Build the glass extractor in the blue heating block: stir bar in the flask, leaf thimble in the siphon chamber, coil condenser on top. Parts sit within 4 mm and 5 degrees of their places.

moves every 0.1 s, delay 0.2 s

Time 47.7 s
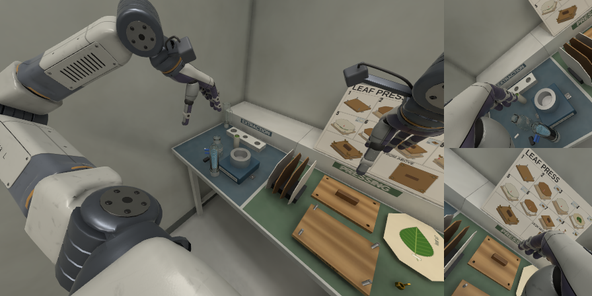C540 R580559314500600500570500571096t515488623i521606624m504606625r487607622l472604602e611520229 L486552350500600500429500429096t515512623i521394624m504394625r487393622l472396602e393536316

hold
B500500495
B500500483
B500500466
B500500450
B500500438
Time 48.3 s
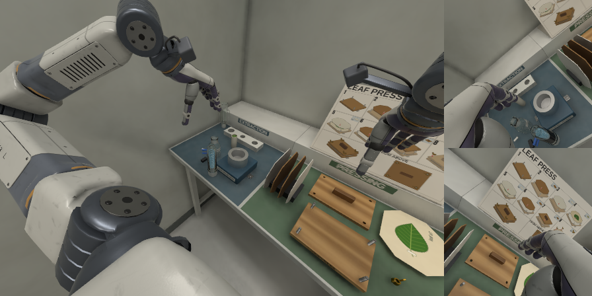C540 R580559314500600500570500571096t515488623i521606624m504606625r487607622l472604602e612520230 L486552350500600500429500429096t515512623i521394624m504394625r487393622l472396602e393536315

B500500430
B500500427
B500500430
B500500437
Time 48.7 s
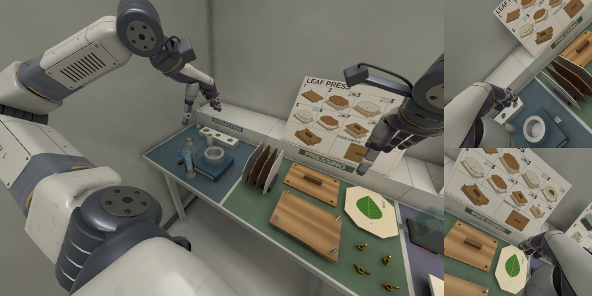C540 R580559314500600500570500571096t515488623i521606624m504606625r487607622l472604602e611520232 L486552350500600500429500429096t515512623i521394624m504394625r487393622l472396602e391536313

B500500447
B500500462
B500500480
B498505494
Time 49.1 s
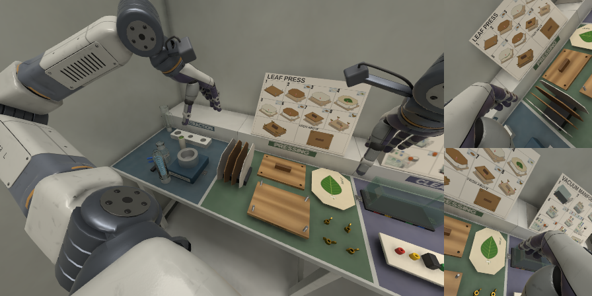C540 R580559314500600500570500571096t515488623i521606624m504606625r487607622l472604602e611520229 L486552350500600500429500429096t515512623i521394624m504394625r487393622l472396602e393536316

B493517501
B487532501
B482543501
B481546500
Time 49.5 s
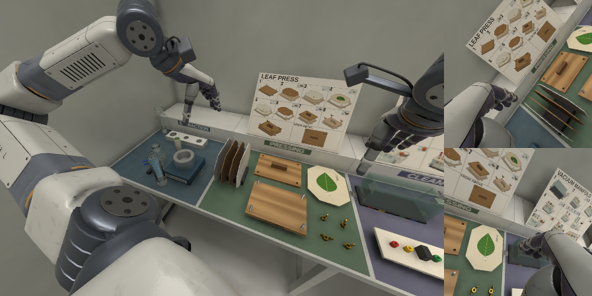C540 R580559314499600500570500571096t515488623i521606624m504606625r487607622l472604602e612520228 L485551350499600500429500429096t515512623i521394624m504394625r487393622l472396602e394536316

B483540500
B489526500
B495511500
hold
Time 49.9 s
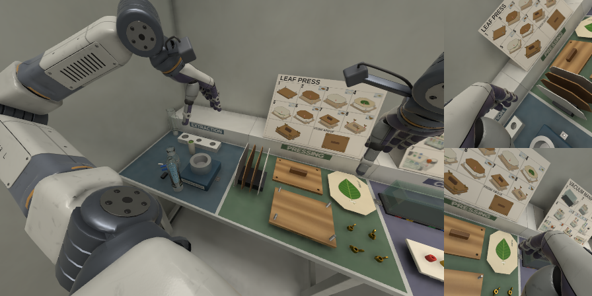C540 R581558314500600500570500571096t515488623i521606624m504606625r487607622l472604602e615520227 L486552349501600499429500429096t515512623i521394624m504394625r487393622l472396602e397536315

hold
hold
hold
hold
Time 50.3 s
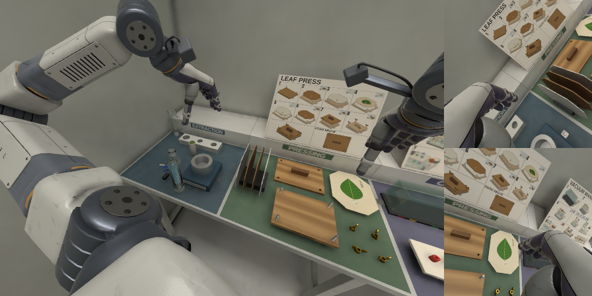C540 R580559314500600500570500571096t515488623i521606624m504606625r487607622l472604602e611520229 L485551350500600500429500429096t515512623i521394624m504394625r487393622l472396602e392536317

hold
hold
hold
hold
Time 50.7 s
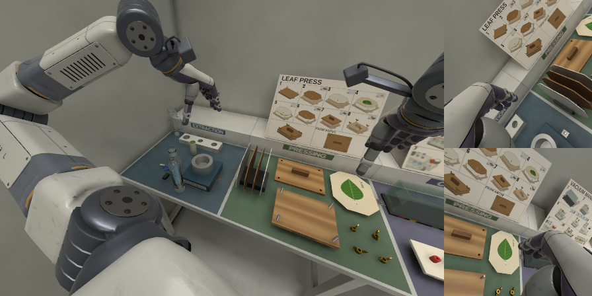C540 R580559314500600500570500571096t515488623i521606624m504606625r487607622l472604602e612520229 L486552350500600500429500429096t515512623i521394624m504394625r487393622l472396602e394536316

hold
L495506505t500492501i500507501m500508500r500508500l500506503
L490514511t500489501i500512501m500512500r500512500l500509505
L481526520500499500500t500487501i500514501m500512500r500512500
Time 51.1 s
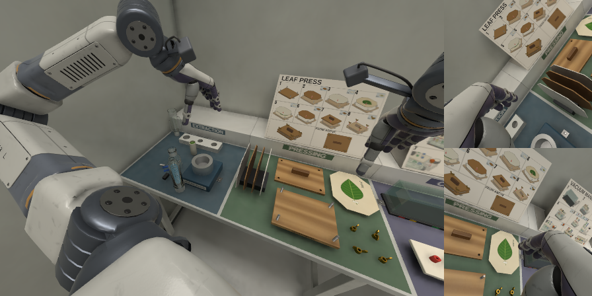C540 R580559314500600500570500571096t515488623i521606624m504606625r487607622l472604602e612520228 L486552350500600500429500429096t515512623i521395624m504394625r487393622l472396602e394536316

L472537527t500488500i500511500m500512500r500512500l501506503
L463545530500498500500t500489500i500510500m500512500r500512500l501509503
L459548528t500491500i500504500m500503500r500506500
L456549527501498500500t500496500i500503500m500503500r500503500l500503501
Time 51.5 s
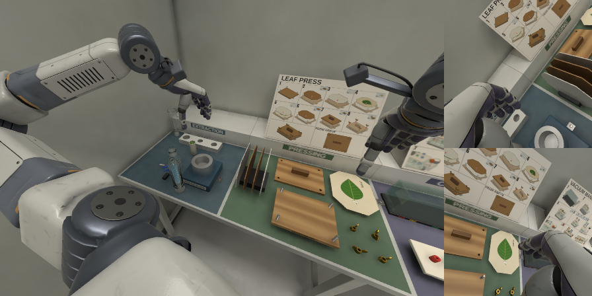C540 R580559314500600500570500571096t515488623i521606624m504606625r487607622l472604602e612520228 L476565359500600499430500429066t515494624i521413626m504412625r488412622l473408608e387536305

L457549525501498500500t500490500i500505500m500503500r500502500l499501499
L457550526t501479497i500511499m500507499l499499499
L459550526500498501500t500497500i500502500m500502500r500501500l499500499
L464545524t500509500i500497500l499497499
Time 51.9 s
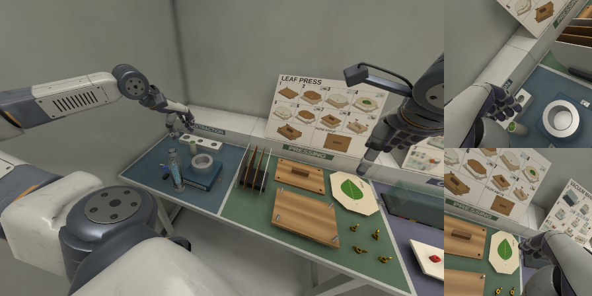C540 R580559314500600500570500571096t515488623i521606624m504606625r487607622l472604602e611520229 L461582368501600500432500427054t515485624i521418626m504416625r488416622l473416611e384536296

L470538521
L477529516500499500500i500497500
L485520511
L492511506
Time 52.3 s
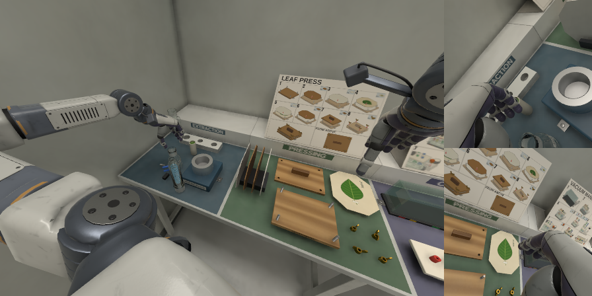C540 R580559314500600500570500571096t515488623i521606624m504606625r487607622l472604602e612520228 L446600378500600499433500426057t515489624i521417625m504417625r488416622l473417611e383539294

hold
hold
hold
hold
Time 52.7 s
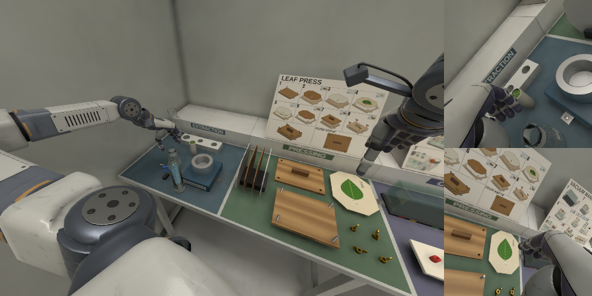C540 R580559314500600500570500571096t515488623i521606624m504606625r487607622l472604602e611520228 L444602379500600500433500426058t515490624i521417625m504417625r488416622l473417611e383540295

L500507500t500494500i500505500m500505500r500505500l499498498
L500515500l499502498
L500523500r500505500
L500525500t500495500i500502500r500502500
L500521500t500501500
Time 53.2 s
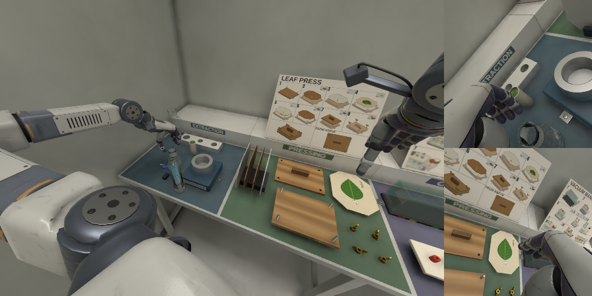C540 R580559314500600500570500571096t515488623i521606624m504606625r487607622l472604602e611520229 L444606379500600500433500426049t515485624i521421625m504421625r488420622l472419609e383540295

L500514500t500501500
L500507500
hold
hold
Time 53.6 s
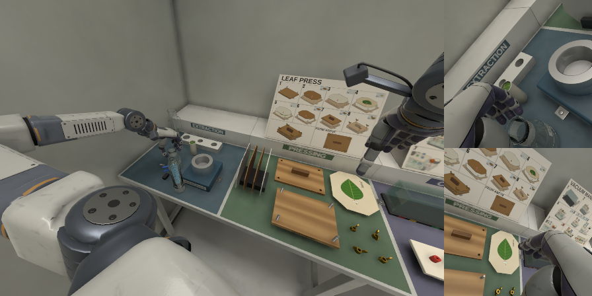C540 R580559314500600500570500571096t515488623i521606624m504606625r487607622l472604602e612520228 L444613379500600500433500426048t515484624i521422626m504422625r488422622l472419609e384540297

Lt500495500i500505500m500505500r500505500l500506500
hold
Li500505500m500505500r500505500l500506500
Lt500496500i500505500m500505500r500505500l500506500
Li500505500m500505500r500505500l500506500
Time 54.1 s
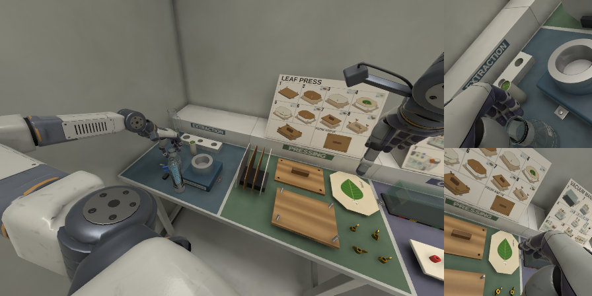C540 R580559314500600500570500571096t515488623i521606624m504606625r487607622l472604602e611520229 L444614379500600500433500426041t515481624i521426626m504426625r488425622l472424609e384540298

Lt500496500i500506500m500505500r500505500l501505500
Lt500496500i500506500m500505500r500505500l501505500
Lt500497499i500502499m500501499r500506500l500504500
Lt500489498i500505499m500502499
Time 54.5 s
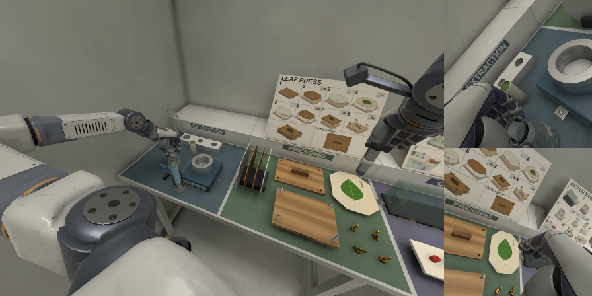C540 R580559314500600500570500571096t515488623i521606624m504606625r487607622l472604602e611520229 L444613379500600500433500426032t515478624i521431626m504431626r488431622l472431609e384540298

Lt501480495i500509497m500504498
Lt502479494i499511497m500506498
Lt502479495i499513497m500508498r500502500l500502500
hold
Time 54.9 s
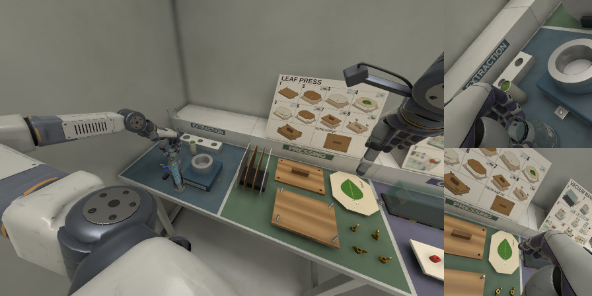C540 R580559314500600500570500571096t515488623i521606624m504606625r487607622l472604602e612520229 L444614379500600500433500426029t515476624i521432626m504431625r488437622l472435609e384540297

hold
Li499513496
hold
L500497500
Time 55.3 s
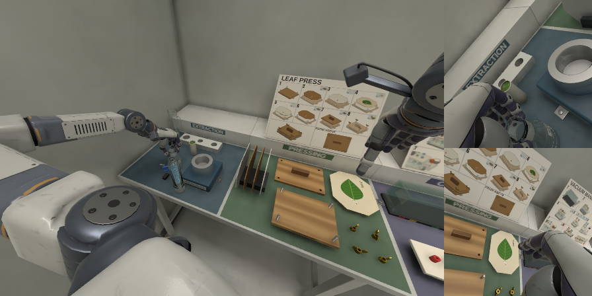C540 R580559314500600500570500571096t515488623i521606624m504606625r487607622l472604602e611520229 L444613379500600500433500426029t515475624i521432626m503432626r488439622l472437609e384540297

L500491500
L501481500501501500500
L502472500501502500500
L506464499500504500500
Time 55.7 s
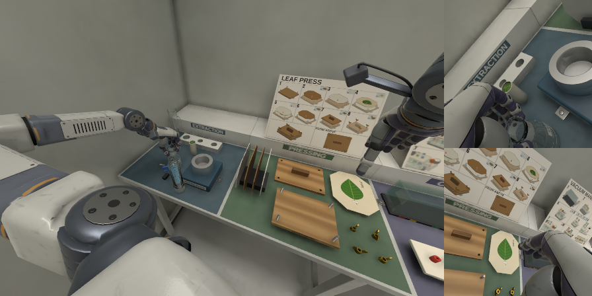C540 R580559314500600500570500571096t515488623i521606624m504606625r487607622l472604602e612520228 L444612379500600500433500426029t515476624i521433626m503432626r488439622l472437609e384540297

L512458497499505500500e499503499
L522457495500507500500
L533460492500509500500
L543469488500510500500
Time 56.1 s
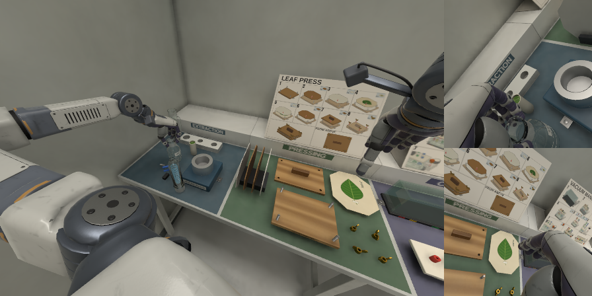C540 R580559314500600500570500571096t515488623i521606624m504606625r487607622l472604602e612520229 L448597379500600500429500429029t515476624i521433626m503432626r488439622l472437609e383540296

L551480483500511500500
L551491481500510500500
L546499482500508500500
L536503485499505500500
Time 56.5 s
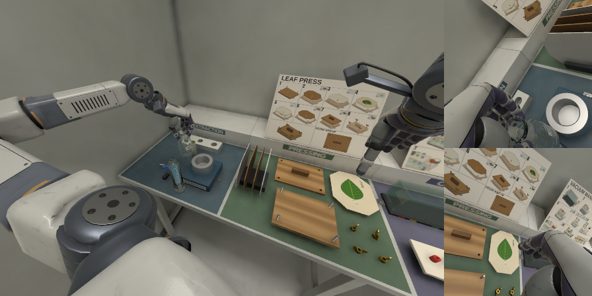C540 R580559314500600500570500571096t515488623i521606624m504606625r487607622l472604602e611520229 L467586373500600501419500441029t515476624i521433626m503432626r488439622l472437609e386541304

L526506489499503500500
L515505493500502499500
L508503496t501480494
hold
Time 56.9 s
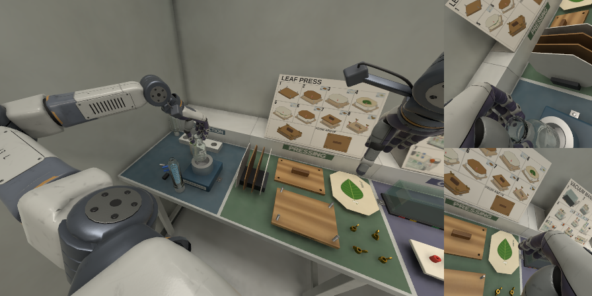C540 R580559314500600500570500571096t515488623i521606624m504606625r487607622l472604602e611520228 L477588368499600500416499445029t515476624i521433626m503432626r488439622l472437609e388542310

hold
hold
L499503502
L499506502
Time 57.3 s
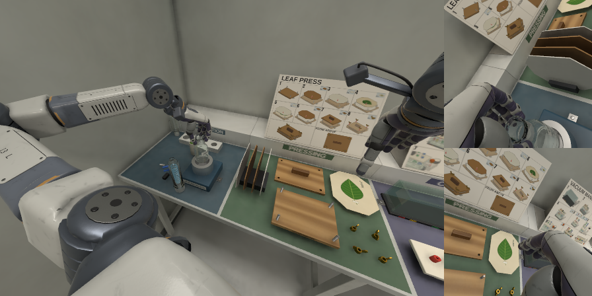C540 R580559314500600500570500571096t515488623i521606624m504606625r487607622l472604602e611520229 L479588367500600500416500446029t515475624i521432626m503432626r488439622l472437609e389542311

L499509501
L500510500
L500513500
L500516500
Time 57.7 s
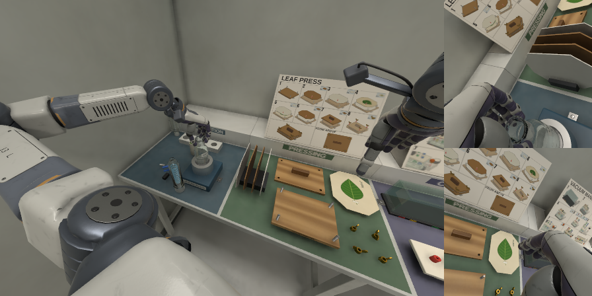C540 R580559314500600500570500571096t515488623i521606624m504606625r487607622l472604602e611520228 L478591368500600500416500446029t515475624i521432626m503432626r488439622l472437609e389542311

L500520500
L500521500
L500517500
L500511500
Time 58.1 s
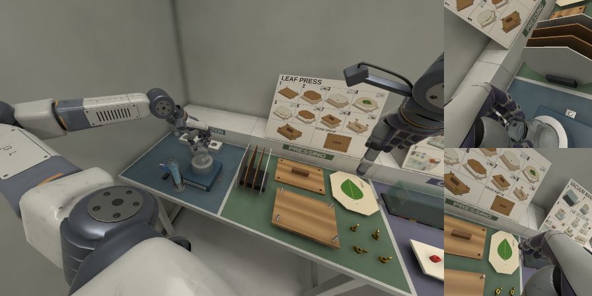C540 R580559314500600500570500571096t515488623i521606624m504606625r487607622l472604602e611520228 L478597368500600500416500446029t515475624i521432626m503432626r488439622l472437609e389541311

hold
hold
L500501500
hold
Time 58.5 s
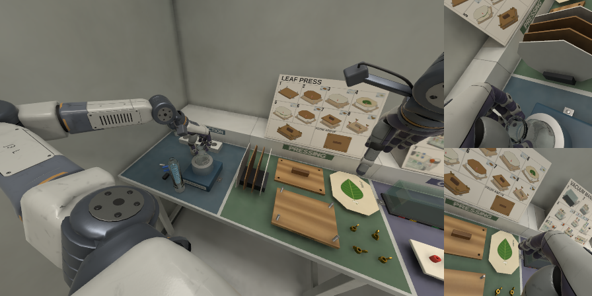C540 R580559314500600500570500571096t515488623i521606624m504606625r487607622l472604602e611520229 L479601368500600500416500446029t515476624i521433626m503432626r488439622l472437609e389541311

hold
Lt500490498i500506499m501504499
L500500500t500499500i500500501m500501500
Lt500502500i500498500m500498500r500498500l500498500
L500499500t500504500i500496500m500496500r500495500l500495500
L500491501t500509500i500490499m500490500r500487500l500487501
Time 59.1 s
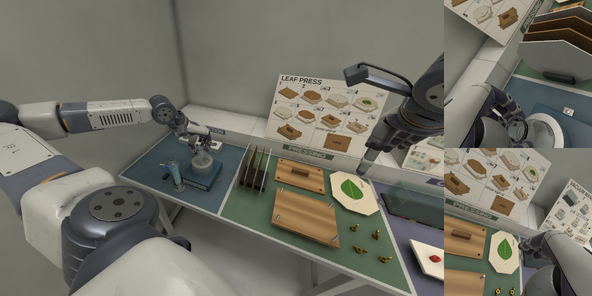C540 R580559314500600500570500571096t515488623i521606624m504606625r487607622l472604602e611520229 L479601368500600500416500446032t515478624i521431626m503431626r488438622l472436609e389541311

L500482500m500491500l500487500
L500476500t500504500m500495499r500489500l500489500e499504499
L500476500i500499500
L500483500t500499500
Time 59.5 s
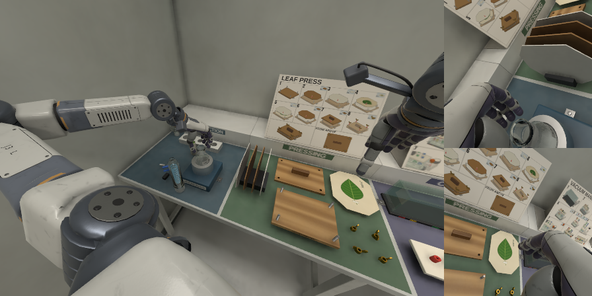C540 R580559314500600500570500571096t515488623i521606624m504606625r487607622l472604602e611520229 L478596368500600500416500446049t515485624i521422625m503422626r488425622l472422609e389542311

L500493500
L500499500l501500500
hold
hold
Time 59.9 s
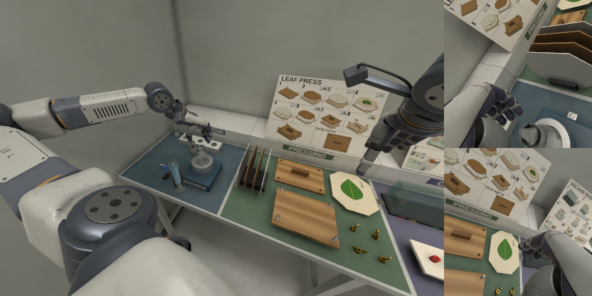C540 R580559314500600500570500571096t515488623i521606624m504606625r487607622l472604602e612520229 L479591368500600500416500446048t515485624i521422626m503422625r488422622l473420609e389542311

Li500499500m501501500
Lt500506501i499492501m501510497r500505498l500501500
Lt500516501i497482501m501528479r501523487l502516497
Lt500523499i495478499m502532459r502534468l506536483
Lt500521498i495482497m502521461r502529455l506539461
Li497490497m501507476r501514463l503522456
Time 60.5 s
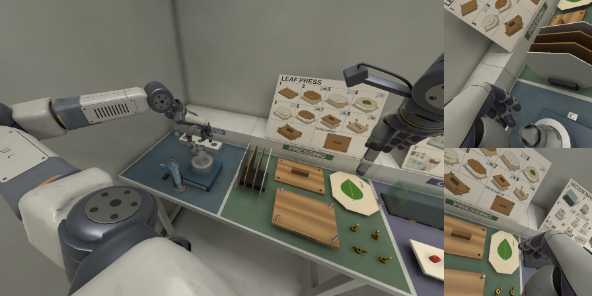C540 R580559314500600500570500571096t515488623i521606624m504606625r487607622l472604602e611520229 L479591368500600500416500446057t515499625i518404627m505450603r488446607l476439605e389542311

Lm500501489r501504481l501505472
Lm500500493r500501494l500499488
Lr500500498l500499497
Lr500500498l500500498
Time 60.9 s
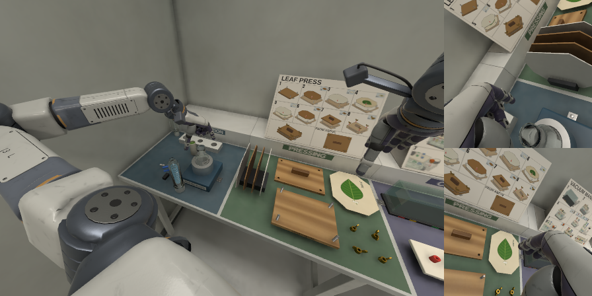C540 R580559314500600500570500571096t515488623i521606624m504606625r487607622l472604602e612520229 L479591368500600500416500446072t515512623i515395624m506456576r490461570l479461562e389542311

Lr500500498l500500499
L499500501t500486502i500515502r500499497
L497501502t500484500i500518498
L494502503500499500500t500486498i500515495
L490504505500498500500t500491493i501513484
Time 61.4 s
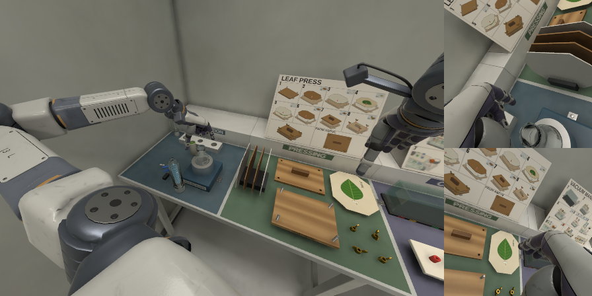C540 R580559314500600500570500571096t515488623i521606624m504606625r487607622l472604602e611520229 L478591368500600500416500446060t515505625i515403625m506456574r490460567l478461560e389542311

L485506507500497500500t501489486i501511486
L480508509500496501500t501490486i501510490
L476510511500495500500t501489489i501510497
L472512513500493500500t501489495i501510499
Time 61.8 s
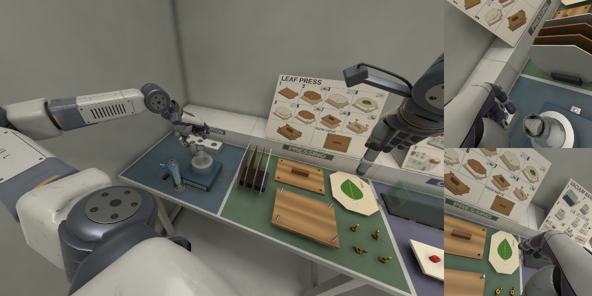C540 R580559314500600500570500571096t515488623i521606624m504606625r487607622l472604602e612520229 L473594371500600500418500443031t516486612i516424609m506456574r490460566l478461560e388541308

L470514513500492500500t501491498i501506500
L469515512500491500500t501490500i501505500
L470516511500490500500t499502499i500502499r500500499l501500499
L470517511500490500500t499505500i500503500
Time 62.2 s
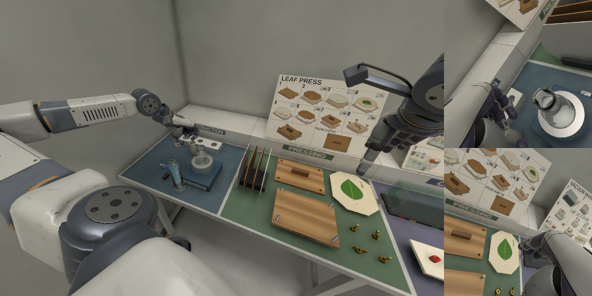C540 R580559314500600500570500571096t515488623i521606624m504606625r487607622l472604602e612520229 L463598375500600500423500436016t517476607i517433608m506456574r490460566l478461560e386540304

L471519509500490501500t500500499
L471521507500490501500t501497500
L472522505500490500500t501496500
L472523503500490500500t500496500e497500491
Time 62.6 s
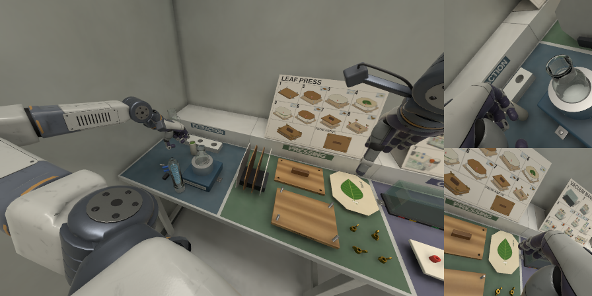C540 R580559314500600500570500571096t515488623i521606624m504606625r487607622l472604602e612520229 L452605379500600500432500426015t517476606i517435608m506456574r490460566l479461559e385538300

L472523502501490500500t500497499i501504498m500500499
L473522502501490500500t500499500i500500499m500500501
L473520503500491500500t500499500i500499500m500500501
L475519504500492500500
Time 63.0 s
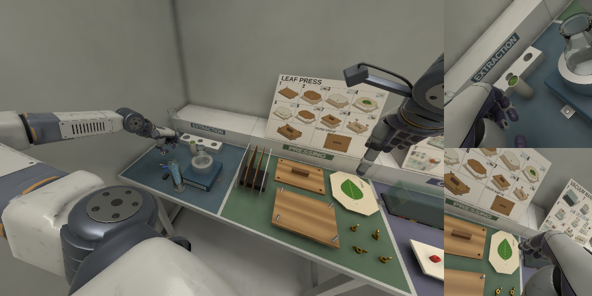C540 R580559314500600500570500571096t515488623i521606624m504606625r487607622l472604602e612520229 L441614380500600500443500418009t517471606i518437607m506457573r490460566l479461559e384538297

L477518505500494501500
L480516504500495501500
L483514504500496500500
L486513504500497500500
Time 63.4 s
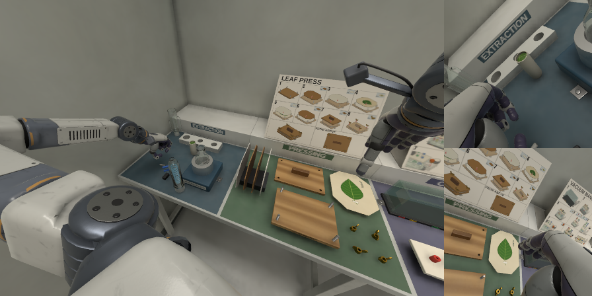C540 R580559314500600500570500571096t515488623i521606624m504606625r487607622l472604602e612520229 L431621381500600500451500413010t517470606i518436608m506457575r490460566l479461559e384537295

L489511504500498500500
L492508503500498500500
L494505501
hold
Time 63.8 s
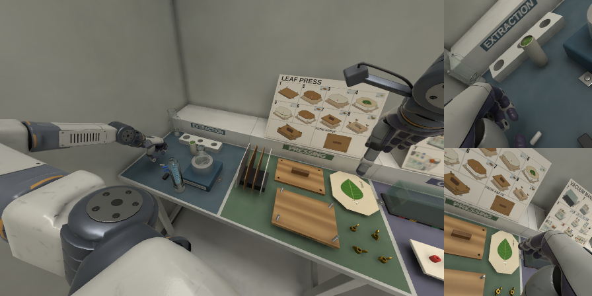C540 R580559314500600500570500571096t515488623i521606624m504606625r487607622l472604602e611520229 L426626383500600500455500411010t517470606i518436608m506457575r490460566l479461559e384538296

hold
hold
L501506500
L501513500
L500520500
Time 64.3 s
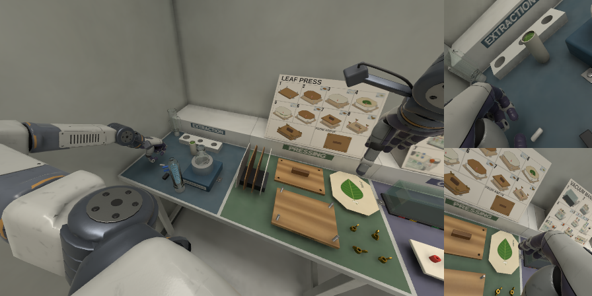C540 R580559314500600500570500571096t515488623i521606624m504606625r487607622l472604602e611520229 L425627383500600500456500410010t517470606i518436608m506457575r490460566l479461559e384539297

L500523500
L500524500
L500522500
L500517500
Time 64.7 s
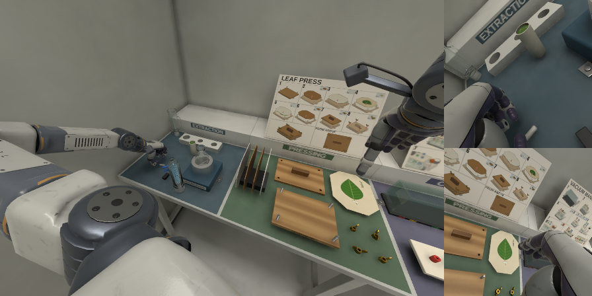C540 R580559314500600500570500571096t515488623i521606624m504606625r487607622l472604602e611520229 L425633383500600500456500410010t517470606i518436608m506457575r490460566l479461559e385540300

L500512500
hold
hold
hold
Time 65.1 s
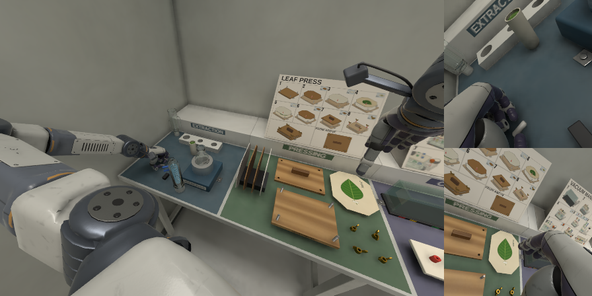C540 R580559314500600500570500571096t515488623i521606624m504606625r487607622l472604602e611520228 L425640383500600500456500410010t517470606i518436608m506457575r490460566l479461559e386541304

Lt500495500i500504500
hold
Li500504500
Li500504501
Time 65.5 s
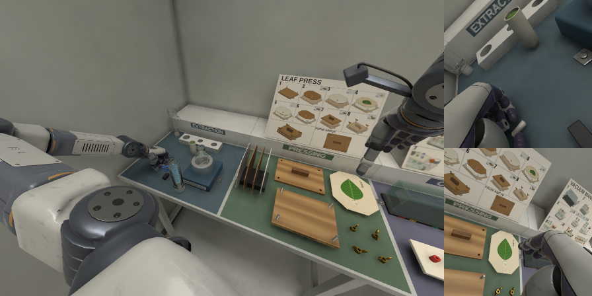C540 R580559314500600500570500571096t515488623i521606624m504606625r487607622l472604602e611520229 L425640383500600500456500410005t517467606i518438607m506457574r490460566l479461559e386541304

Lt500499500i500504501
Lt500503500i500504500
Lt500504500i500505500
hold
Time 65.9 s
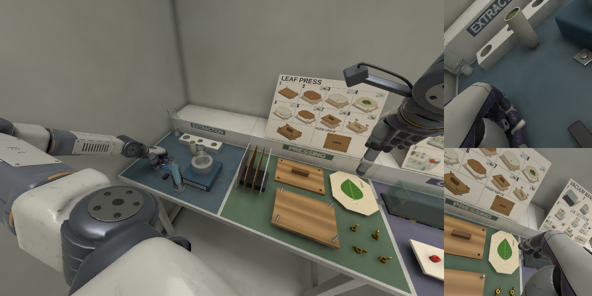C540 R580559314500600500570500571096t515488623i521606624m504606625r487607622l472604602e611520229 L425640383500600500456500410001t517465606i518442608m506457574r490460566l479461559e386541304

Li500504500
Li500504500
Lt500497499i500501499m500500499
Lm500500497r500500498l500499498
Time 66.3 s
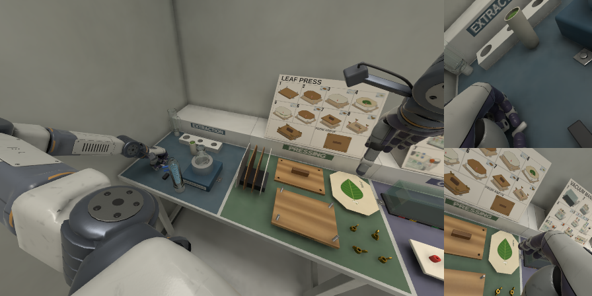C540 R580559314500600500570500571096t515488623i521606624m504606625r487607622l472604602e611520229 L425640383500600500456500410003t517469606i519446607m506457574r490460566l479461559e386541304

Li500501500r500500497l500500498
Lm500500497r500500497l500500497
Lm500500497r500500497l500499498
Lr500499498
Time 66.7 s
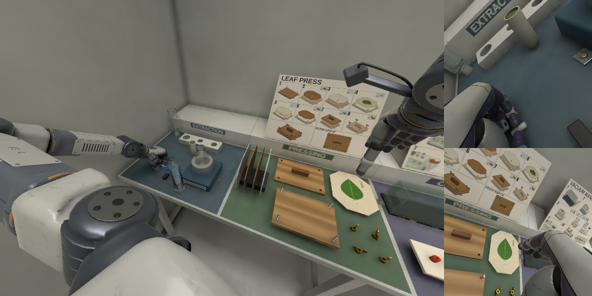C540 R580559314500600500570500571096t515488623i521606624m504606625r487607622l472604602e611520229 L425640383500600500456500410000t517467606i519447607m506457571r490460563l479461557e386541304

Lt500499500m500500498l500499499
L500500500r500499499
L500494500
L500485500
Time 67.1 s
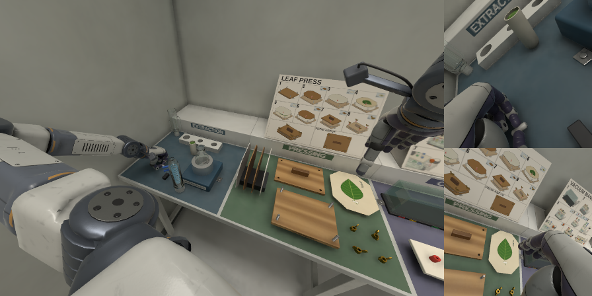C540 R580559314500600500570500571096t515488623i521606624m504606625r487607622l472604602e611520229 L425640383500600500456500410000t517466606i519447607m506456569r490459561l478460555e386541304

L501473500502503501500t500498500i500503499e494497483
L505463499503507502500
L514454496505513504500
L524448494506518505500i501503498
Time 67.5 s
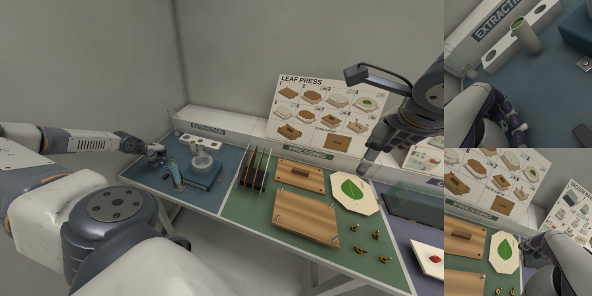C540 R580559314500600500570500571096t515488623i521606624m504606625r487607622l472604602e612520228 L426631383499600502452501412000t517466607i519447608m506456568r490459561l478460555e384540298

L536448491508523507500
L546451489509526507500
L554457486510528508500
L558464485509528508500e502504510
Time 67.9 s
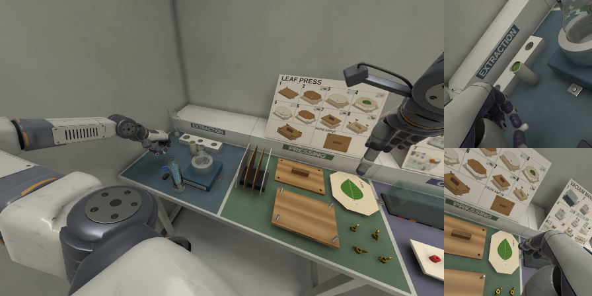C540 R580559314500600500570500571096t515488623i521606624m504606625r487607622l472604602e611520229 L438611380492599513429504429000t517466607i519448608m506456568r490459561l478460555e383537293

L562470483509527508500
L560475483509525507500
L557483483507521505500
L549491485505516504500
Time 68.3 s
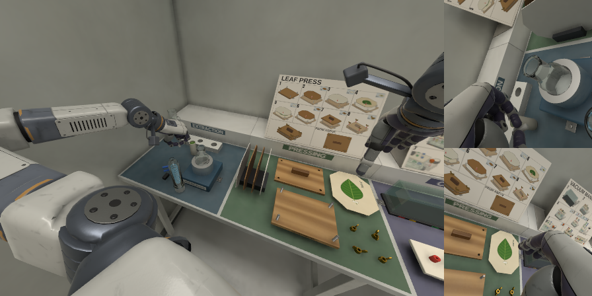C540 R580559314500600500570500571096t515488623i521606624m504606625r487607622l472604602e611520229 L458600376489596527410503456000t517466607i520448608m506456568r490459561l478460555e384538296

L538497489503510502500
L527500492502506501500
L515501496501503500500
hold
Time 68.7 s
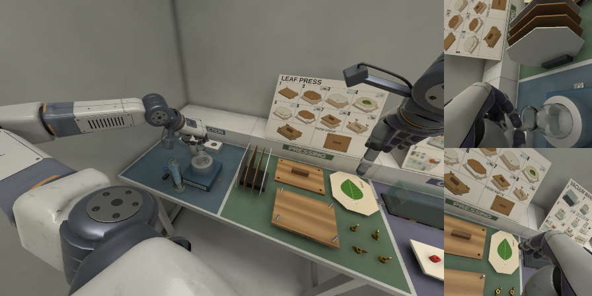C540 R580559314500600500570500571096t515488623i521606624m504606625r487607622l472604602e611520229 L476596371491593536403500474000t517466607i520448608m506456568r490459561l478460555e387540306

hold
L499500500
hold
L499502500
L499504500
L499506500
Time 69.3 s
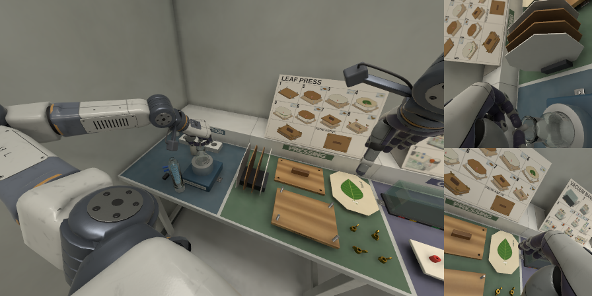C540 R580559314500600500570500571096t515488623i521606624m504606625r487607622l472604602e611520229 L478596370491593536403500476000t517466607i520448608m506456568r490459561l478460555e388541308

L500506500
L500505500
hold
L500501500
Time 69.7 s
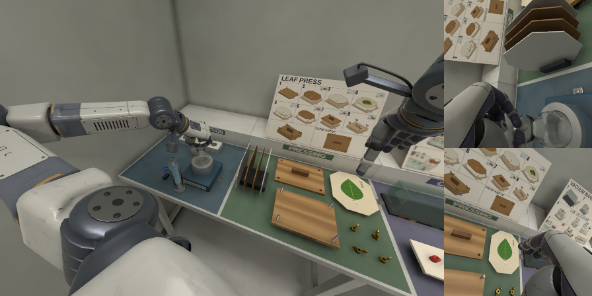C540 R580559314500600500570500571096t515488623i521606624m504606625r487607622l472604602e612520229 L478598370491593536403500476000t517466607i520448608m506456568r490459561l478460555e388540309

hold
hold
L500499500t500499499i500501499
Lt499500500i500501500
Lt500502500i500498500
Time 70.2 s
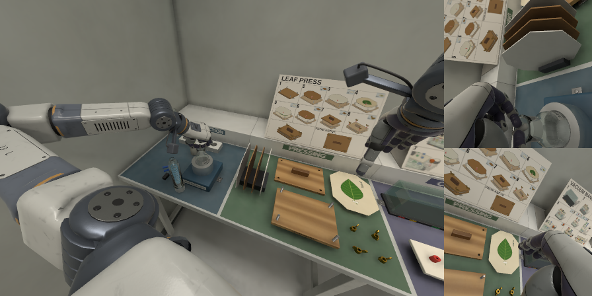C540 R580559314500600500570500571096t515488623i521606624m504606625r487607622l472604602e612520229 L478599370491593536403500476000t517466607i520448608m506456568r490459561l478460555e388540309

Lt500505501i500496500
Lt500507501i499490500m500500502r500500501l500500501
L500499500t501502500i499492500m500500504r500501503l500501502
L500493500t501498499i499495500m500500504l501501503
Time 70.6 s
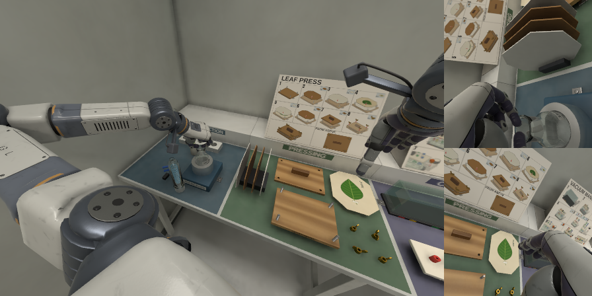C540 R580559314500600500570500571096t515488623i521606624m504606625r487607622l472604602e612520229 L478599370491593536403500476006t517470607i519443608m506456569r490459561l478460555e388540309

L500486500m500500503r500501503l501501503e499504499
L500481500m500500502r500500502
L500481500r500500502
L500487500l500500501
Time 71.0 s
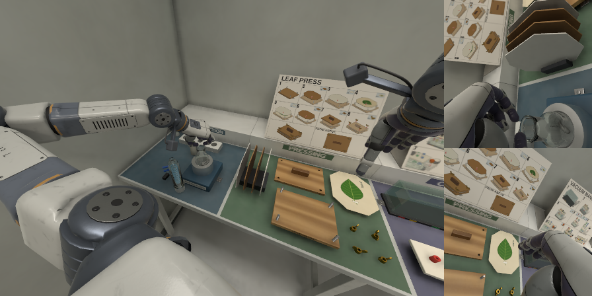C540 R580559314500600500570500571096t515488623i521606624m504606625r487607622l472604602e611520229 L478595370491593537403500476007t518469606i518438608m506457573r490460564l479461558e388541308

hold
hold
L500500500
hold
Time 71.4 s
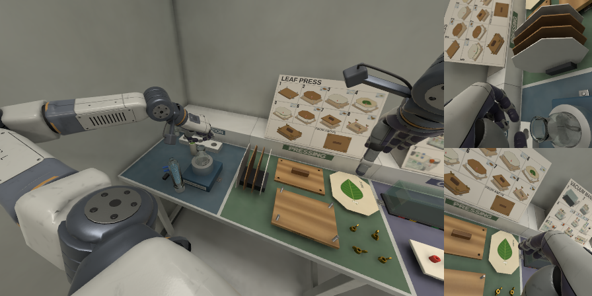C540 R580559314500600500570500571096t515488623i521606624m504606625r487607622l472604602e611520229 L478591370491593536403500476006t518468606i518438608m506457574r490460566l479461560e388542308

Lt500501501i499499502m500500501
Lt500507508i499490511m499499512
Lt500521517i500475517m498490532
Lt499535516i504464513m498462547
Lt498534508i504469504m501441537
Lt498523500i506483498m502455517
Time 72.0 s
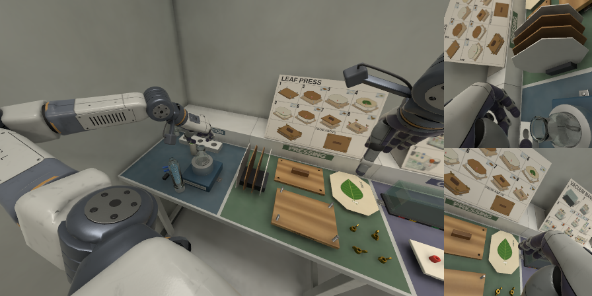C540 R580559314500600500570500571096t515488623i521606624m504606625r487607622l472604602e612520229 L478591370491593536403500476046t518489623i518411626m504446608r490460566l479461560e388542308

Lt498511498m502474501
Lt499504499m501489499
Lm500493500
hold
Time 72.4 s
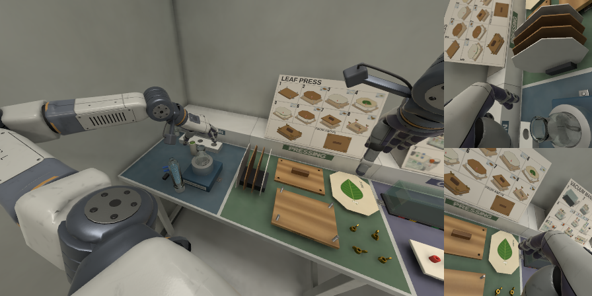C540 R580559314500600500570500571096t515488623i521606624m504606625r487607622l472604602e612520229 L478591370491593536403500476096t515512623i523398626m506397625r490460566l479461560e388542308

hold
L497499507500498500500t500487501i500506500m500509500
L492498515499496499500t500483501i500509500m500512500
L485497530498491498500i500509500m500512500
L478496542497485496500i500507499m500510500
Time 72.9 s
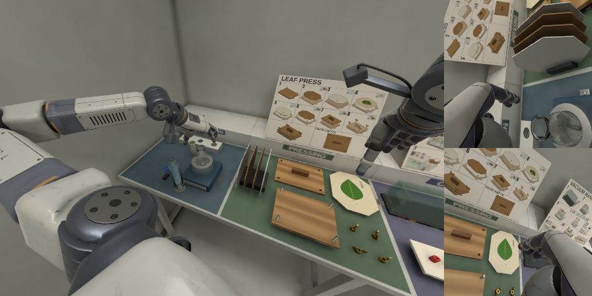C540 R580559314500600500570500571096t515488623i521606624m504606625r487607622l472604602e612520229 L477591371491593536403500475090t515505624i524402626m506399625r490460566l479461560e388542308

L473495552496479495500i500503499m500505500
L470495555495475494500i500503500m500504500
L468496557494471493500
L466497557494468492500e510509519
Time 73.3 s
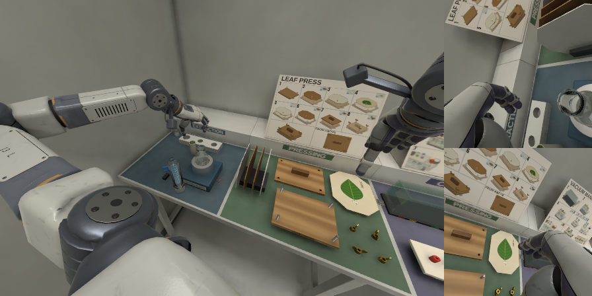C540 R580559314500600500570500571096t515488623i521606624m504606625r487607622l472604602e612520229 L469589387489595529411503455070t515495624i523411625m506410625r490460566l479461560e389542310

L465499557494467492500
L463499556494466492500
L462500555494467492500
L461500554495468493500
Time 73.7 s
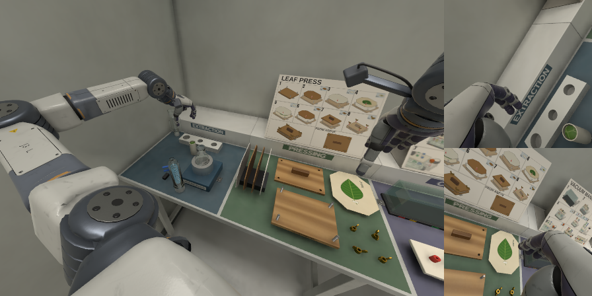C540 R580559314500600500570500571096t515488623i521606624m504606625r487607622l472604602e612520229 L455588409489598516438506422069t515495624i523412626m506411625r490460566l479461560e393545318

L461499554495470493500
L463498552495473494500
L468499546496479495500
L475500538498484497500
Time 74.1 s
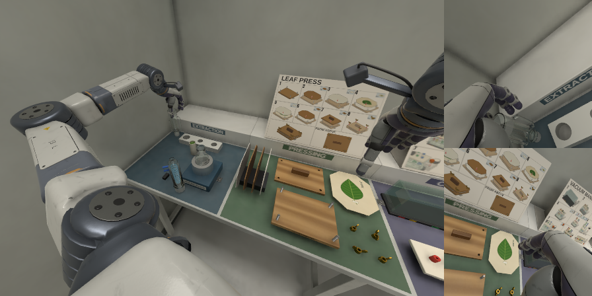C540 R580559314500600500570500571096t515488623i521606624m504606625r487607622l472604602e612520229 L441588429496600504475503403069t515495624i523412626m506412625r490460566l479461560e400550328

L481501529499489498500
L487501520499493499500
L493501511
hold
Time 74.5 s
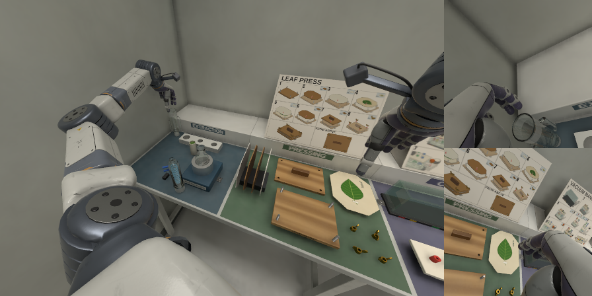C540 R580559314500600500570500571096t515488623i521606624m504606625r487607622l472604602e611520228 L431588443500600500495500400069t515495624i523412626m506412625r490460566l479461560e411556339

hold
hold
hold
L499507505t500494501i500504500m500505500
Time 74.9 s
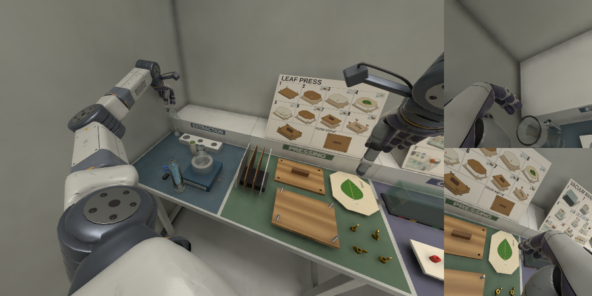C540 R580559314500600500570500571096t515488623i521606624m504606625r487607622l472604602e612520229 L430589444500600500497500400069t515495624i523412626m506412625r490460566l479461560e414558341

L498514508
L498522508t500495500
L499524504i500500499
L500522501t500491499i500504499m500505499r500500498l500500498
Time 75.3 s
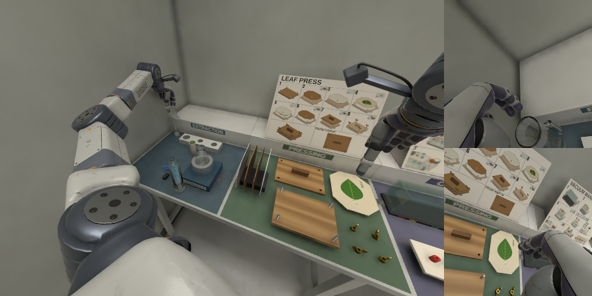C540 R580559314500600500570500571096t515488623i521606624m504606625r487607622l472604602e611520229 L430592446500600500496500400060t515490625i523415626m506416625r490460566l479461560e416558342

L500516500t500498500i500501500m500502500r499500500l501500500
Lt500502500i500501500m500499500r500500501
Lm500498500l500500501
L500500500m500499500
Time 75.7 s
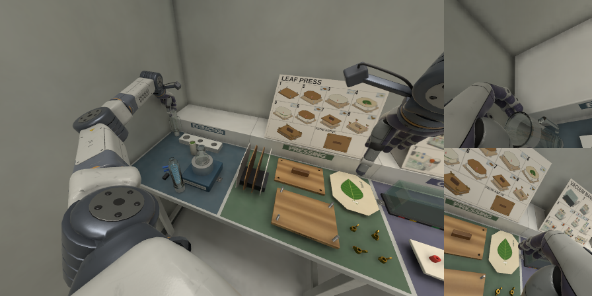C540 R580559314500600500570500571096t515488623i521606624m504606625r487607622l472604602e612520229 L430600447500600500497500400054t515486624i523417625m506418625r490460566l479461559e415560342

Lt500495500i500505500m500505500
hold
Li500505500m500505500
Lt500496500i500505500m500505500
Lt500496500i500505500m500505500
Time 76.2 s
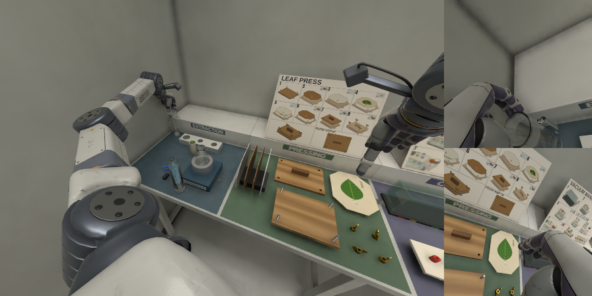C540 R580559314500600500570500571096t515488623i521606624m504606625r487607622l472604602e612520229 L430600447500600500497500400049t515485624i523421625m506421625r490460566l478461560e415560342

Li500504500m500505500
Lt500501500i500499500m501500500
Lt500489499i500504500m500504499r500500499l501500499
Lt501478495i499509498m500508497r500500497l501500497
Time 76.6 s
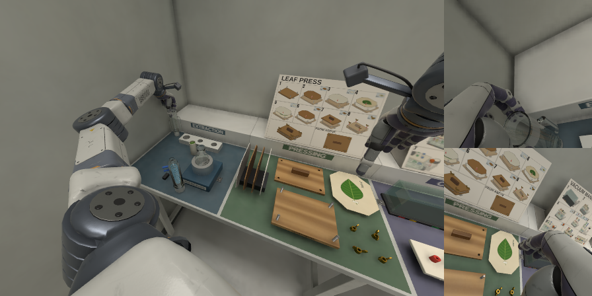C540 R580559314500600500570500571096t515488623i521606624m504606625r487607622l472604602e611520229 L429600447500600500497500400043t515483625i524426625m506426625r490460566l478461560e415560342

Lt502471492i499514497m499513496
Lr500500497l501500497
Lt502472493i498516497m499515496r500500497l501500497
Lr500500497
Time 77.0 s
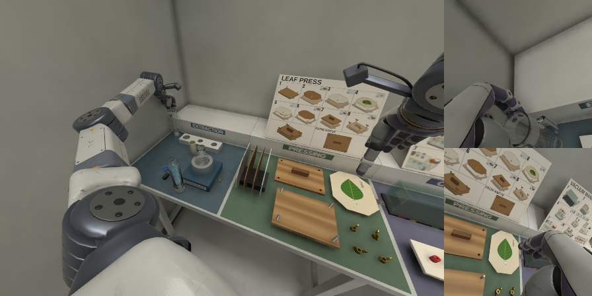C540 R580559314500600500570500571096t515488623i521606624m504606625r487607622l472604602e611520228 L429600447500600500497500400039t515480624i524426625m506426625r490460564l479461557e415560342

Lt502472492r500500497l500500498
Li499514497r500500497l500500498
L500499500
L500493500
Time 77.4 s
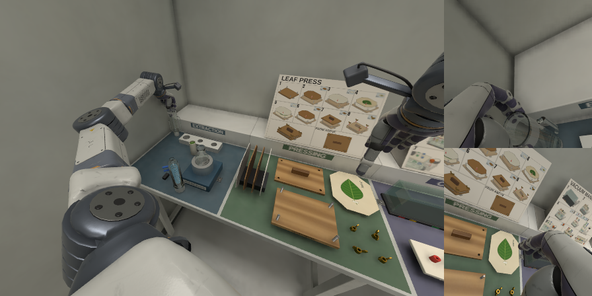C540 R580559314500600500570500571096t515488623i521606624m504606625r487607622l472604602e611520229 L429600447500600500497500400038t515480624i523427625m505427625r490460560l479461554e415560342

L500487499r499499498l500499499
L503482495501501500500
L506480490500502500500
L511476480500505500500r500499499l500499499
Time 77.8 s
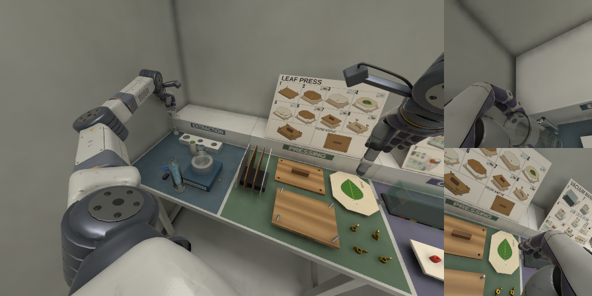C540 R580559314500600500570500571096t515488623i521606624m504606625r487607622l472604602e611520228 L430596446500600500496500400038t515480624i524427625m505427625r490459557l479460552e415559341

L517472471500508500500
L522467460500511500500
L526465454500514500500r500498499l500499499
L528464451500516500500
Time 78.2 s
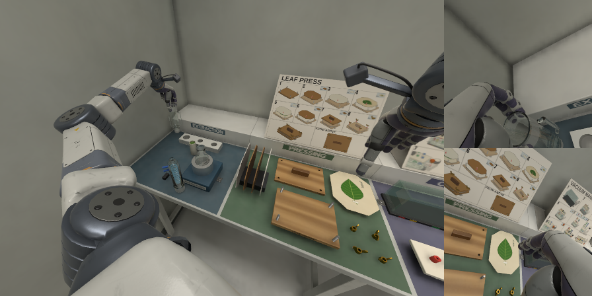C540 R580559314500600500570500571096t515488623i521606624m504606625r487607622l472604602e612520228 L436586436500600501487500401038t515480624i524427625m505427625r490459557l478459551e407554335

L530465450499518500500e481490480
L530467450499519500500e485494483
L531468449499521499500
L532470448499521499500
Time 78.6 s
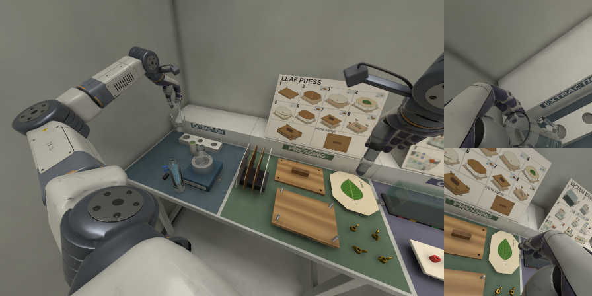C540 R580559314500600500570500571096t515488623i521606624m504606625r487607622l472604602e612520229 L445574420499600501468500405038t515480624i524427625m505427625r490457556l478458550e400549329

L532472448499521499500
L533475448499520500500
L534477447499519500500
L535481446499517500500
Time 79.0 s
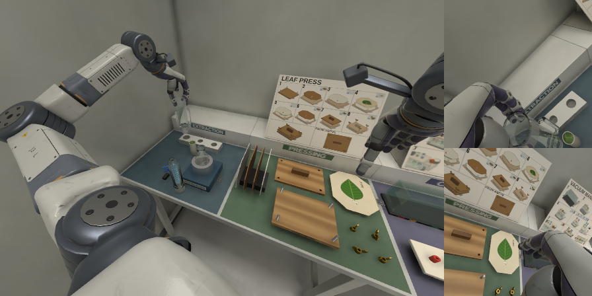C540 R580559314500600500570500571096t515488623i521606624m504606625r487607622l472604602e612520229 L458563400500600501444500417038t515480624i524427625m505427625r490457556l478458550e396548323

L534485447499516499500
L531491453499513499500
L526496460499510499500
L521500469500507500500e501503502
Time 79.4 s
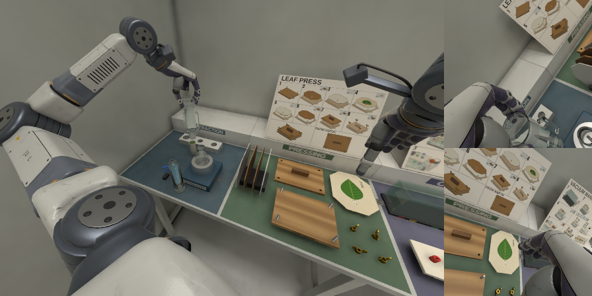C540 R580559314500600500570500571096t515488623i521606624m504606625r487607622l472604602e611520229 L471557380499600501427500432038t515480624i524427625m505427625r490457556l478458550e395548321

L514502478500504500500e501504502
L508501488e501503502
hold
hold
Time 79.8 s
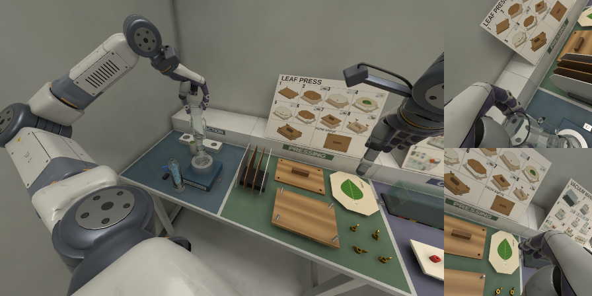C540 R580559314500600500570500571096t515488623i521606624m504606625r487607622l472604602e611520229 L478557368499600501421500438038t515480624i524427625m505427625r490457556l478458550e395549322

hold
L498503501499500499500
L497505501499500498500
L497508501
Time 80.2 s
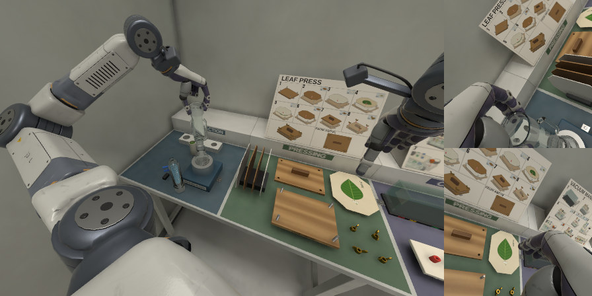C540 R580559314500600500570500571096t515488623i521606624m504606625r487607622l472604602e611520228 L478557368500600500421500438038t515480624i524427625m505427625r490457556l478458550e395549321

L499508500
L500509500
L500511500
L500514500
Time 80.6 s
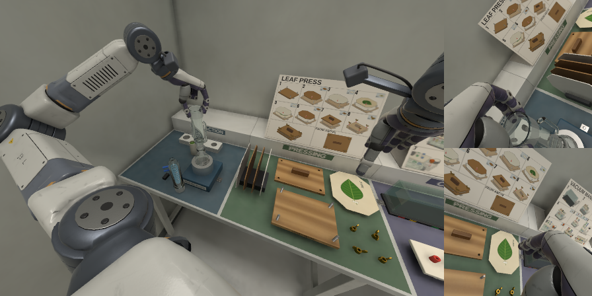C540 R580559314500600500570500571096t515488623i521606624m504606625r487607622l472604602e612520228 L478560368501600500421501438038t515480624i524427625m505427625r490457556l478458550e393548318

L500516500
L500513500
L500509500
L500504500
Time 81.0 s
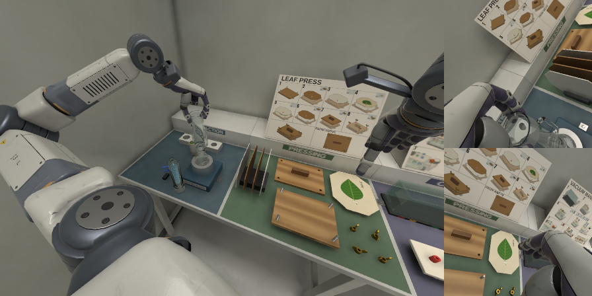C540 R580559314500600500570500571096t515488623i521606624m504606625r487607622l472604602e612520228 L478565368501600500421501438038t515480624i524427625m505427625r490457556l478458550e391547316

hold
hold
hold
Lt501479495i499511498m501511497
L500500500t500493499i499504499m500504499
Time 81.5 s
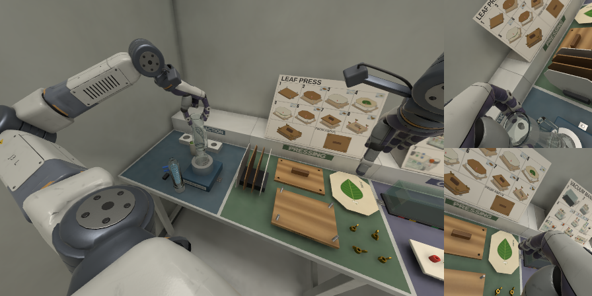C540 R580559314500600500570500571096t515488623i521606624m504606625r487607622l472604602e611520229 L478567369501600500421501438038t515480624i524427625m505427625r490457556l478458550e391547315

Lt500501500i500499500m500499500
L500499500t500503500i500497500m499497500
L500492500t500504500i500495500m500495500
L500483500t500509500i500490500m500490500r500502504l500502504
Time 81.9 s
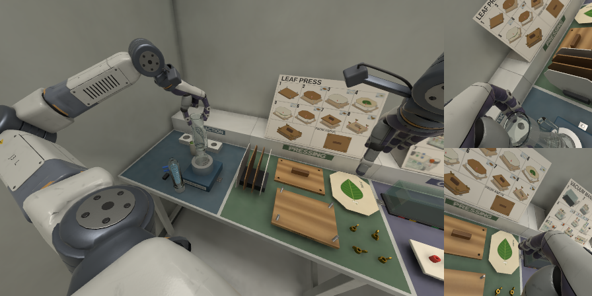C540 R580559314500600500570500571096t515488623i521606624m504606625r487607622l472604602e611520229 L478566368501600500421501438043t515483624i524425625m506425625r490457556l478458550e391547315

L500476500t500507500i500492500m500493500r500501504l500501503
L500476500t500504500i500496500m501496500r500502507l501502505
L500483500
Lt500499500r500500503l500500502
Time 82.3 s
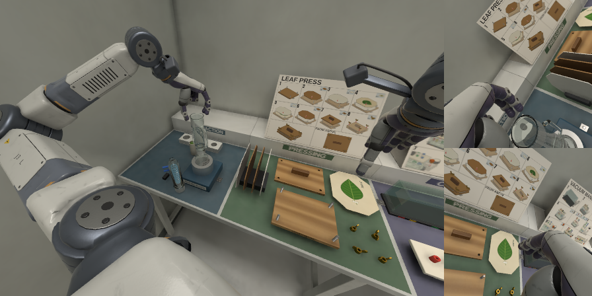C540 R580559314500600500570500571096t515488623i521606624m504606625r487607622l472604602e612520229 L478560368501600500421501438058t515490624i524417625m506417625r490458559l478460554e392547318

Lr500500502l500500502
Lr500500502
hold
L498500504t500497500i500501500m500501500r500500501l501500502
L494501512t500490499i500505500m500505499r500500499l501500501
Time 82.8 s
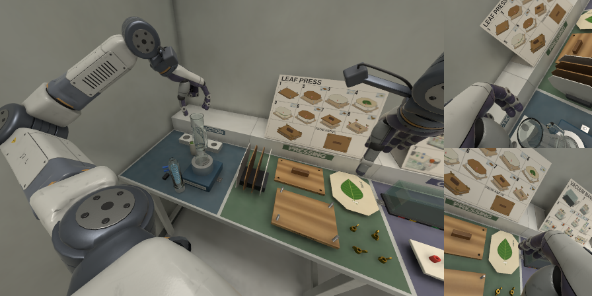C540 R580559314500600500570500571096t515488623i521606624m504606625r487607622l472604602e612520229 L478557368501600500421501438058t515489624i524417625m507417625r490459565l478461558e394548320

L488506524t500496500i500502500m500502500r500500501l500500501
L482515537t501490499i500506500m500506499r500500499l500500499
L479528544t500504500i500499500m500500501r500500501l500500501
L479540545501500501500i500499500m500499500
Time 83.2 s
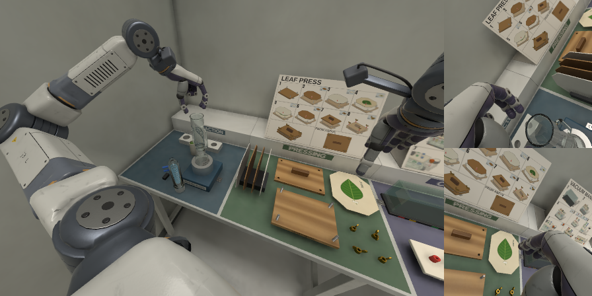C540 R580559314500600500570500571096t515488623i521606624m504606625r487607622l472604602e611520229 L475558374501600500421501438048t515483624i524420625m507420625r490459565l479461559e394548320

L482551541i500498500
L486557536
L489561530
L491563525
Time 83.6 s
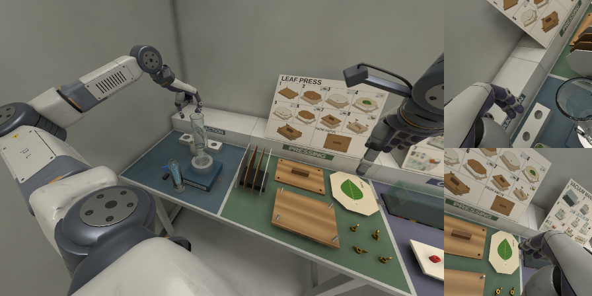C540 R580559314500600500570500571096t515488623i521606624m504606625r487607622l472604602e612520229 L467574391500600500421500438052t515486624i524420625m507420625r490459566l479461560e393547319

L492560520
L493554516
L495542513
L496531509500500501500
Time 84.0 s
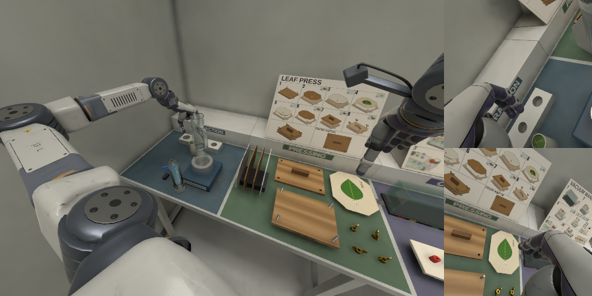C540 R580559314500600500570500571096t515488623i521606624m504606625r487607622l472604602e612520228 L463600401500600500421500438052t515487624i524420625m507420625r490459566l479461560e395548322

L498519506
hold
L500502501501500500500
hold
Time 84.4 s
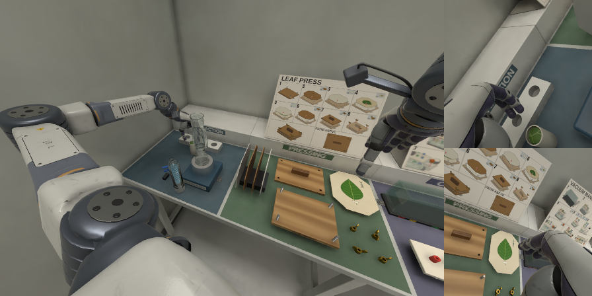C540 R580559314500600500570500571096t515488623i521606624m504606625r487607622l472604602e611520228 L462609404500600500421499438052t515487624i524420625m507420625r490459566l479461560e396549324

hold
L500506499t500495500i500505500m500505500
L500513500
L500520500m500505500
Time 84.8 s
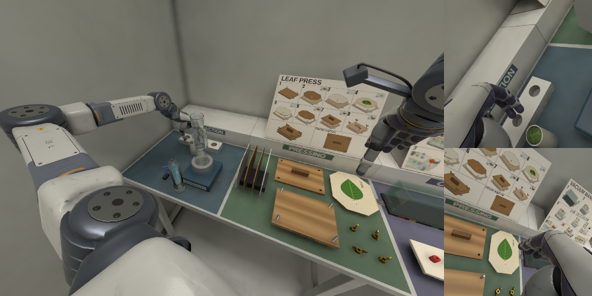C540 R580559314500600500570500571096t515488623i521606624m504606625r487607622l472604602e612520229 L462609404500600500421500438052t515486624i524420625m507420625r490459566l479461560e396549324

L500521500t500496500m500501500l500500499
L500518499t500499500i500501500m500501500l501500500
L500513499t500497500i500503500m500502500r500500499l500500499
L500507500t500501500i500501500m500501500r500501500l500500501
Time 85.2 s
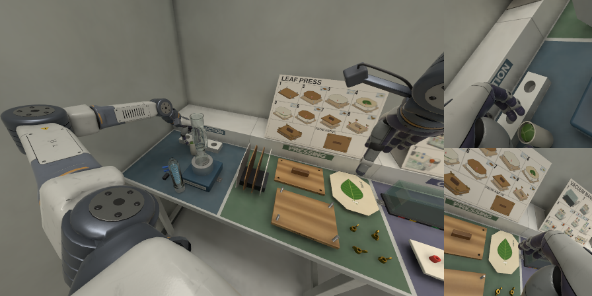C540 R580559314500600500570500571096t515488623i521606624m504606625r487607622l472604602e612520228 L462617404500600500421500438041t515481624i524425625m507425625r490459566l479461559e397549324

Lt500501500
Li500499500m500499500r500500501
Lt500496500i500505500m500504500
hold
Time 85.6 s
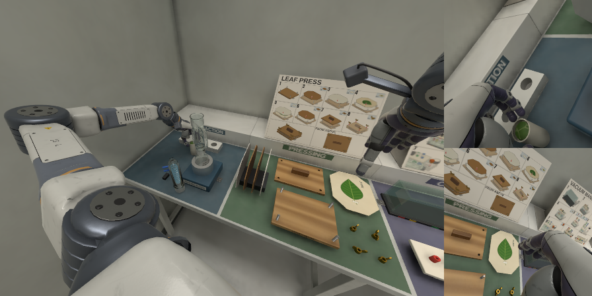C540 R580559314500600500570500571096t515488623i521606624m504606625r487607622l472604602e612520229 L462619403500600500421500438040t515481624i524426625m507426625r490460566l479461560e397549325

Lt500496500i500505500m500504500
Lt500496500i500505500m500504500
Li500505500m500504500
Lt500496500i500505500m500504500
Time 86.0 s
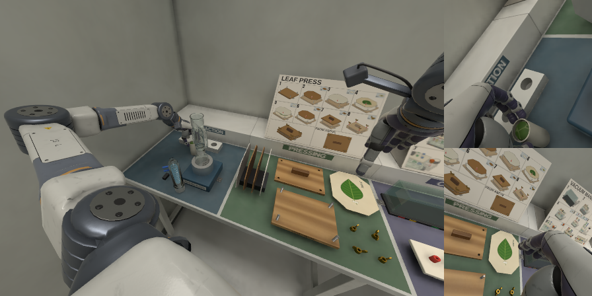C540 R580559314500600500570500571096t515488623i521606624m504606625r487607622l472604602e612520229 L462619403500600500421500438032t515477624i524431625m506430625r490460566l479461560e397549325

Lt500501500i500500499m500504500
Lm500504500
Lt500497500i499503500m499500500
Lt501492499i499505500m500500499r500500498l500500498
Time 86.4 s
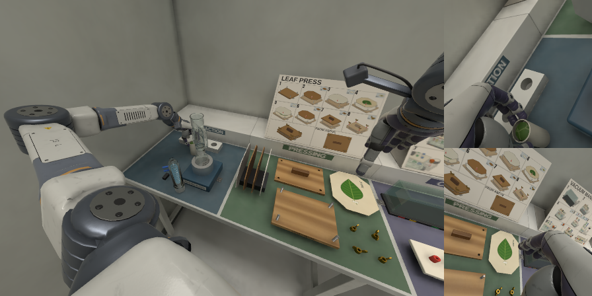C540 R580559314500600500570500571096t515488623i521606624m504606625r487607622l472604602e612520229 L462619404500600500421500438028t515477625i524434625m506435625r490460566l479461560e397549325

Lt500493499r500500497
Lm500501500l501500497
Lr500500497
Lt501495499m500502500l500500498
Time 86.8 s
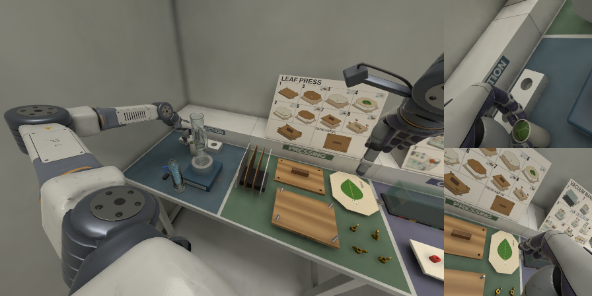C540 R580559314500600500570500571096t515488623i521606624m504606625r487607622l472604602e612520229 L462619404500600500421500438027t515476625i524434626m506434625r490460564l478461558e397549325

Lr500499498l500499498
hold
L500496500
L500489500
L500479500t501494499i500505499r499500499l500500499
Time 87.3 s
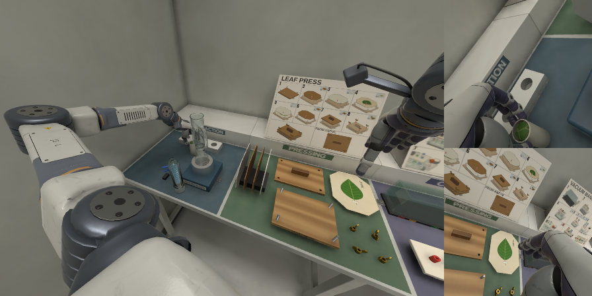C540 R580559314500600500570500571096t515488623i521606624m504606625r487607622l472604602e612520229 L462619404500600500421500438027t515476624i524434626m506435625r490459561l479460555e397549325

L500470500500501500500e497503497
L501459500500502500500e497502496
L501448501500503500500r500499499
L501440501499504500500
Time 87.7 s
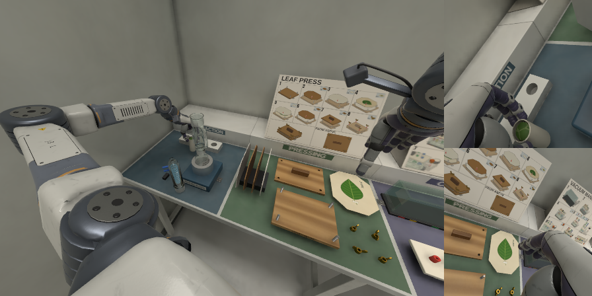C540 R580559314500600500570500571096t515488623i521606624m504606625r487607622l472604602e612520229 L462608404500600501421500439027t515476624i524435626m506435625r490459560l478460555e396550323

L502435500499505500500
L503432498500506500500t501493499
L505432496500506500500l500500499
L506433492500506500500
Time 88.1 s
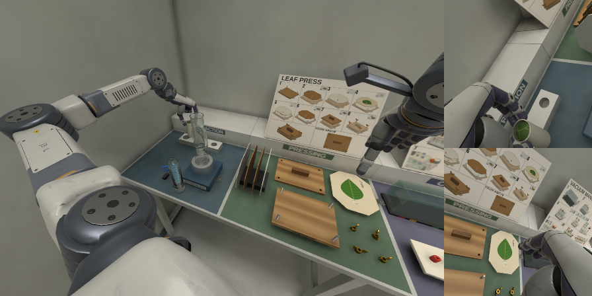C540 R580559314500600500570500571096t515488623i521606624m504606625r487607622l472604602e611520229 L462586404500600500418500443027t515476624i524435626m506435625r490458560l478460554e397549324

L509434486499506500500
L511439478499506500500
L514443470500507500500
L517451460500506500500
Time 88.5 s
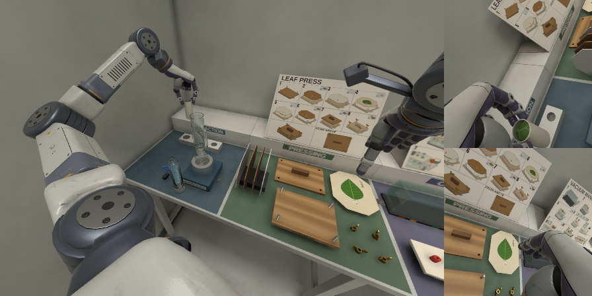C540 R580559314500600500570500571096t515488623i521606624m504606625r487607622l472604602e611520228 L466557398500600500413500451026t515476625i524435626m506435625r490458560l478460554e404552332

L520460452500506500500
L520472449499505501500
L519484452499504500500
L516495460499502500500
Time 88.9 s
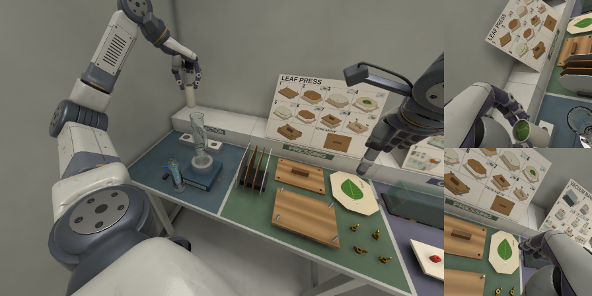C540 R580559314500600500570500571096t515488623i521606624m504606625r487607622l472604602e611520229 L472542384500600501409501458026t515476625i524435626m506435625r490458560l478460554e408552336

L512502470
L508504482499501500500
L504503492
hold
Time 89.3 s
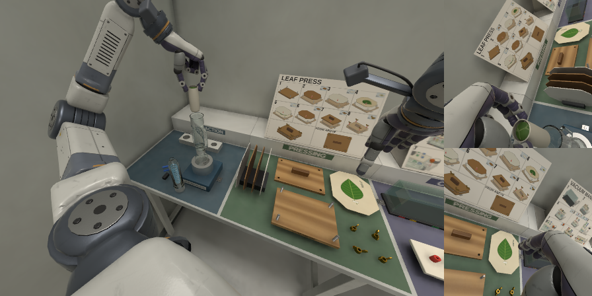C540 R580559314500600500570500571096t515488623i521606624m504606625r487607622l472604602e611520229 L478540369500600501408500460026t515476625i524435626m506435625r490458560l478460554e407552336

hold
hold
L500503500
L500507501
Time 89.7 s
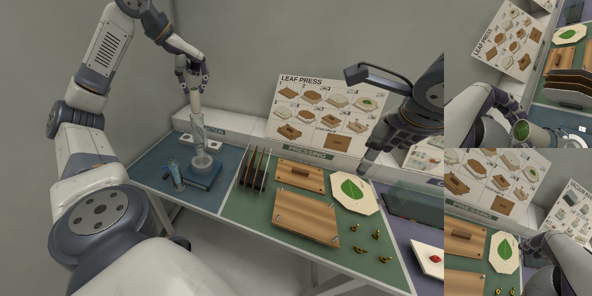C540 R580559314500600500570500571096t515488623i521606624m504606625r487607622l472604602e611520228 L478540368500600500408500461026t515476625i524435626m506435625r490458560l478460554e407552335

L499510501t502494499i499506498r500500499
L499511501
L500514500
L500519500
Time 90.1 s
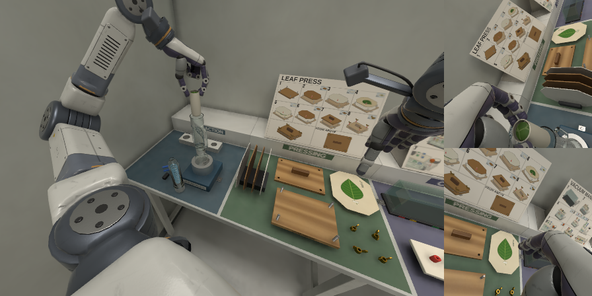C540 R580559314500600500570500571096t515488623i521606624m504606625r487607622l472604602e611520228 L478543369500600500408500461026t515476625i524435626m506435625r490458559l478460554e405552333

L500523500e485498485
L500525500e486500485
L500525500
L500524500
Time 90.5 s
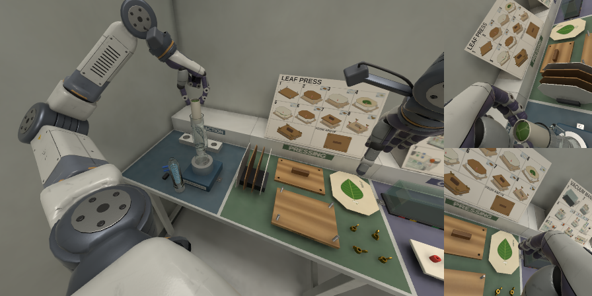C540 R580559314500600500570500571096t515488623i521606624m504606625r487607622l472604602e612520229 L478552369500600500408500461026t515476625i524435626m506435625r490458559l478460553e399551327

L500518500
L500511500
L500505500
hold
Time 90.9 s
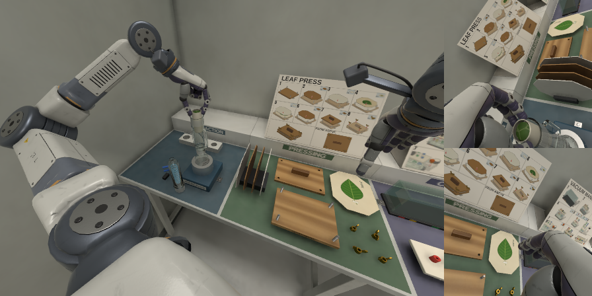C540 R580559314500600500570500571096t515488623i521606624m504606625r487607622l472604602e612520229 L478559369500600500408500461026t515476625i524435626m506435625r490458559l478460553e396551323

hold
hold
L499500500t501497500i499502500
L499499500t500499500i500501500m500500501
Lt500502500i500498500m500498500
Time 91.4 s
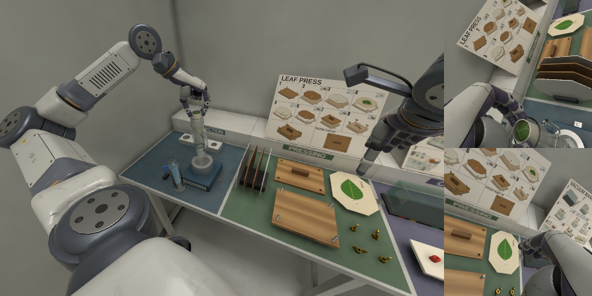C540 R580559314500600500570500571096t515488623i521606624m504606625r487607622l472604602e612520229 L478560369500600500408500461026t515476625i524435625m506435625r490458559l478460553e395551322

Lt500504500i500496500m500495500
Lt500507499i500490499m500491499r500500502l500500501
L501499500t500504500i500492500l500500502
L501496500t500501500
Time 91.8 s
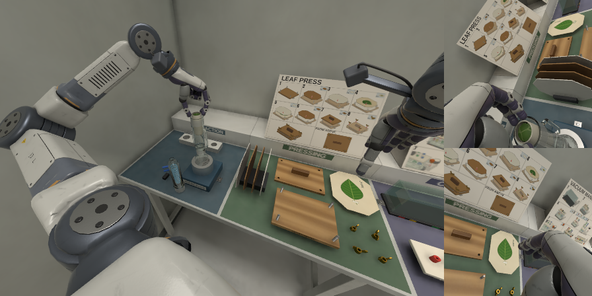C540 R580559314500600500570500571096t515488623i521606624m504606625r487607622l472604602e611520229 L478560369500600500408500461036t515481625i524430626m506430625r490458559l478460554e395551322

L500492500r500500502l500500502
L500488500
L500488500r500500502l500500502
L500492500i499501500r500500502
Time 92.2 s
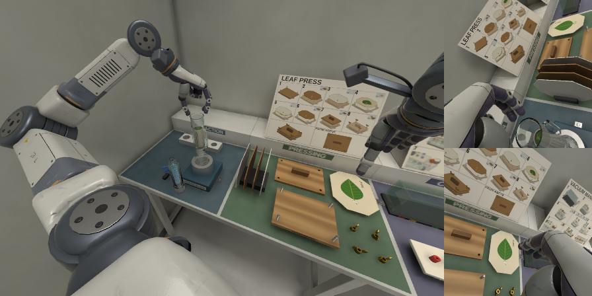C540 R580559314500600500570500571096t515488623i521606624m504606625r487607622l472604602e611520229 L478558369500600500408500461042t515482625i524425626m506425625r490458562l478460556e396551323

Lr500500502l501500502
Lr500500502
hold
Lr500501501l500501501
L497499497500501500500t500509500i500490500m500490501r500501501
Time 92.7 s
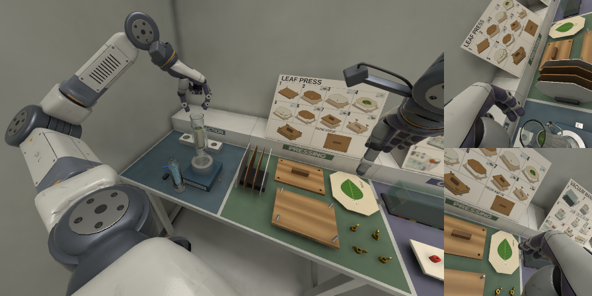C540 R580559314500600500570500571096t515488623i521606624m504606625r487607622l472604602e612520229 L478555369500600500408500461041t515482625i523426626m506425625r490458565l479460558e397551325

L491498491500503500500
L480498480501507500500
L469501467500513500500
L464509461500517500500
L465520463500520500500l501500500
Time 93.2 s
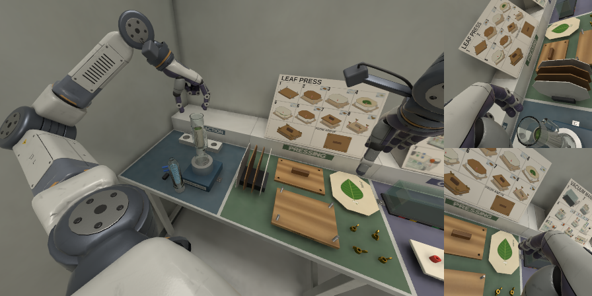C540 R580559314500600500570500571096t515488623i521606624m504606625r487607622l472604602e611520228 L475555365500600500407500464059t515490625i523416626m506416626r490459566l478461559e394550321

L470535472500522500500e481509460
L475549482499525500500e486513468
L480557490499524500500
L486556495499520500500
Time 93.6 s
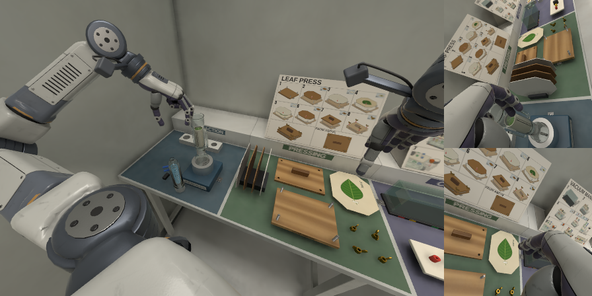C540 R580559314500600500570500571096t515488623i521606624m504606625r487607622l472604602e612520229 L462561352500600501401500489060t515491625i523416626m506416626r490459566l479461559e385552304

L491545497500514500500
L496534498500510501500
L498521499
L500510500500502500500
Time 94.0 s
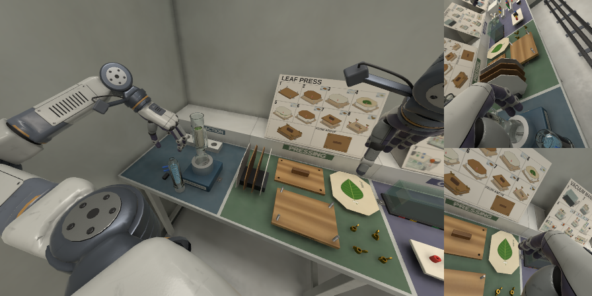C540 R580559314500600500570500571096t515488623i521606624m504606625r487607622l472604602e612520228 L456582348500600500401500516060t515491625i523416626m506416626r490459566l479461559e382555296

hold
hold
hold
L500506501t500496500i500504500m500506500
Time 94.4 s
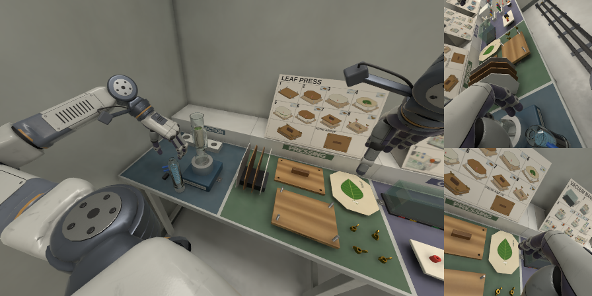C540 R580559314500600500570500571096t515488623i521606624m504606625r487607622l472604602e611520228 L455588348500600500402500521060t515491625i523416626m506416626r490459566l479461559e382555296

L500512500
L500519500t500496500i500504500
L500522500t500497500i500501500m500502499
L500523500t500491499i500504499m500505498r500500498l500500499
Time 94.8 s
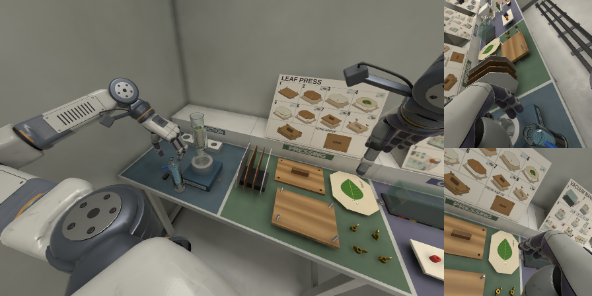C540 R580559314500600500570500571096t515488623i521606624m504606625r487607622l472604602e611520228 L455590348500600500402500521053t515488625i523419626m506421626r490459566l479461559e382555295

L500521500t500498500i500502500m500501500r500501500l500500501
L500516500t500501500i500501500m500498501r500500501l500500501
L500512500m500497501l500500501e500503500
Le501505500
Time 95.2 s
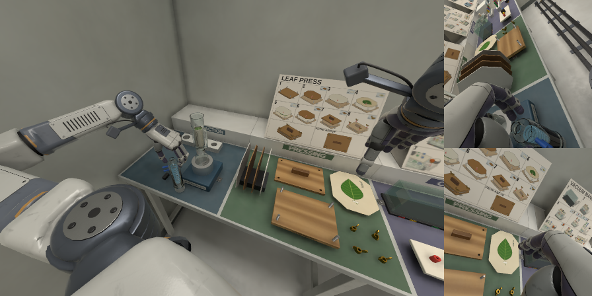C540 R580559314500600500570500571096t515488623i521606624m504606625r487607622l472604602e611520228 L455599348500600500402500521045t515483624i523422625m506424625r490460565l479461559e381555294

L500502500
hold
Lt500494500i500505500m500506500
hold
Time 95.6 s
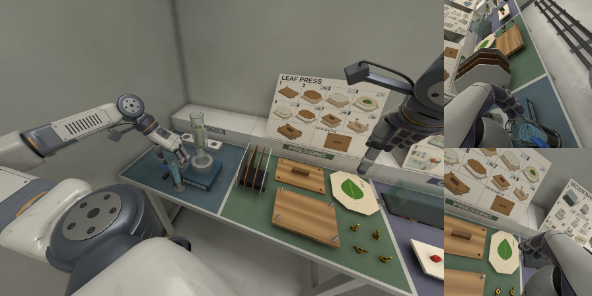C540 R580558314500600500570500571096t515488623i521606624m504606625r487607622l472604602e611519228 L455601348500600500402500521049t515485625i523422625m506421626r490460566l479461560e381556294

Li500505500m500506500
Lt500495500i500505500m500506500
Li500505500m500506500
Lt500501500i500502500m500503500
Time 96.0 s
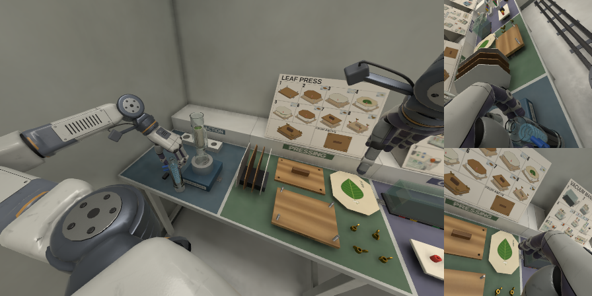C540 R580558314500600500570500571096t515488623i521606624m504606625r487607622l472604602e611519228 L455601348500600500402500521038t515480625i523427625m506428626r490460566l479461560e381556294

Lt501490498i500504499m500505498r500500499l500500499
Lt502478494i499509497m500509496r500500497l501500497
Lt503469490i499513496m499512494
Lt502471491r500500497l501500497
Li498514496m499514495r500500497l501500497
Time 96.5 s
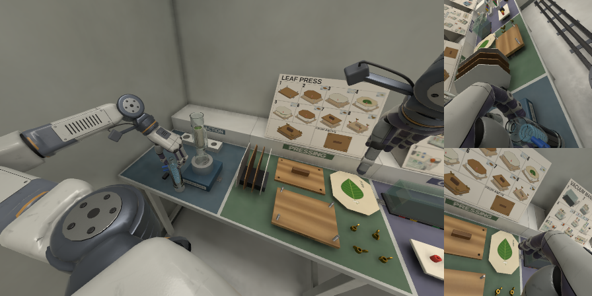C540 R580558314500600500570500571096t515488623i521606624m504606625r487607622l472604602e611519228 L455601348500600500402500521033t515478624i524430625m506431625r490460565l479461559e381556294

hold
Lr500500497l500500498
Lt502472491l500500498
L500496500r500499497l500500498
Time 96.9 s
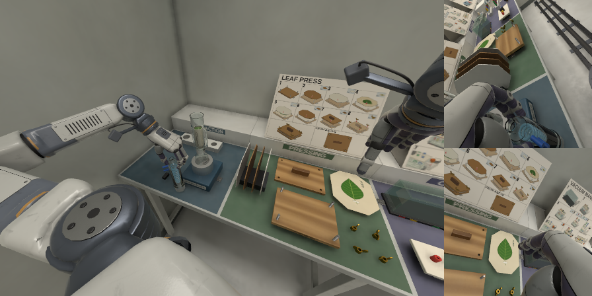C540 R580558314500600500570500571096t515488623i521606624m504606625r487607622l472604602e611519228 L455601348500600500402500520032t515477624i523430625m505431625r490460561l479461555e381556294

L500489500
L500479500500498500500r500499498l500499498
L500469499500495500500
L498459499500491500500
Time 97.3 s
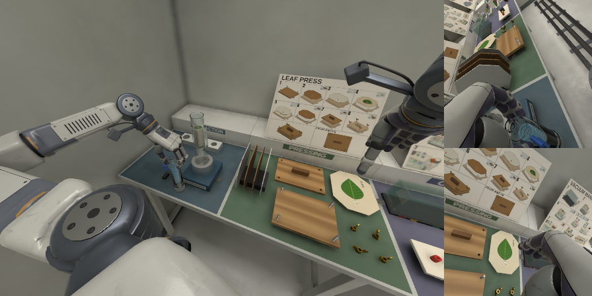C540 R580558314500600500570500571096t515488623i521606624m504606625r487607622l472604602e611519228 L455599348500600500402500521032t515477624i523430625m505431625r490459558l479461553e381556294

L496449498500486500500r499499499l500499499
L494441498500480500500
L493436498500475500500e499492494
L493433499500472500500e500489498
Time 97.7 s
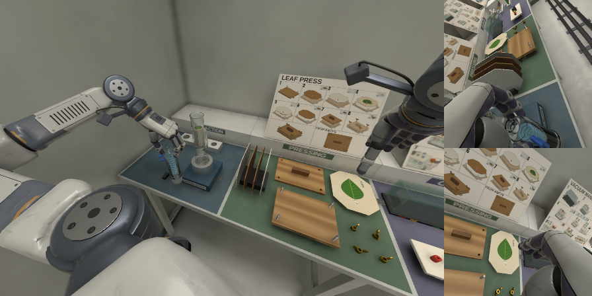C540 R580558314500600500570500571096t515488623i521606624m504606625r487607622l472604602e611519228 L454581348500600500400500506032t515477624i523430625m505431625r490458557l478459551e381554292

L494432500500470500500e501485502
L498433502500469500500
L503434506500468500500
L511437511500468500500
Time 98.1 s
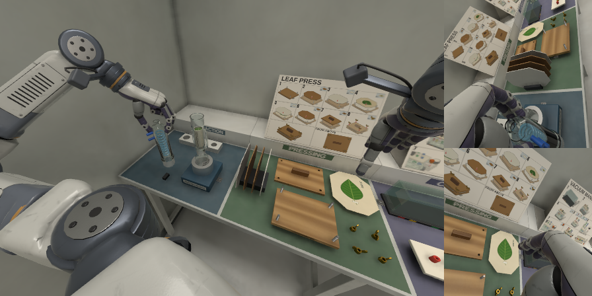C540 R580559314500600500570500571096t515488623i521606624m504606625r487607622l472604602e612520229 L452560348500600501403500474032t515477624i523430625m505431625r490458556l478459551e381551291

L520442516500469500500
L528450520500472499500e522458532
L534460524500475499500e525454526
L538470526500478499500
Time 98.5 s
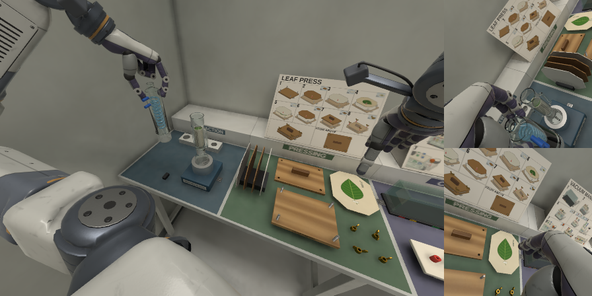C540 R580558314500600500570500571096t515488623i521606624m504606625r487607622l472604602e612519229 L455535352499600500423500437032t515477624i523430625m505431625r490458556l478459551e385538299

L539480526500482500500e528451511
L538489525501486500500e527459509
L531498521501490500500t501472491r500499499l500499500
L522503517501493499500
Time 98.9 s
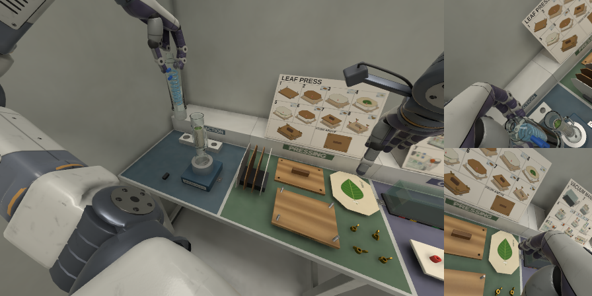C540 R580559314500600500570500571096t515488623i521606624m504606625r487607622l472604602e611520228 L469522361500600499446499416032t515477624i523430625m505431625r490458556l478459551e395519307

L511503509
hold
L499500500500500500500
L499500499
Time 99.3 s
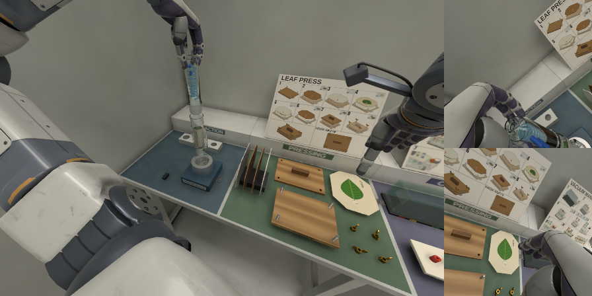C540 R580559314500600500570500571096t515488623i521606624m504606625r487607622l472604602e611520228 L478523368500600500455500411032t515477624i523430625m505431625r490457556l478458551e402510309

hold
hold
L500502500
L500505500
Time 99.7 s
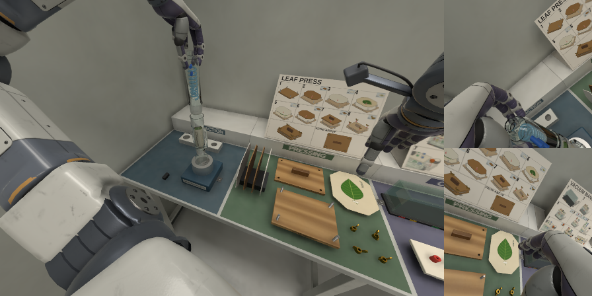C540 R580559314500600500570500571096t515488623i521606624m504606625r487607622l472604602e611520228 L478523368500600500455500411032t515477624i523430625m505431625r490457556l478458551e402510309

L500508500
L500509500
L500511500
L500513499
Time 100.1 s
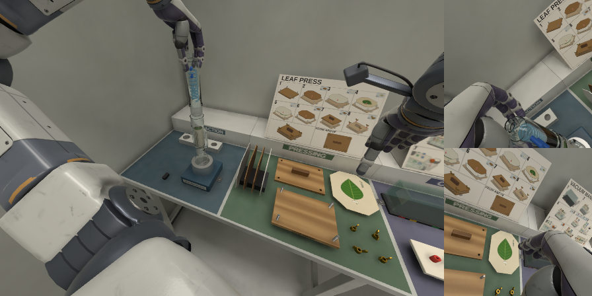C540 R580559314500600500570500571096t515488623i521606624m504606625r487607622l472604602e611520228 L478525368500600500455500411032t515477624i523430625m505431625r490457556l478458551e401512310

L500515500
L500516500
L500514500
L500510500
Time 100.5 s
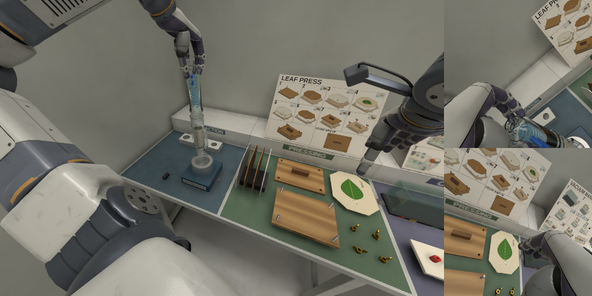C540 R580559314500600500570500571096t515488623i521606624m504606625r487607622l472604602e611520228 L478530368500600500455500411032t515477624i523430625m505431625r490457556l478458551e400514311

L500504500
hold
hold
Lt501486497i499507499m501507498
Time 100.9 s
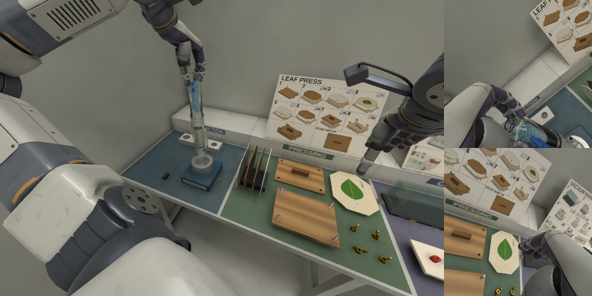C540 R580559314500600500570500571096t515488623i521606624m504606625r487607622l472604602e612520228 L478534368500600500455500411032t514477624i523430625m505431625r490457556l478458551e399517312

Lt501500500i500501500m500501500
L500499500t500502500i500498500m500498500
L500498500t500504500i500496500m499496500
L500492500t500507500i500491500m500491500r500501502l500501501
L500484500r500503503l501503503
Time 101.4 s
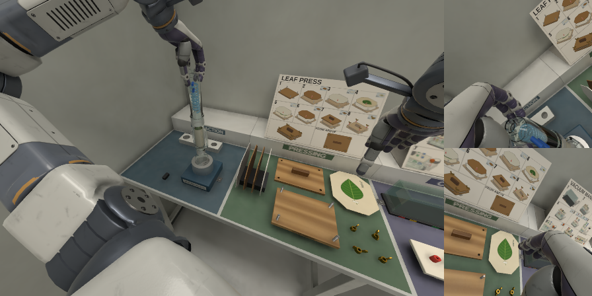C540 R580559314500600500570500571096t515488623i521606624m504606625r487607622l472604602e611520229 L478534368500600500455500411036t515480624i523428625m506429625r490457556l478458551e399517311

L500472499t500504500i500497500m501495500r500502506l500501504
L499464498t500501500r500501504l501501506
L496465490
L491472481t500499500r500500502l501501504
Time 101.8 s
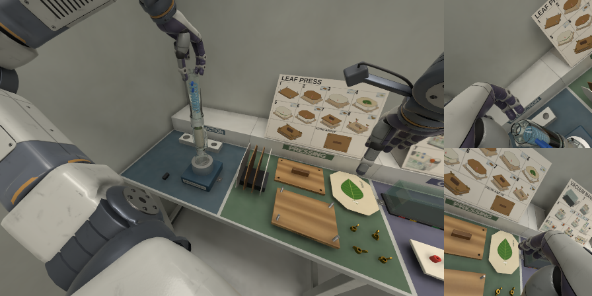C540 R580559314500600500570500571096t515488623i521606624m504606625r487607622l472604602e612520228 L478528368500600500455500411050t515486624i523421625m506421625r490460559l478460553e400514311

L484481469r500500502
L479487462r500500502
L480494464r500500502
L486498473r500500502
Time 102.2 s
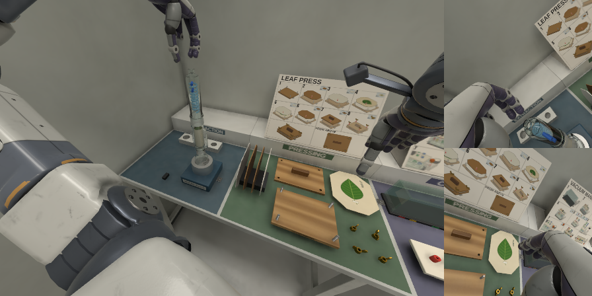C540 R580559314500600500570500571096t515488623i521606624m504606625r487607622l472604602e611520228 L474516360500600500455500411049t515485624i523422625m506421625r490460563l479461559e398511304

L493500485r500500502
hold
hold
hold
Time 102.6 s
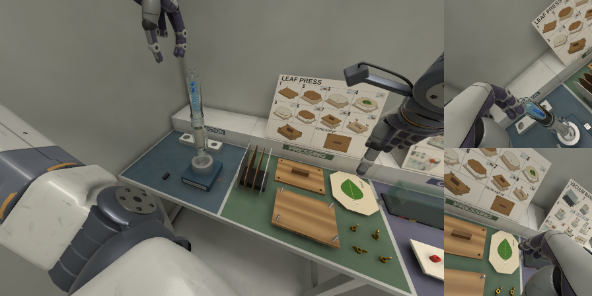C540 R580559314500600500570500571096t515488623i521606624m504606625r487607622l472604602e612520229 L469515351500600500455500411049t515485624i523422625m506421625r490460565l479461559e396514302

hold
hold
hold
hold
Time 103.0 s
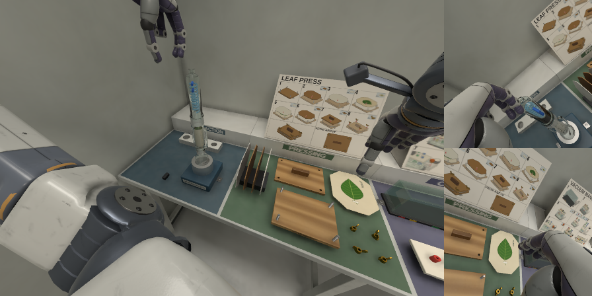C540 R580559314500600500570500571096t515488623i521606624m504606625r487607622l472604602e611520229 L469515350500600500455500411049t515485624i523422625m506421625r490460566l479461559e395513301

hold
hold
hold
hold
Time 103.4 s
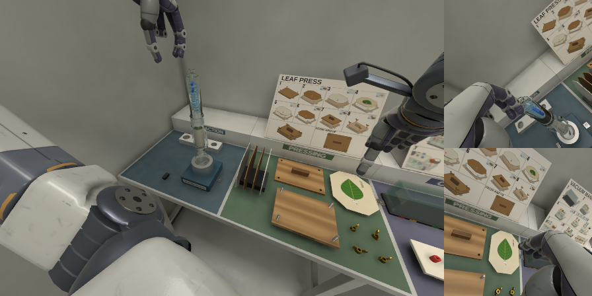C540 R580559314500600500570500571096t515488623i521606624m504606625r487607622l472604602e611520228 L469515350500600500455500411049t515485624i523422625m506421625r490460566l479461559e395513301

hold
hold
hold
hold
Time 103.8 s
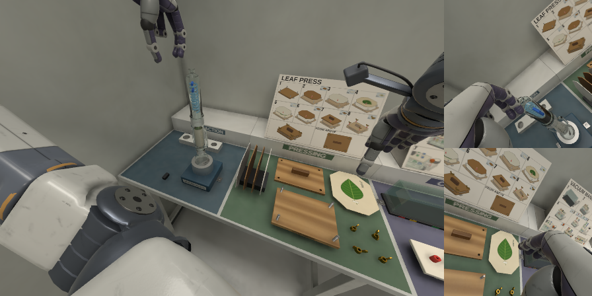C540 R580559314500600500570500571096t515488623i521606624m504606625r487607622l472604602e611520229 L469515350500600500455500411049t515485624i523422625m506421625r490460566l479461559e395513301

done
